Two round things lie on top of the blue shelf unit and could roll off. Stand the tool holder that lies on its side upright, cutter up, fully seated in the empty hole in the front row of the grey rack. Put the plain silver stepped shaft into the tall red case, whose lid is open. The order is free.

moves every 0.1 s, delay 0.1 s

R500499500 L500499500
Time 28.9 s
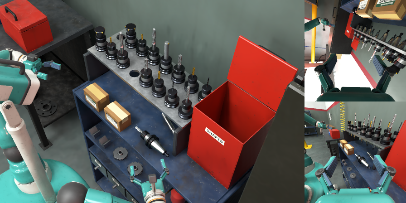C549 R497774417480507598598492520096e444738367 L393774532593507464532531590096e339740488

L503500498501501501500
L508501496502502502500
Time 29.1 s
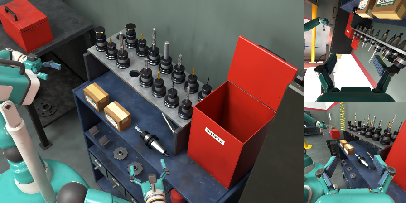C549 R497774417480507598598492520096e444738367 L393774532593507464532531590096e339740488

L518504492504504503500
L528507487505507505496
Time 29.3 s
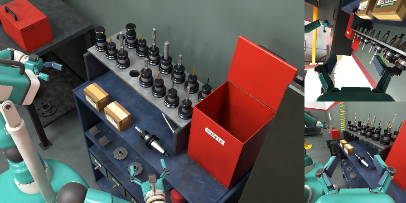C549 R497774417480507598598492520096e444738367 L396775531592510462533530589096e339740488

L537511482507509506500
L543513478509510507494
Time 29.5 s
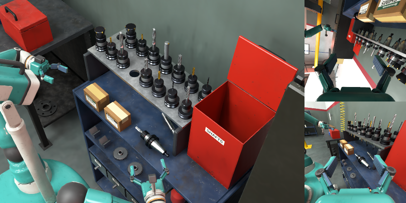C549 R497774417480507598598492520096e444738367 L403777528589515457538527589096e339740488

L545515475511510508500
L545515473511510508500
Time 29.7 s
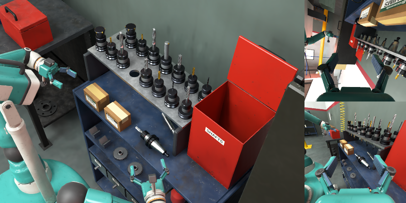C549 R497774417480507598598492520096e444738367 L412780523585523452543523587090e340740488

L545515473510510507500
L544515473510509507497
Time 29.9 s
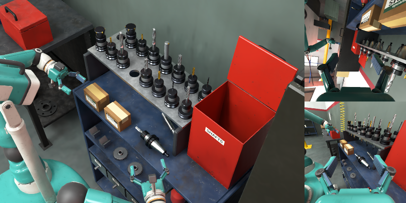C549 R497774417480507598598492520096e444738367 L422784518579531448549519585090e342740489

L544516472510509507500
L544516471510509506500
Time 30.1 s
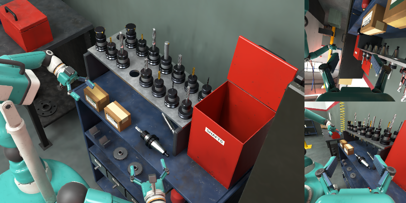C549 R497774417480507598598492520096e444738367 L431787512574539445554515583087e345740491

L544515471510508506500
L543516471510507506497
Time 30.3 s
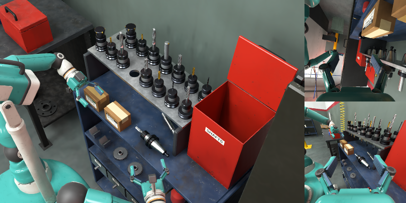C549 R497774417480507598598492520096e444738367 L441791506568546443559512580087e349740493

L544516472511507506500
L544516473512507506500
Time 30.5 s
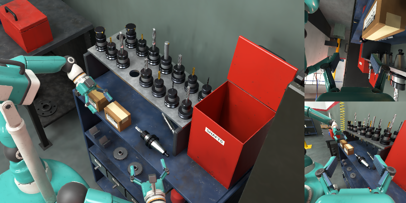C549 R497774417480507598598492520096e444738367 L450794499563554443563509578084e355740495

L545517475512506505500
L546518478512505505500
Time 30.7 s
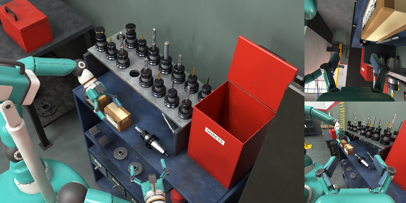C549 R497774417480507598598492520096e444738367 L460798494557561445566505575084e362741496

L547519481513505505500
L548520484514505504500
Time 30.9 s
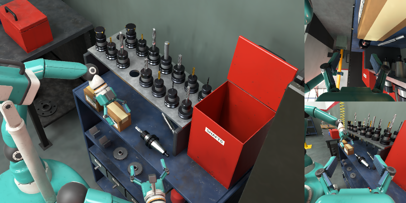C549 R497774417480507598598492520096e444738367 L469802489552568449569501572084e371742496

L545519487514503504500
L540517490512502503500
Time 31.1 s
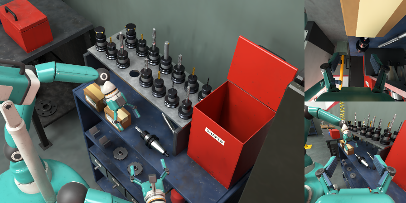C549 R497774417481507598598492520096e444738367 L480807486548575454572496569084e382744496

L530512493509501502500
L520508496506501501500
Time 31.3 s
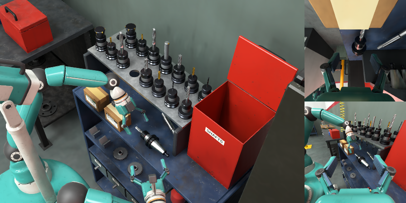C549 R497774417480507598598492520096e444738367 L488810484545580460573492568084e390747494

L510504498504500500500
hold
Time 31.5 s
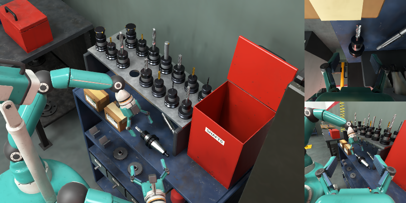C549 R497774417480507598598492520096e444738367 L491812483544581463574490567084e395749493

L500499500
hold
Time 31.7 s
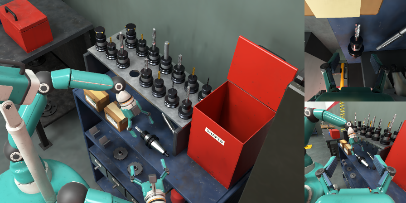C549 R497774417480507598598492520096e444738367 L491812483545582464573489567084e396749492

hold
hold
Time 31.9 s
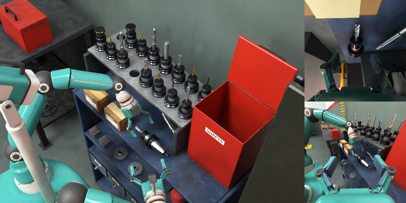C549 R497774417480507598598492520096e444738367 L492812483545582464573489567084e396749492

hold
L499498500
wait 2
L500499499
L503503497
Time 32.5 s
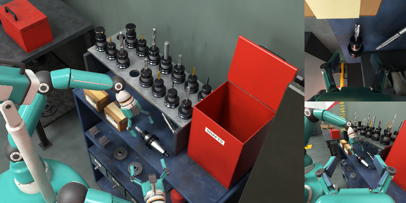C549 R497774417480507598598492520096e444738367 L491812484545582464573489567084e396749492

L507509495500500500496
L512517492
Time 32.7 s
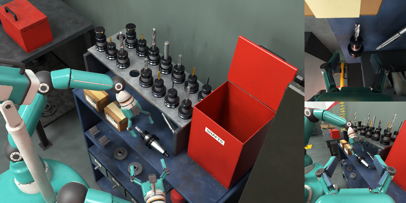C549 R497774417480507598598492520096e444738367 L492812483545582464573489567084e396749492

L515522489500500500495
L514523489
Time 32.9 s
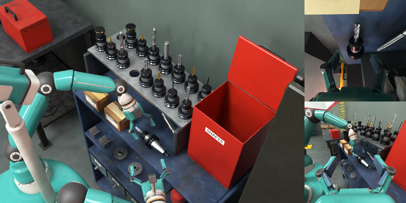C549 R497774417480507598598492520096e444738367 L494816482545582464573489567082e399751492

L511519491
L507512493
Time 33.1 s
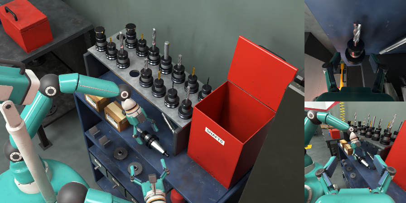C549 R497774417480507598598492520096e444738367 L497821479545582463573490567079e403753492

L504507495
L502503498
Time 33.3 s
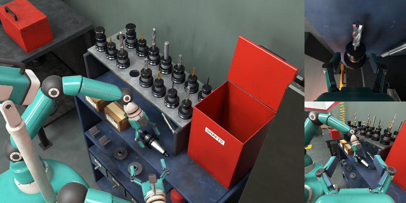C549 R497774417480507598598492520096e444738367 L499825478545582464573490567079e405754491

hold
hold
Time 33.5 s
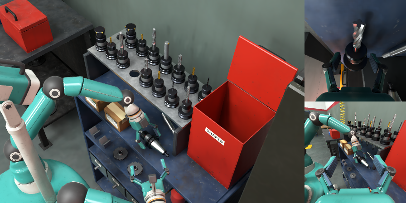C549 R497774417480507598598492520096e444738367 L500826477545582464573490567079e406755491

L499498500500500500460
L499498500500500500460
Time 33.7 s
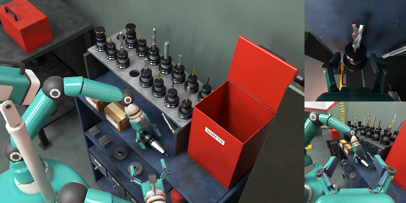C549 R497774417480507598598492520096e444738367 L500826477545582464573490567079e406755491

L500499499500500500460
hold
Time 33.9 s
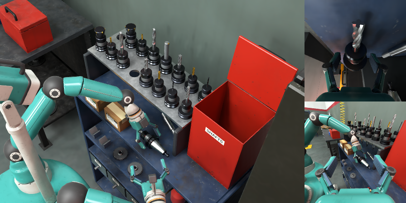C549 R497774417480507598598492520096e444738367 L500825477545582464573490567078e406755491

L500499500500500500460
L499498500500500500460
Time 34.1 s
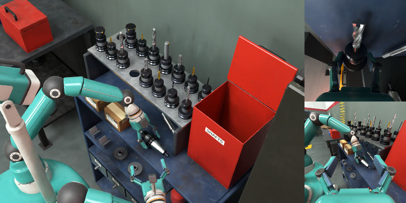C549 R497774417480507598598492520096e444738367 L500826477545582463573490567061e406755491

L500498500500500500490
L500498500500500500490
L500498500500500500490
hold
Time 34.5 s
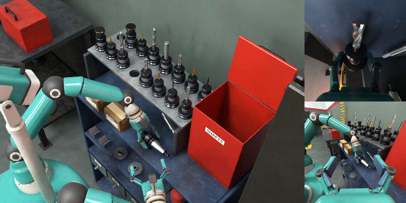C549 R497774417480507598598492520096e444738367 L500826477545582463574490567061e406755491

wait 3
L499495500
L497491499501500499500
L494483500503502499500
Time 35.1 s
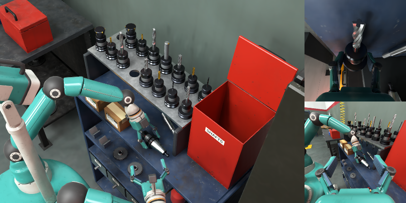C549 R497774417480507598598492520096e444738367 L500826477544582463574490567061e406755491

L492476502505504498500
L490473506509507498500
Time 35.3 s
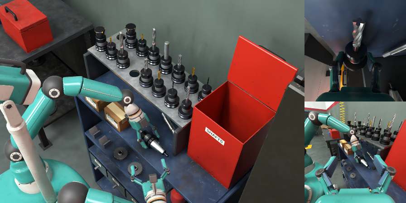C549 R497774417480507598598492520096e444738367 L499824477544583465574489566061e405754490

L488470509512509498500
L487470512514510498500
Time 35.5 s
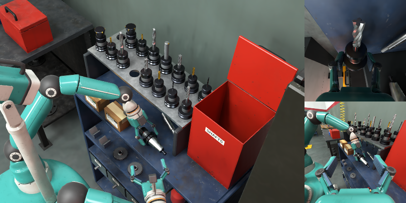C549 R497774417480507598598492520096e444738367 L497819478543584468577484561061e403752489

L487472514515510498500
L486473514515510498500
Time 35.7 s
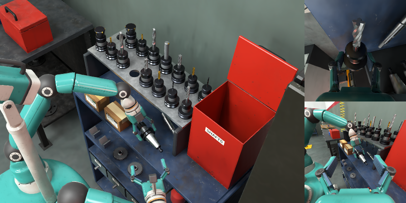C549 R497774417480507598598492520096e444738367 L495814481542587474581477553061e400749488

L487472513515510498500
L487471513516511499500
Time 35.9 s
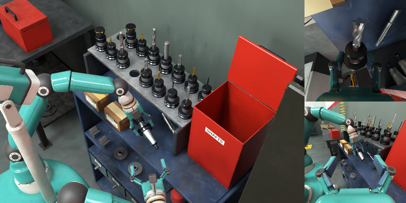C549 R497774417480507598598492520096e444738367 L492809484541589481585471544061e397747487

L486471513516511499500
L486471512516511499500
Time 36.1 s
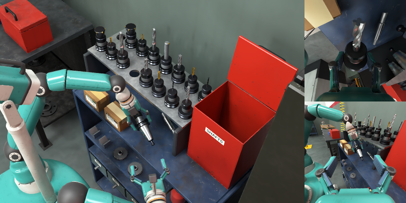C549 R497774417480507598598492520096e444738367 L489804487540591489588466533061e394745486

L486470512515510500500
L486470511515510500500
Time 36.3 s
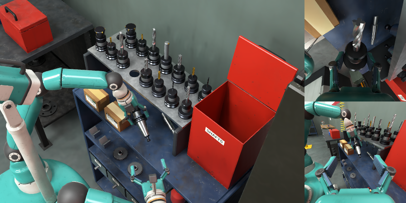C549 R497774417480507598598492520096e444738367 L486798490540592496590462522061e391744485

L487469511515511499500
L487470511516511500500
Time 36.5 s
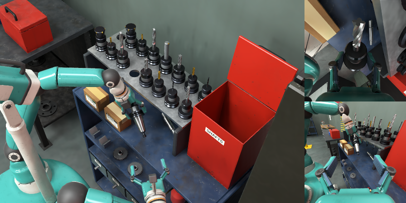C549 R497774417480507598598492520096e444738367 L484793492539592504591461511061e389742484

L487469512516511500500
L488470512515511500500
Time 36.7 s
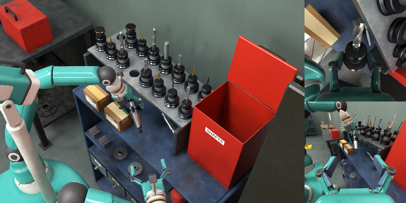C549 R497774417480507598598492520096e444738367 L481787495540591511592460498061e386741483

L488470512515510500500
L489471513516510500500
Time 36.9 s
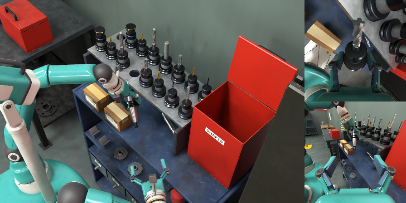C549 R497774417480507598598492520096e444738367 L479782498541589518591461486061e384740482

L491471514516511500500
L492472515516511500500
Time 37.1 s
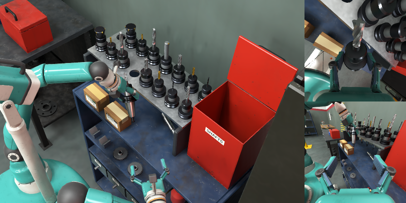C549 R497774417480507598598492520096e444738367 L476776501542587526590464475061e381739482

L493474516516510499500
L495475517516510499500
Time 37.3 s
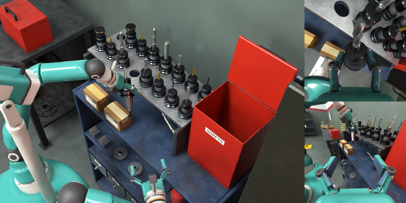C549 R497774417480507598598492520096e444738367 L475771504544584533587468463061e379738481

L496476518516510499500
L498477519516510499500
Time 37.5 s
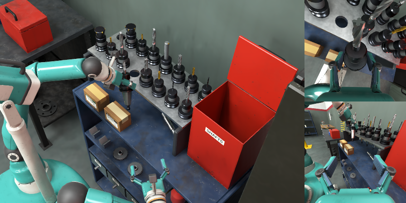C549 R497774417480507598598492520096e444738367 L474767508547579539584473453061e377738481

L499478519516509499500
L500478519516509500500
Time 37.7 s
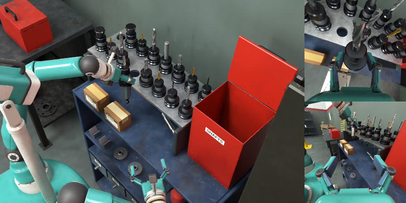C549 R497774417480507598598492520096e444738367 L474762512551574544580479444061e375737482

L500479518516509500500
L500481516515508500500
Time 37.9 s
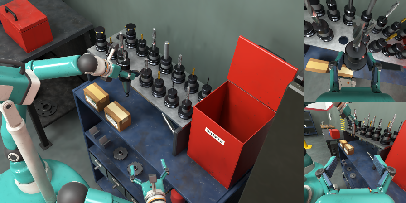C549 R497774417480507598598492520096e444738367 L474759517554568549576486437061e374737482

L500484513513507500500
L500488509509505500500
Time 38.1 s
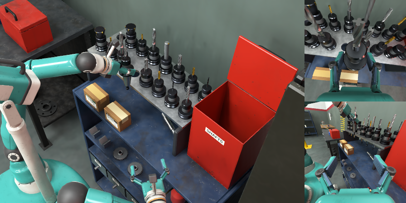C549 R497774417480507598598492520096e444738367 L475755521557563553572494431061e372737483

L499491505505503499500
hold
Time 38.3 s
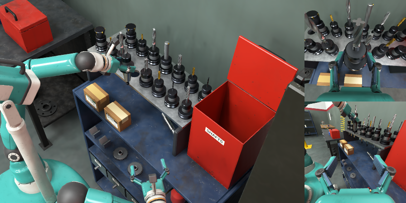C549 R497774417480507598598492520096e444738367 L475754523559559555569499428061e371737483

hold
L499496498
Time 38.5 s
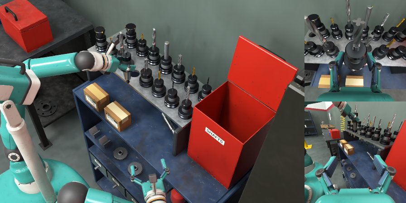C549 R497774417480507598598492520096e444738367 L475753524560558556568500427061e371737483

hold
L499496499501500500500
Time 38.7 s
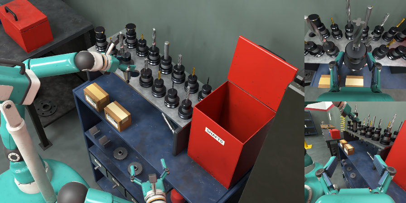C549 R497774417480507598598492520096e444738367 L475753524560558556568500427061e371737483

L499496504
L500496510
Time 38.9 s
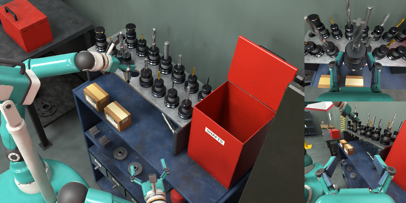C549 R497774417480507598598492520096e444738367 L475753524560558556568500427061e371737483

L503496520501500499500
L506496527
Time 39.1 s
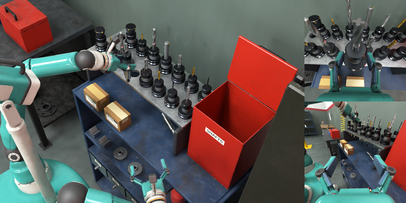C549 R497774417480507598598492520096e444738367 L475753526560558556568500427061e372737484

L508500529501500499500
L509506526
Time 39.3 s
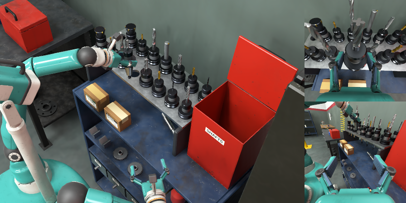C549 R497774417480507598598492520096e444738367 L477753532560557556568500427061e374738486

L508514518
L506521510
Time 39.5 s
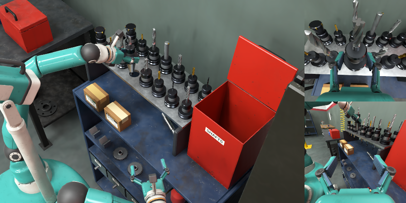C549 R497774417480507598598492520096e444738367 L479755538560557556568500427061e377740488

L502528502
L499530499
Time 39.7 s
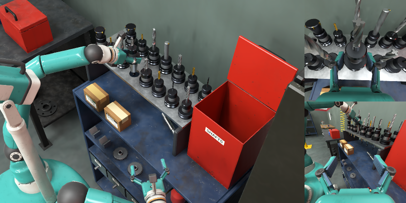C549 R497774417480507598598492520096e444738367 L481760541560557557568500427061e378740489

L497527497
L498522497
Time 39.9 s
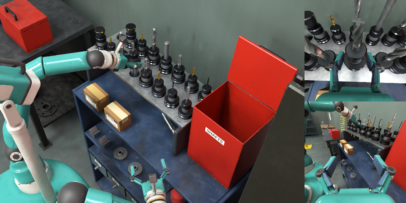C549 R497774417480507598598492520096e444738367 L481767542560556557568500427061e377740490

L498516498
L498512498
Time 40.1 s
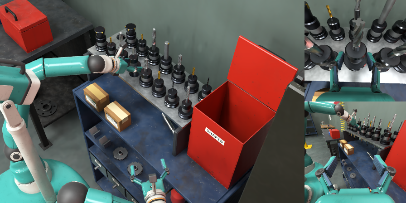C549 R497774417480507598598492520096e444738367 L481773541560556557568500427061e376740490

L498509498
L498506498
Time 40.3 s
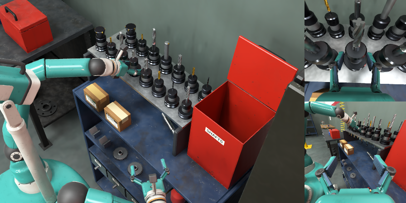C549 R497774417480507598598492520096e444738367 L481777541560556557568500427061e376741491

L498504498
L498500499
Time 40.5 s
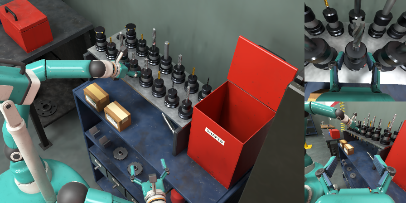C549 R497774417480507598598492520096e444738367 L481779541560556557568500427061e376741491

L498500499
hold
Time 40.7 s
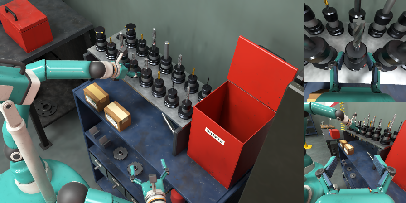C549 R497774417480507598598492520096e444738367 L481779541560556557568500427061e376741491

hold
L499496499500500500500
hold
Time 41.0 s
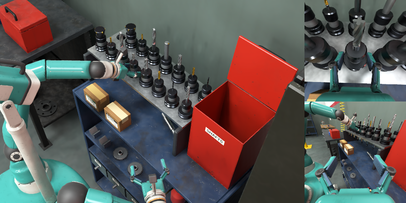C549 R497774417480507598598492520096e444738367 L481779541560556557568500427061e376741491

hold
hold
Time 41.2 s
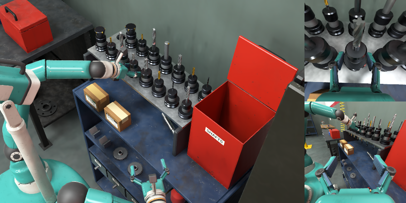C549 R497774417480507598598492520096e444738367 L481779541560556557568500427061e376741491

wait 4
L499498499500500500510
L499498499500500500509
hold
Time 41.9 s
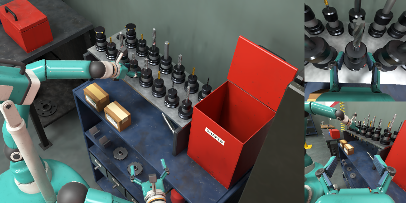C549 R497774417480507598598492520096e444738367 L481779541560556557568500427061e376741491

hold
R499499501 L499501499
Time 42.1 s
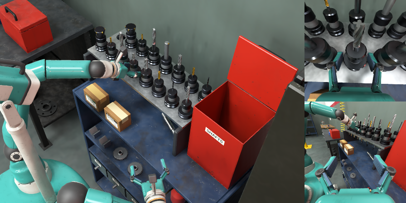C549 R497774417480507598598492520096e444738367 L481779541560556557568500427070e376741491

R499499504498501500500 L497500497
R498500509495501501500 L494497494
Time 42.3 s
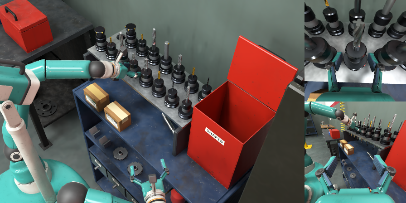C549 R497774417480507598598492520096e444738367 L481779541560556557568500427070e376741491

R495501517492502501500 L489491490
R493502525489504501500 L484486486
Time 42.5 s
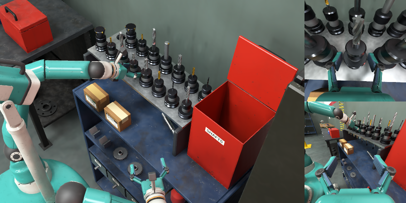C549 R496775419481510598598493520096e443737367 L480779540560556557568500427070e375740491

R491505530485505502500 L477481483
R488507533483506502500 L472477482
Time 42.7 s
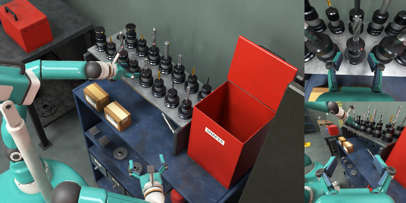C549 R495775424483517597598496518096e439737367 L477776537560556557568500427070e371739489

R487510534483507501500 L468475483
R486513533483508500500 L466475484
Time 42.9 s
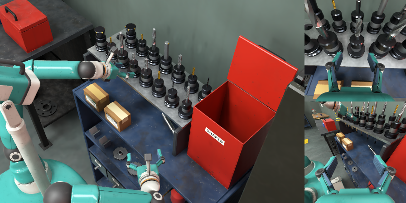C549 R493777431487529595599499514096e434736366 L471772533560556557568500427070e365737487

R485518532484510499500 L468477487
R484522532485511498500 L473481490
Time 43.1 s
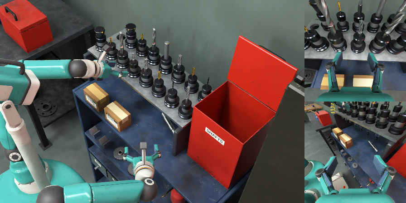C549 R490780439491541591600501509096e430737363 L464767530560556557568500427070e358737485

R485528532486511497500 L481487494
R486531531488511496500 L490491497
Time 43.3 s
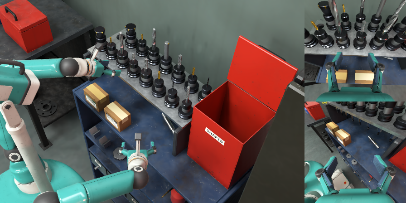C549 R487785445499551586600500501096e428738359 L457762528561556557568500427070e352736484

R487530528492510496500 L496496499
R488524524495509496500 L499498500
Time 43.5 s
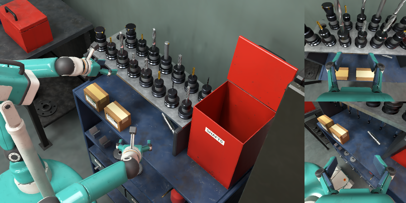C549 R484792452507558581600497493096e431739356 L455761527560556557568500427070e349737484

R491516517498506497500
R494509511500503497500
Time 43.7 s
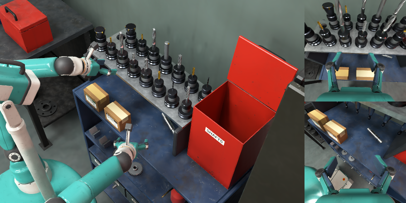C549 R481798457514561578599494487096e434740356 L455761527560556557568500427070e349737483

R497504504
R498500501
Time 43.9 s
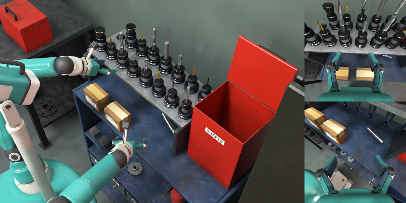C549 R480800460517561577598492484096e436740357 L455761527560556557568500427070e349737483

hold
hold
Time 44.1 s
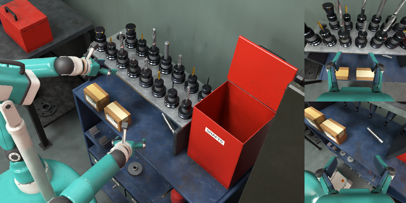C549 R480800460518561577598492484096e436740357 L455761527560556557568500427070e349737483

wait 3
R499498500
hold
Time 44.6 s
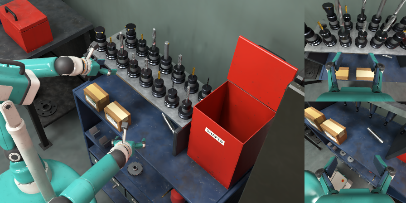C549 R480800460517561577598492484096e436740357 L455761527560556557568500427070e349737483

hold
hold
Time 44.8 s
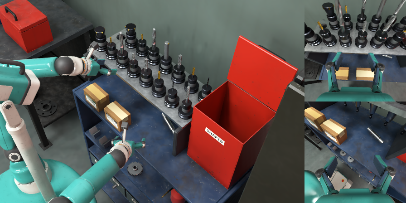C549 R480800460517561577598492484096e436740357 L455761527560556557568500427070e349737483

R501499500500501500500
R507502502500503500500
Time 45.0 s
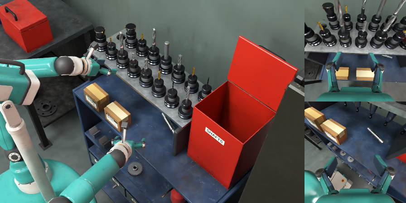C549 R480800460518561577598492484096e436740357 L455761527560556557568500427070e349737483

R515508506500507500500
R523513511501511499500
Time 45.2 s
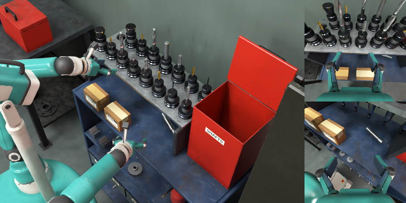C549 R482801461520561577598492481096e437740357 L455760527560556557568500427070e349737483

R529516514503513499500
R532518516505514498500
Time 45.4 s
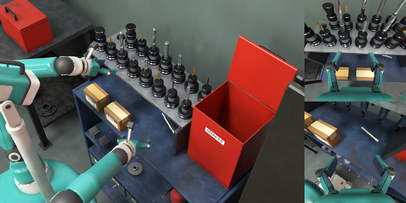C549 R487804464527560575596491473096e440739361 L455760527560556557568500427070e349737483

R533518517507515498500
R529518517509514498500
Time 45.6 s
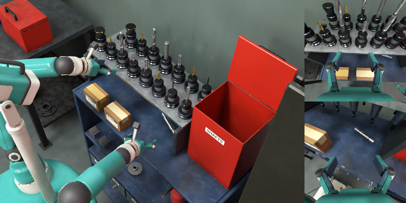C549 R494808467535557574592492463096e445738367 L455760527560556557568500427070e349737483

R524516517511512498500
R518513516511509499500
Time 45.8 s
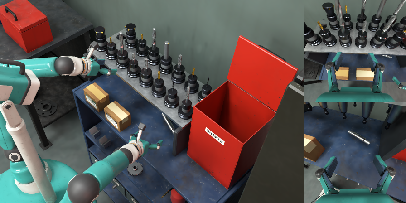C549 R500812471543551574588494454096e450738374 L455761527560556557568500427070e349737483

R512509513510506499500
R507506509508504500500
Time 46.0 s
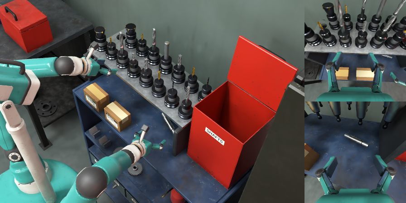C549 R503815475547545575585497448096e456739380 L455761527560556557568500427070e349737483

R503503505505502500500
hold
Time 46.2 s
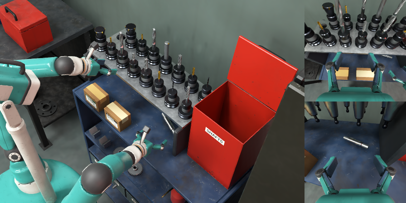C549 R505817476549541577584500446096e459740384 L455761527560556557568500427070e349737483

hold
hold
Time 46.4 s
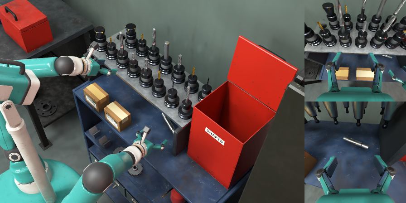C549 R505817477549541577584500446096e460740385 L455761527560556557568500427070e349737483

R503501502
R507503506
R512507511
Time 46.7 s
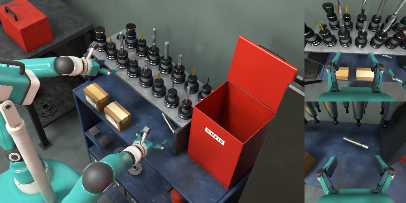C549 R505817477549541577584500446096e460741386 L455760527560556557568500427070e349737483

R517510515
R520512518
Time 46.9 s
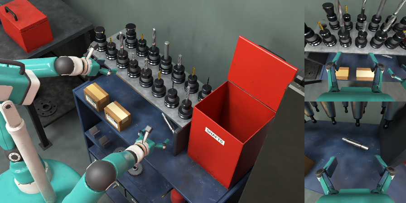C549 R508818479549541577584500446096e463742388 L455760527560556557568500427070e349737483

R521513519
R521513519
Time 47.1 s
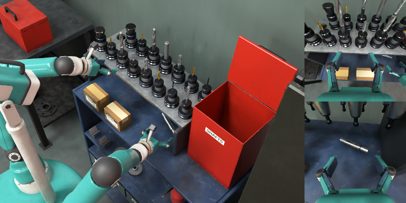C549 R512821483549541577584500446096e467744393 L455761527560556557568500427070e349737483

R520511518
R517508517
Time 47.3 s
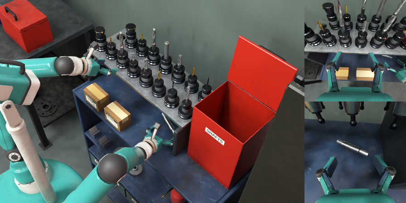C549 R517824487549541577584500446096e471747398 L455761527560556557568500427070e349737483

R514505516
R511502515
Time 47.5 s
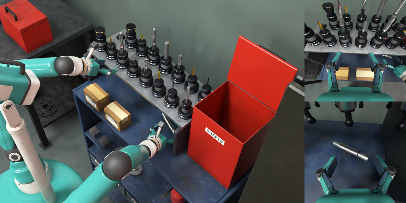C549 R521827491549541577584500446096e474750401 L455761527560556557568500427070e349737483

R508500513
R505500509
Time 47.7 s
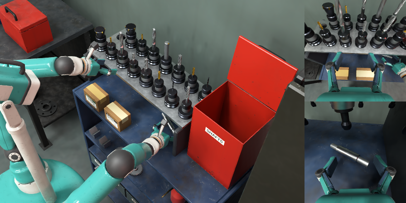C549 R523828495549541577584500446096e475751404 L455761527560556557568500427070e349737483

R503499505
R501499502
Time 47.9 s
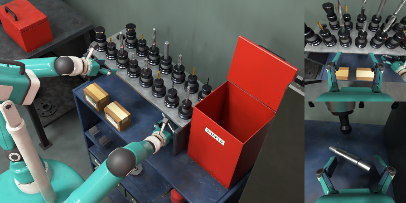C549 R525828497549541577584500446096e476752406 L455761527560556557568500427070e349737483

hold
hold
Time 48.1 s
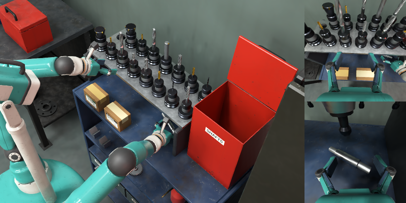C549 R525828497549541577584500446096e476753406 L455761527560556557568500427070e349737483

R500498499500500500460
R500498499500500500460
R500499499500501500460
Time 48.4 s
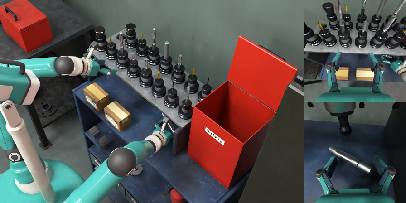C549 R525828497549541577584500446096e476753406 L455761527560556557568500427070e349737483

R500499500500501500460
R499499500500500500460
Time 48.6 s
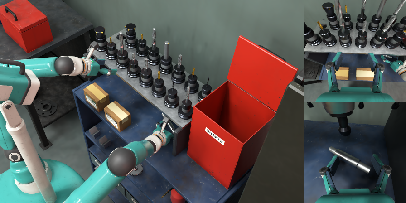C549 R525828497550541577584500445081e476753406 L455761527560556557568500427070e349737483

R500500500500500500490
R500501500500500500477
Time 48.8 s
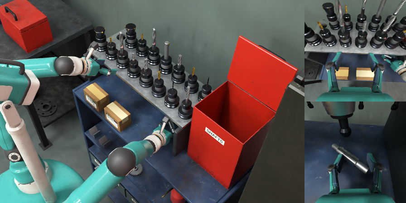C549 R525827497550540577584500445057e476752406 L455760527560556557568500427070e349737483

hold
hold
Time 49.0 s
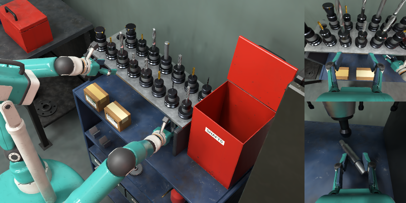C549 R525827497550540577584500445042e476752406 L455760527560556557568500427070e349737483

hold
hold
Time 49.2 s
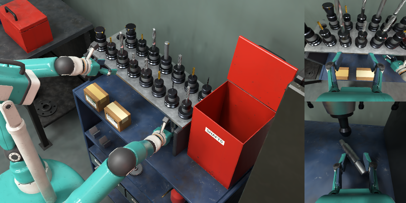C549 R525828497550540577584500445043e476753406 L455761527560556557568500427070e349737483

hold
hold
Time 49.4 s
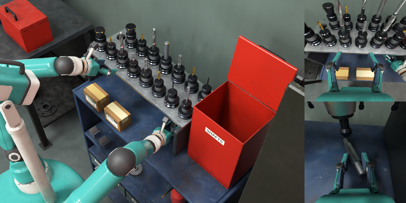C549 R525827497550540577584500446035e476753406 L455760527560556557568500427070e349737483

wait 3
R500501500500500500514
hold
R499501499
hold
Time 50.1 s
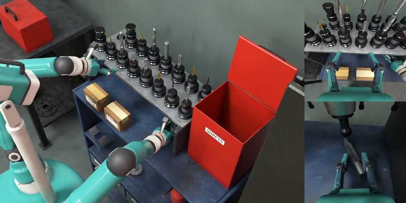C549 R525827497550540577584500446035e476753406 L455760527560556557568500427070e349737483

hold
hold
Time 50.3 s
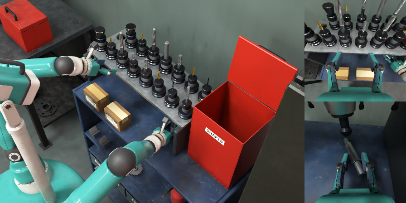C549 R525828497550540577584500446035e476753406 L455761527560556557568500427070e349737483

hold
hold
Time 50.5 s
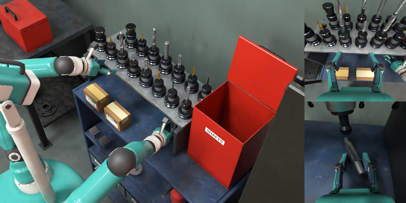C549 R525828497550540577584500446046e476753406 L455761527560556557568500427070e349737483

R498498497
R494498491
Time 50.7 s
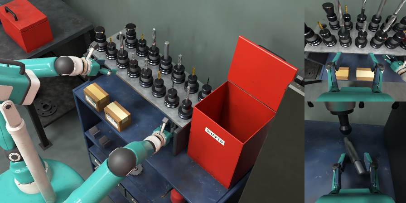C549 R525828497550540577584500446049e476753406 L455761527560556557568500427070e349737483

R492498487
R491498486
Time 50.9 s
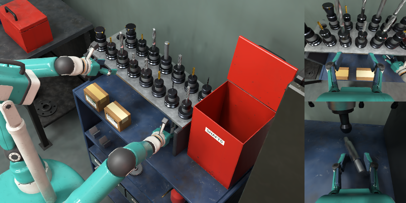C549 R524828496550540577584500446049e476752405 L455761527560556557568500427070e349737483

R493498490
hold
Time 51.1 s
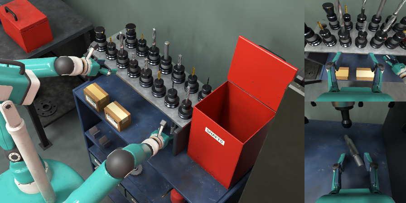C549 R522828493550540577584500446049e475751403 L455761527560556557568500427070e349737483

R499499499
R500499500500500500460
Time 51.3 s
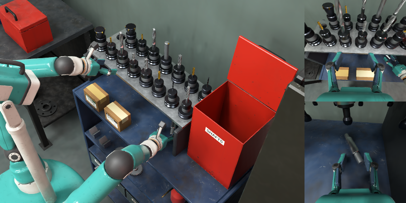C549 R521828491550540577584500446049e474750402 L455761527560556557568500427070e349737483

R500499499500500500460
R500499499500500500460
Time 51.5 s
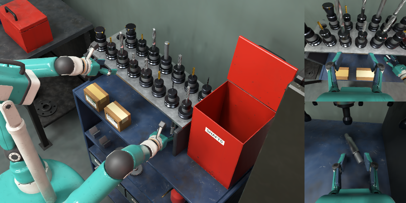C549 R521828491550540577584500446049e474750402 L455761527560556557568500427070e349737483

R500499500500500500460
hold
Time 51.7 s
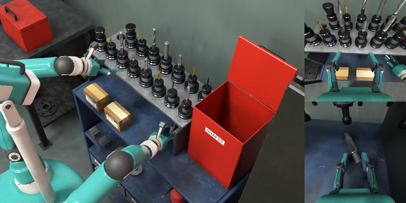C549 R521828491550540577584500446030e474750402 L455761527560556557568500427070e349737483

hold
L500499499
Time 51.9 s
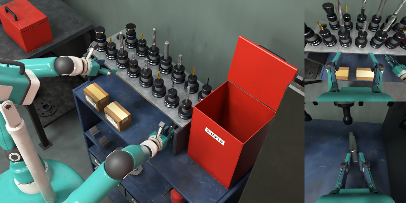C549 R521828491550540577584500446017e474750402 L455761527560556557568500427070e349737483

hold
hold
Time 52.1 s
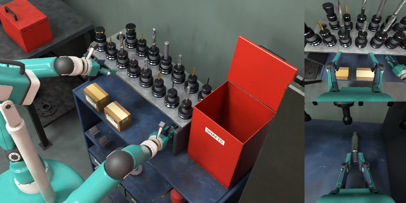C549 R521828491550540577584500446017e474750402 L455761527560556557568500427070e349737483

hold
R498498496
R495498493
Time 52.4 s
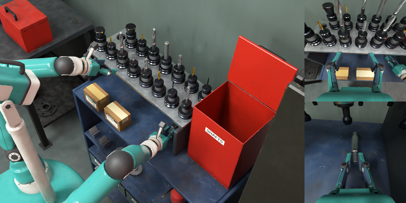C549 R521828491550540577584500446017e474750402 L455761527560556557568500427070e349737483

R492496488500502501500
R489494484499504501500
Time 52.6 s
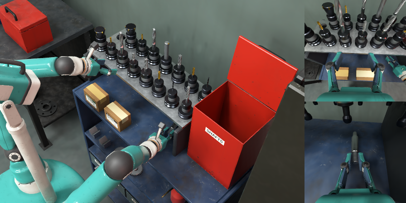C549 R520828490550541576584500445017e474750401 L455761527560556557568500427070e349737483

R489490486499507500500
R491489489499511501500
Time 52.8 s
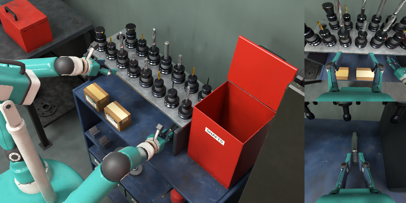C549 R518827486553542574582500442017e472748399 L455761527560556557568500427070e349737483

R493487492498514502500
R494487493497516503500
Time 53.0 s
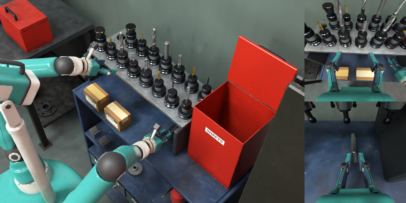C549 R516824484559543569576501435018e469746398 L455761527560556557568500427070e349737483

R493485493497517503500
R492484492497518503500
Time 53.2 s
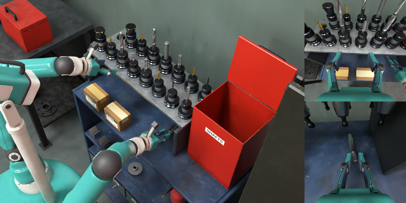C549 R515822483565545561568500427018e465744398 L455761527560556557568500427070e349737483

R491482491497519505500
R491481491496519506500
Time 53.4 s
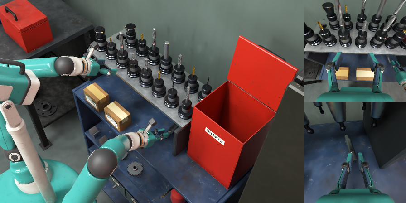C549 R513818481572548551558500418009e462742399 L455761527560556557568500427070e349737483

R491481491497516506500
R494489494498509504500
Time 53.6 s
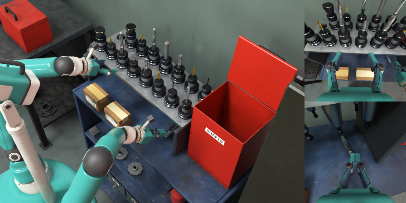C549 R511814479575553540546500411000e459741399 L455761527560556557568500427070e349737483

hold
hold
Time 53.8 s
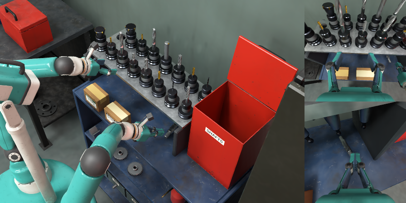C549 R510812478576555535542501409000e457740399 L455761527560556557568500427070e349737483

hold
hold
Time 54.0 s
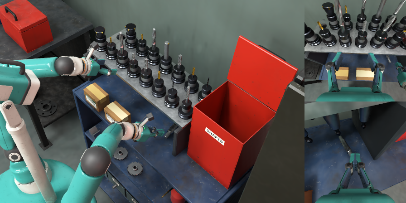C549 R510812478576555535542500409000e457740399 L455761527560556557568500427070e349737483

R501501501501498499509
R502505503501496498527
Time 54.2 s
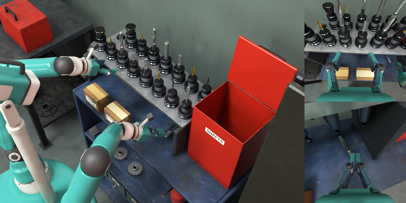C549 R510812478576555536542501409000e457740399 L455761527560556557568500427070e349737483

R503510505501493497500
R505513506502491496540
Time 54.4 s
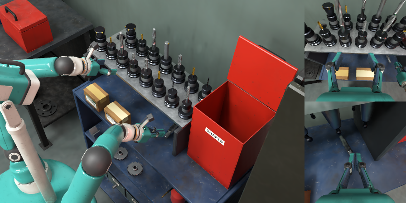C549 R511814479575553539546500411008e457740399 L455761527560556557568500427070e349737483

R506515506503490495532
R505515507503490496525
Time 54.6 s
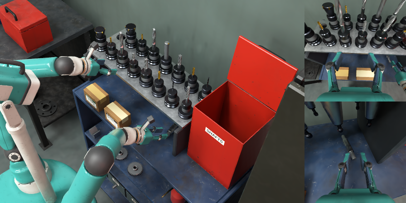C549 R512818481574550545552500414034e459741400 L455761527560556557568500427070e349737483

R505514508502492497500
R507513508501495498500
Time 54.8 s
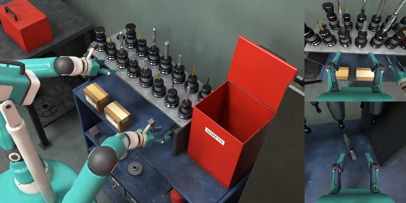C549 R513821482572547551558500418052e462743402 L455761527560556557568500427070e349737483

R509513507
R509512506
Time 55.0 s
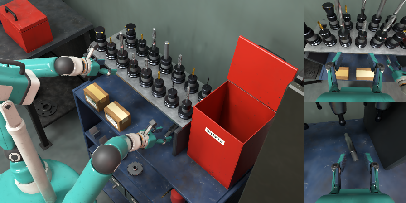C549 R515824484571546553560500420052e464744404 L455761527560556557568500427070e349737483

R507508505
R504504503
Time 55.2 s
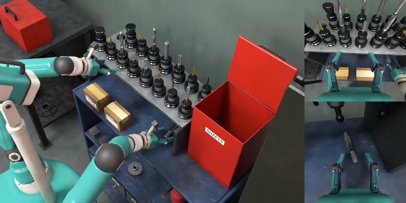C549 R517827485571546553560500420052e467746406 L455761527560556557568500427070e349737483

R502501501
hold
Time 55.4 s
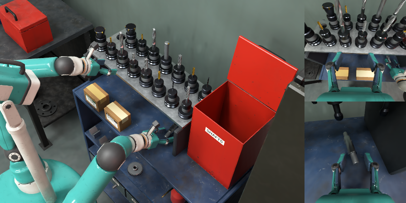C549 R518828486571546553560500420052e468747408 L455761527560556557568500427070e349737483

R500499500
R499499500500500499460
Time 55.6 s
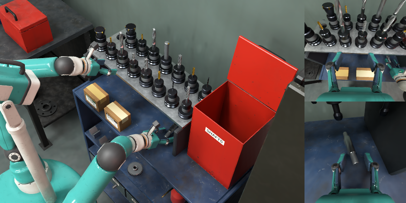C549 R518828486571546553560500420052e468747408 L455761527560556557568500427070e349737483

R499499500500500499460
R499499500500500500460
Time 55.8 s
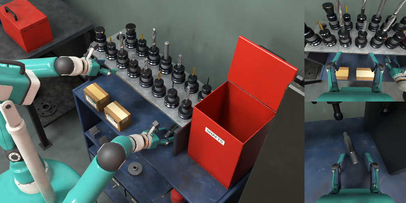C549 R518828486572545553560499420052e468747408 L455761527560556557568500427070e349737483

hold
R500498499500500500460
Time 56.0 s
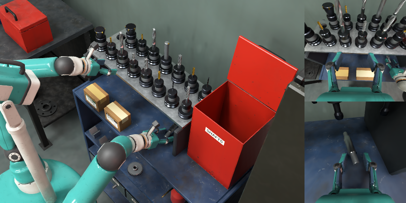C549 R518828486572545553560500420039e468747408 L455761527560556557568500427070e349737483

R500498499500500500467
hold
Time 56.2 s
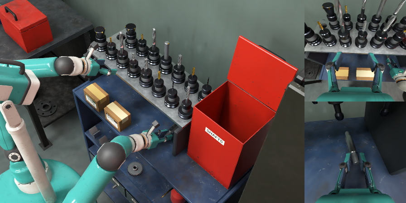C549 R517828486571545553560499420021e468747408 L455761527560556557568500427070e349737483

hold
hold
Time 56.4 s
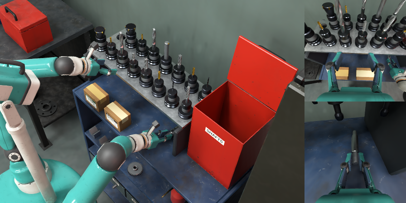C549 R518828486571545553560500420017e468747408 L455761527560556557568500427070e349737483

R500500500500500500500
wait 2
R498499498
R496498496
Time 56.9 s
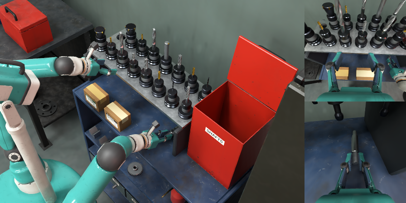C549 R518828486571545553560500420017e468747408 L455761527560556557568500427070e349737483

R492494494499500502500
R488489492498500503500
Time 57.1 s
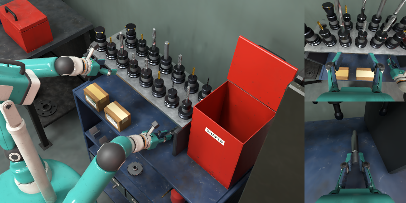C549 R517828485571546553560500420017e467747407 L455761527560556557568500427070e349737483

R487483491498500503500
R488478490497500504500
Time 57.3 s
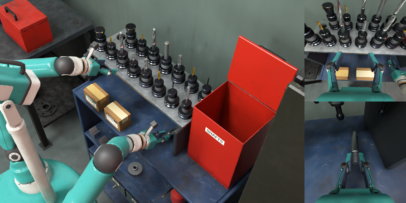C549 R514826483570549552560500420017e465745405 L455761527560556557568500427070e349737483

R489476491496500506500
R489475492495500506500
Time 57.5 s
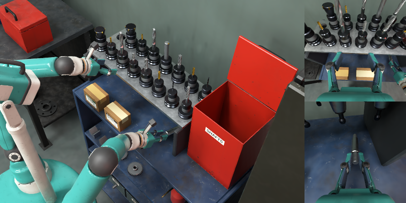C549 R512821481568553551560500420017e462743400 L455761527560556557568500427070e349737483

R489474492495500506500
R489473492495500506500
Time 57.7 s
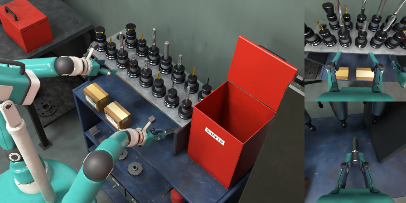C549 R509816480565558549560500420017e459740396 L455761527560556557568500427070e349737483

R490471493496500506500
R491470493496500505500
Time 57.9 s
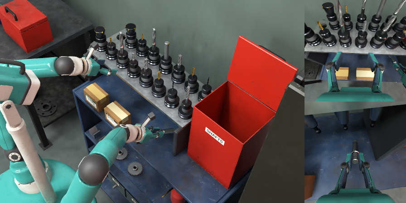C549 R507811478562563547560500420017e456739391 L455761527560556557568500427070e349737483

R491470493496500505500
R491469494497500505500
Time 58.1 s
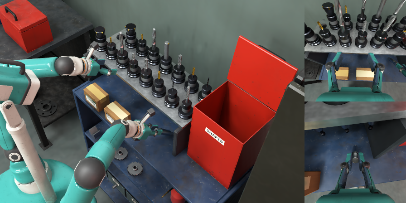C549 R506805477560566545560500420017e454738388 L455761527560556557568500427070e349737483

R492466494497500504500
R493463493497500503500
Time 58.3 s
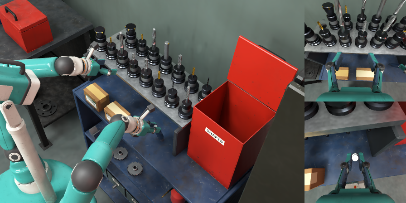C549 R504798476557570543560500420017e452737385 L455761527560556557568500427070e349737483

R494459492498501502500
R496456491499502502500
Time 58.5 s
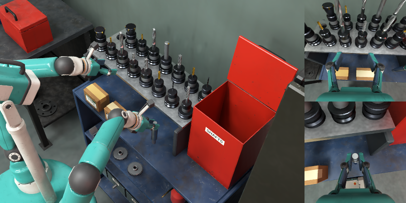C549 R502791474556572541560500420017e450737382 L455761527560556557568500427070e349737483

R499454489500503501500
R502452488500503500500
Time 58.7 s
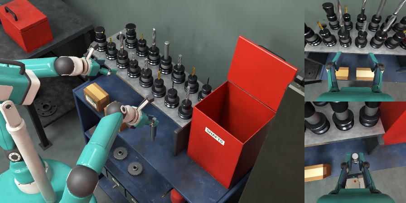C549 R502782472555573540558500419017e449737380 L455761527560556557568500427070e349737483

R504450486500504499500
R507450485500504499500
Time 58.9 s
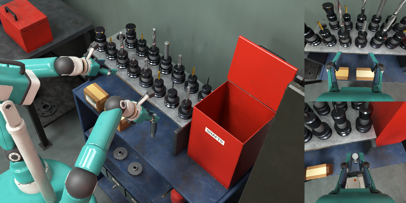C549 R502772469556574538556500417017e448737379 L455761527560556557568500427070e349737483

R512452484501505499500
R516455483501505499500
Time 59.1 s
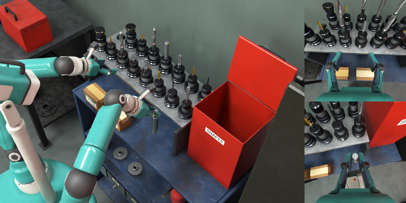C549 R504761466557574536554500416017e448737379 L455761527560556557568500427070e349737483

R521457481500505499500
R523458480500505499500
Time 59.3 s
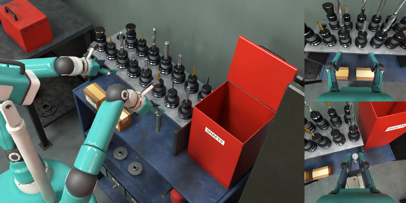C549 R508752462559573534551500414017e448737380 L455761527560556557568500427070e349737483

R522462482501505499500
R519466484501505499500
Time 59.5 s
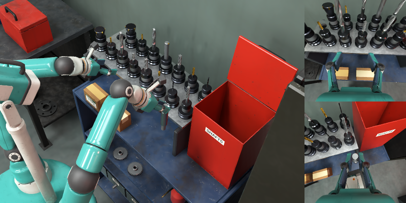C549 R513744458560574532548500412017e450737383 L455761527560556557568500427070e349737483

R514475488
R508484493
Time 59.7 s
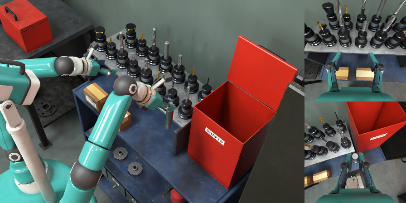C549 R517738455561574530545500411017e451737387 L455761527560556557568500427070e349737483

R503492497500501499500
hold
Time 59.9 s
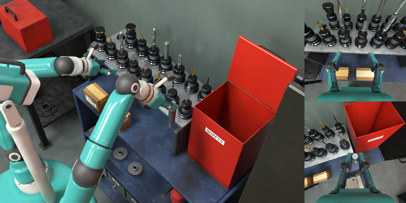C549 R518736454561573530544500410017e452737389 L455761527560556557568500427070e349737483

R499497500
R499497500501500500500
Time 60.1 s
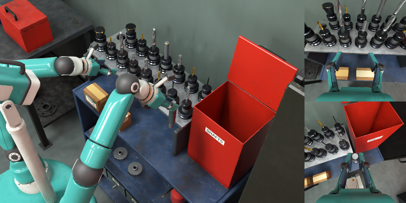C549 R518736454561573530544499410017e452737389 L455761527560556557568500427070e349737483

R499497499
hold
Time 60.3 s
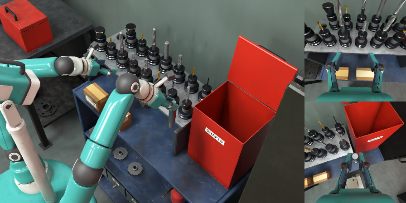C549 R518736454561573530544500410017e452737389 L455761527560556557568500427070e349737483

hold
hold
R499496500 L499497500
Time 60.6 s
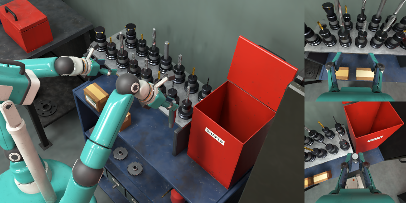C549 R518736454561573530544500410017e452737389 L455761527560556557568500427070e349737483

R499489500e500492501 L499490499e500492500
R499481499e500483500 L499482499e500483500
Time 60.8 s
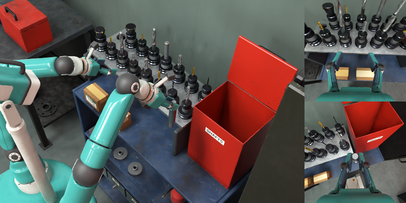C549 R518735454561573530544500410017e452737389 L455760527560556557568500427070e349737483

R499473499e500478502 L499475499e500478500
R499472498e501479504 L499473499e501478500
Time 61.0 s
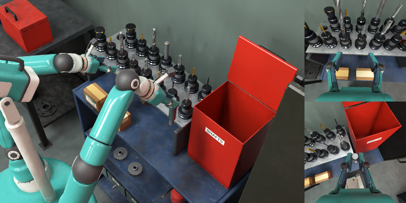C549 R518731454561573530544500410017e452734390 L455756527560556557568500427070e349733483

R499474500e500479503 L500475500e501479500
R499477500e500479500 L500478500e500479500
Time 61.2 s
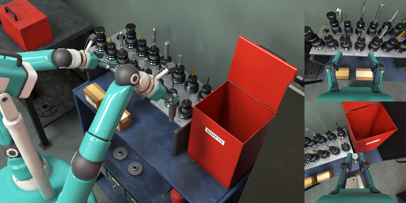C549 R518725454561573530544500410017e452730391 L455750527560556557568500427070e349729483

R499478500e500479499 L499478500e500479500
R498481499e499479496 L499481499e499479500
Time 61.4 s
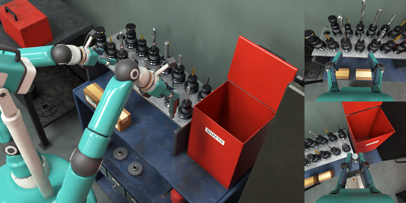C549 R519721454561573530544500410017e452725391 L455746527560556556568500427070e349724483

R498488499e499483494 L499489499e499484500
hold
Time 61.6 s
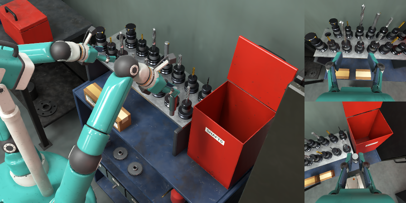C549 R518717454561573530544500410017e452721390 L455742527560556557568500427070e349720483

R500497499
hold
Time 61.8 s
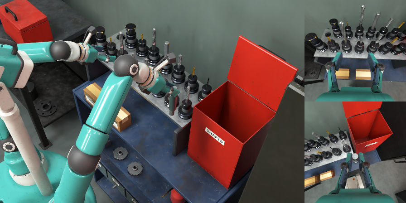C549 R518717454561573530544500410017e452719389 L455742527560556557568500427070e349718483

hold
R504492499501500499500
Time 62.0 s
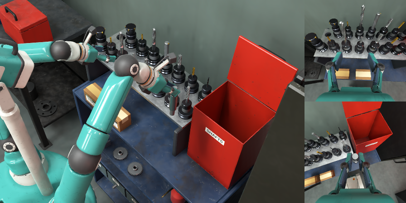C549 R519717454561573530544500410017e452719389 L455742527560556557568500427070e349718483

R512485500502500497500
R526479501504500495500
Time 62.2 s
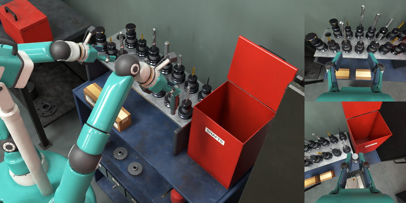C549 R520715454562572531544501410017e452719390 L455742527560556557568500427070e349718483

R536476504505499493500
R543483508505500493500
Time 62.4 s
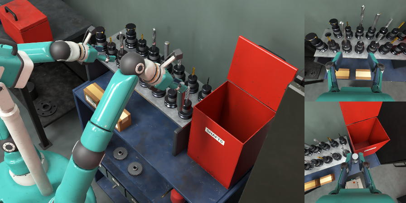C549 R526711454564569533544502410017e455720394 L455742527560556557568500427070e349718483

R545494512504500494500
R543510514
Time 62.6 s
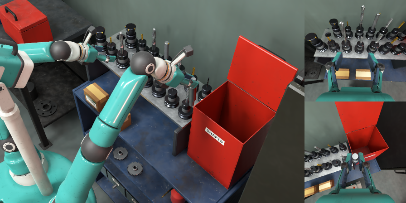C549 R536709457567565535545503411017e459723401 L455742527560556557568500427070e349718483

R539522515
R533529513499501501500
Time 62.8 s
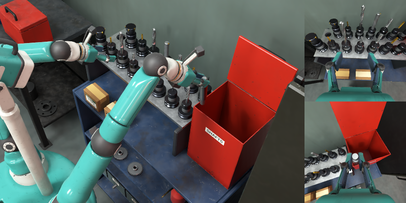C549 R545713460568564536545503411017e465728409 L455742527560556557568500427070e349718483

R527532511498501503500
R524534511497501503500
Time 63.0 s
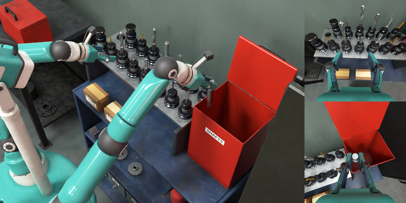C549 R552720463567565535544502410017e470732413 L455742527560556557568500427070e349718483

R522534510497500503500
R520534508498500503500
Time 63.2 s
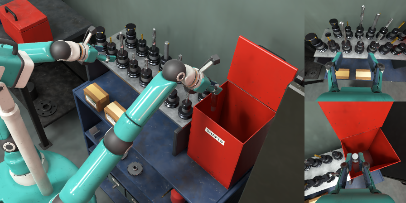C549 R557728465566568533544501410017e474736416 L455742527560556557568500427070e349718483

R519533506498500503500
R517533505498500503500
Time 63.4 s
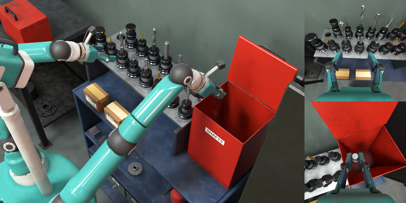C549 R562736467564570532544501410017e477738417 L455742527560556557568500427070e349718483

R517533506498500503500
R516533506498500503500
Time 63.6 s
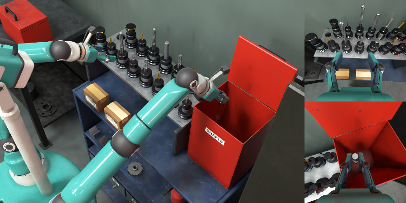C549 R566744469562572531544501410017e479741417 L455742527560556557568500427070e349718483

R516532505498500503500
R514531503497500503500
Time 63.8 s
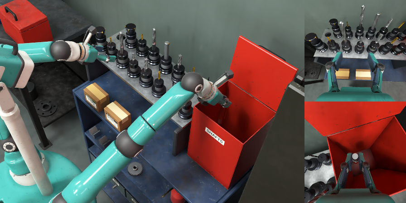C549 R570752470560574530544500410017e482745419 L455742527560556557568500427070e349718483

R513532502497500502500
R512531502497499502500
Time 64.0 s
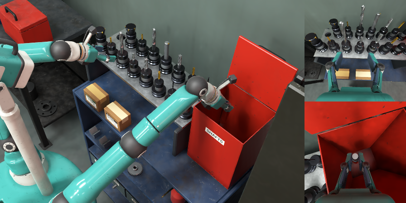C549 R573759471558576528544499410017e485750422 L455742527560556557568500427070e349718483

R510530500496499502500
R508530500495499502500
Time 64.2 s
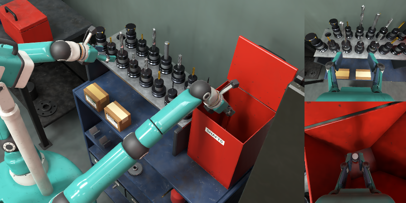C549 R576767471557578527545498411017e487753422 L455742527560556557568500427070e349718483

R505529500495499503500
R502527499495499503500
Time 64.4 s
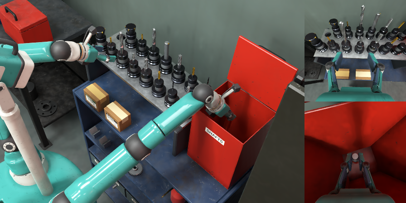C549 R578774471555580524546495411017e489756423 L455742527560556557568500427070e349718483

R501523499496499503500
R500518499496499502500
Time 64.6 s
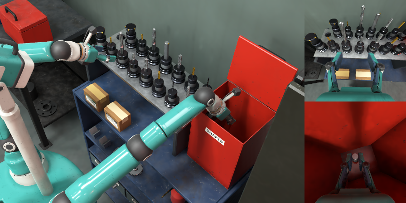C549 R578780471553582522546493412017e490758424 L455742527560556557568500427070e349718483

R499515499497500502500
R499509499498500501500
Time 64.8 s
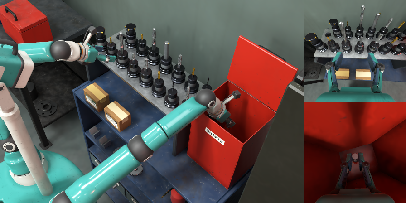C549 R579785471552583520547491412017e491760424 L455742527560556557568500427070e349718483

R499504499499500501500
hold
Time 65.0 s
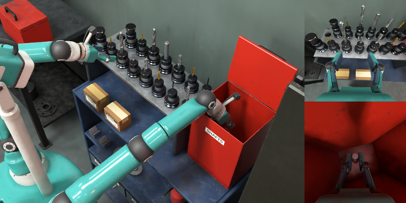C549 R579787471551584519547491412017e491760424 L455742527560556557568500427070e349718483

hold
R498497499
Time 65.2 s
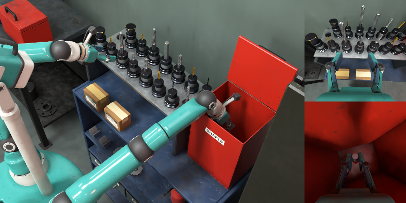C549 R579788471551584519547491412017e491762425 L455742527560556557568500427070e349718483

hold
hold
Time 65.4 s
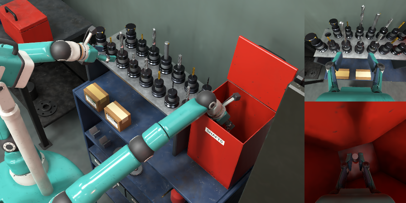C549 R579788471551584519547491412017e491761424 L455742527560556557568500427070e349718483

R499498500500499500517
hold
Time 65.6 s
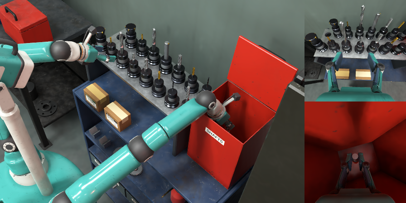C549 R579788471551584519547491412017e491761424 L455742527560556557568500427070e349718483

hold
hold
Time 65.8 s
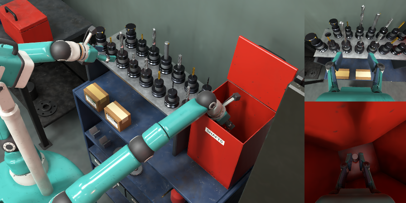C549 R579787471551584519548491413022e491761424 L455742527560556557568500427070e349718483

R499499499
hold
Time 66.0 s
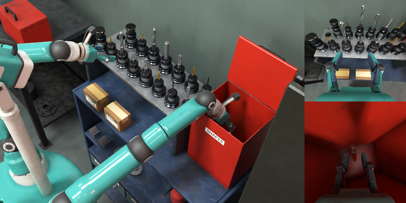C549 R578787471551584519548491413034e491761424 L455742527560556557568500427070e349718483

R500498499
R499494500500501499500
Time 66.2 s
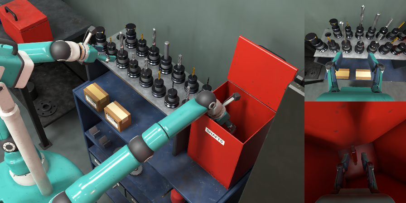C549 R579787471550584519548491413034e491761424 L455742527560556557568500427070e349718483

R499488500501501499500
R499480500503501498500e496493497
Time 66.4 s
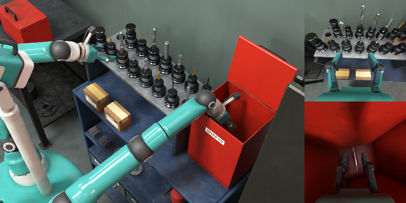C549 R579786471551584519547491412034e491761424 L455742527560556557568500427070e349718483

R498473500505501497500e495486493
R496465499506501496500
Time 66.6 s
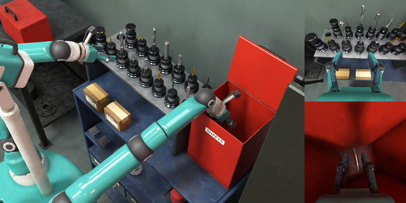C549 R579782471553582521546492412034e491761425 L455742527560556557568500427070e349718483

R493463499506501497500
R490459499506501497500
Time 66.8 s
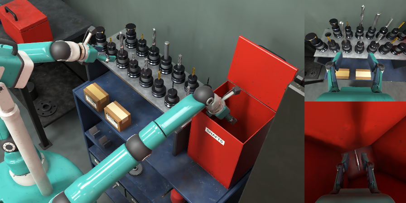C549 R577774471555580524546495411034e489757423 L455742527560556557568500427070e349718483

R487457498505501497500
R483453496505501496500
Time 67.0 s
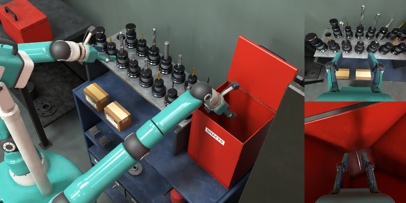C549 R575766471557578527545498411034e488754423 L455742527560556557568500427070e349718483

R480452495504501496500
R478453493503500497500
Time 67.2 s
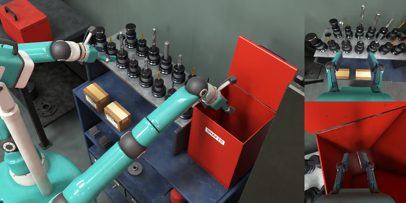C549 R572756470560575529544500410034e485749420 L455742527560556557568500427070e349718483

R478454493503500497500
R478455492503500496500
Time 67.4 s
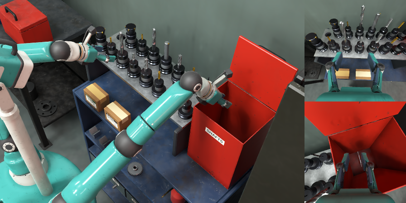C549 R567746469561573531544501410034e482745419 L455742527560556557568500427070e349718483

R477455490502500496500
R476457490502500496500
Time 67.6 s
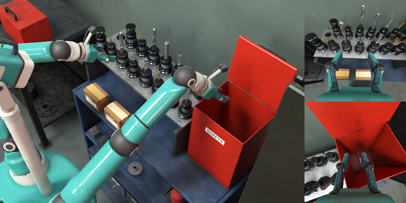C549 R562737467563570532544501410034e478740417 L455742527560556557568500427070e349718483

R478462492503500496500
R484472493502500497500
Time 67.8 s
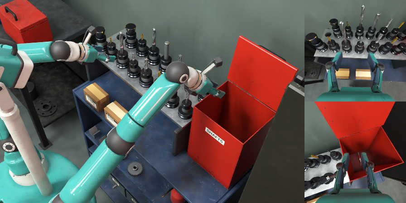C549 R557728465566568533544501410034e476738417 L455742527560556557568500427070e349718483

R489482494501500498500
R495491498
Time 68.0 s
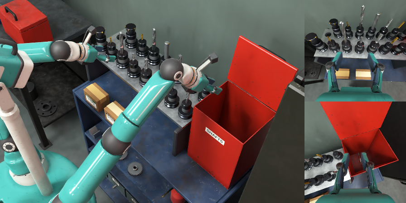C549 R554723464567566534544502410034e473734415 L455742527560556557568500427070e349718483

hold
hold
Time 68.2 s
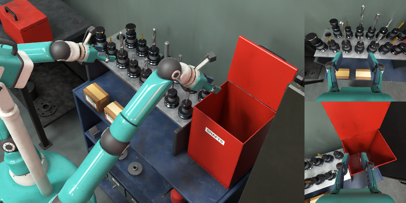C549 R553722463567566534544502410034e472734414 L455742527560556557568500427070e349718483

hold
hold
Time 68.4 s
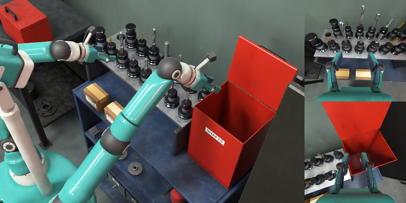C549 R553722464567566534544501410034e472734415 L455742527560556557568500427070e349718483

hold
R500499500
hold
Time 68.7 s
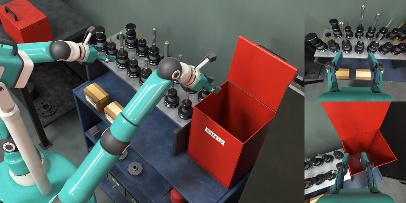C549 R553722464567566534544502410034e472734415 L455742527560556557568500427070e349718483

hold
hold
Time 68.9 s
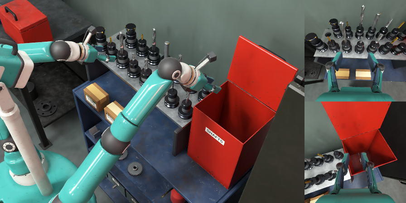C549 R553722464567566534544502410034e472734415 L455742527560556557568500427070e349718483

hold
hold
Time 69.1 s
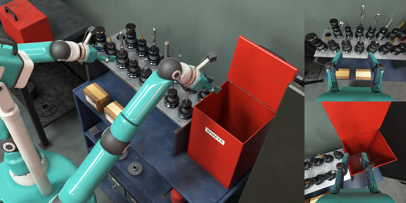C549 R553722464567566534544502410034e472734415 L455742527560556557568500427070e349718483

hold
hold
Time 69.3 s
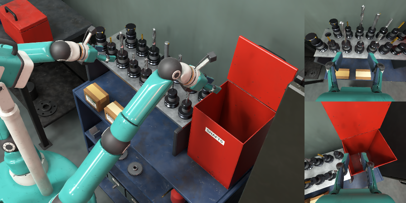C549 R553722464567566534544502410034e472734415 L455742527560556557568500427070e349718483

hold
hold
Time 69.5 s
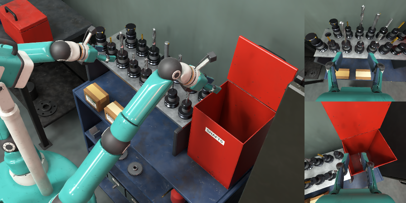C549 R553722464567566534544502410034e472734415 L455742527560556557568500427070e349718483

done
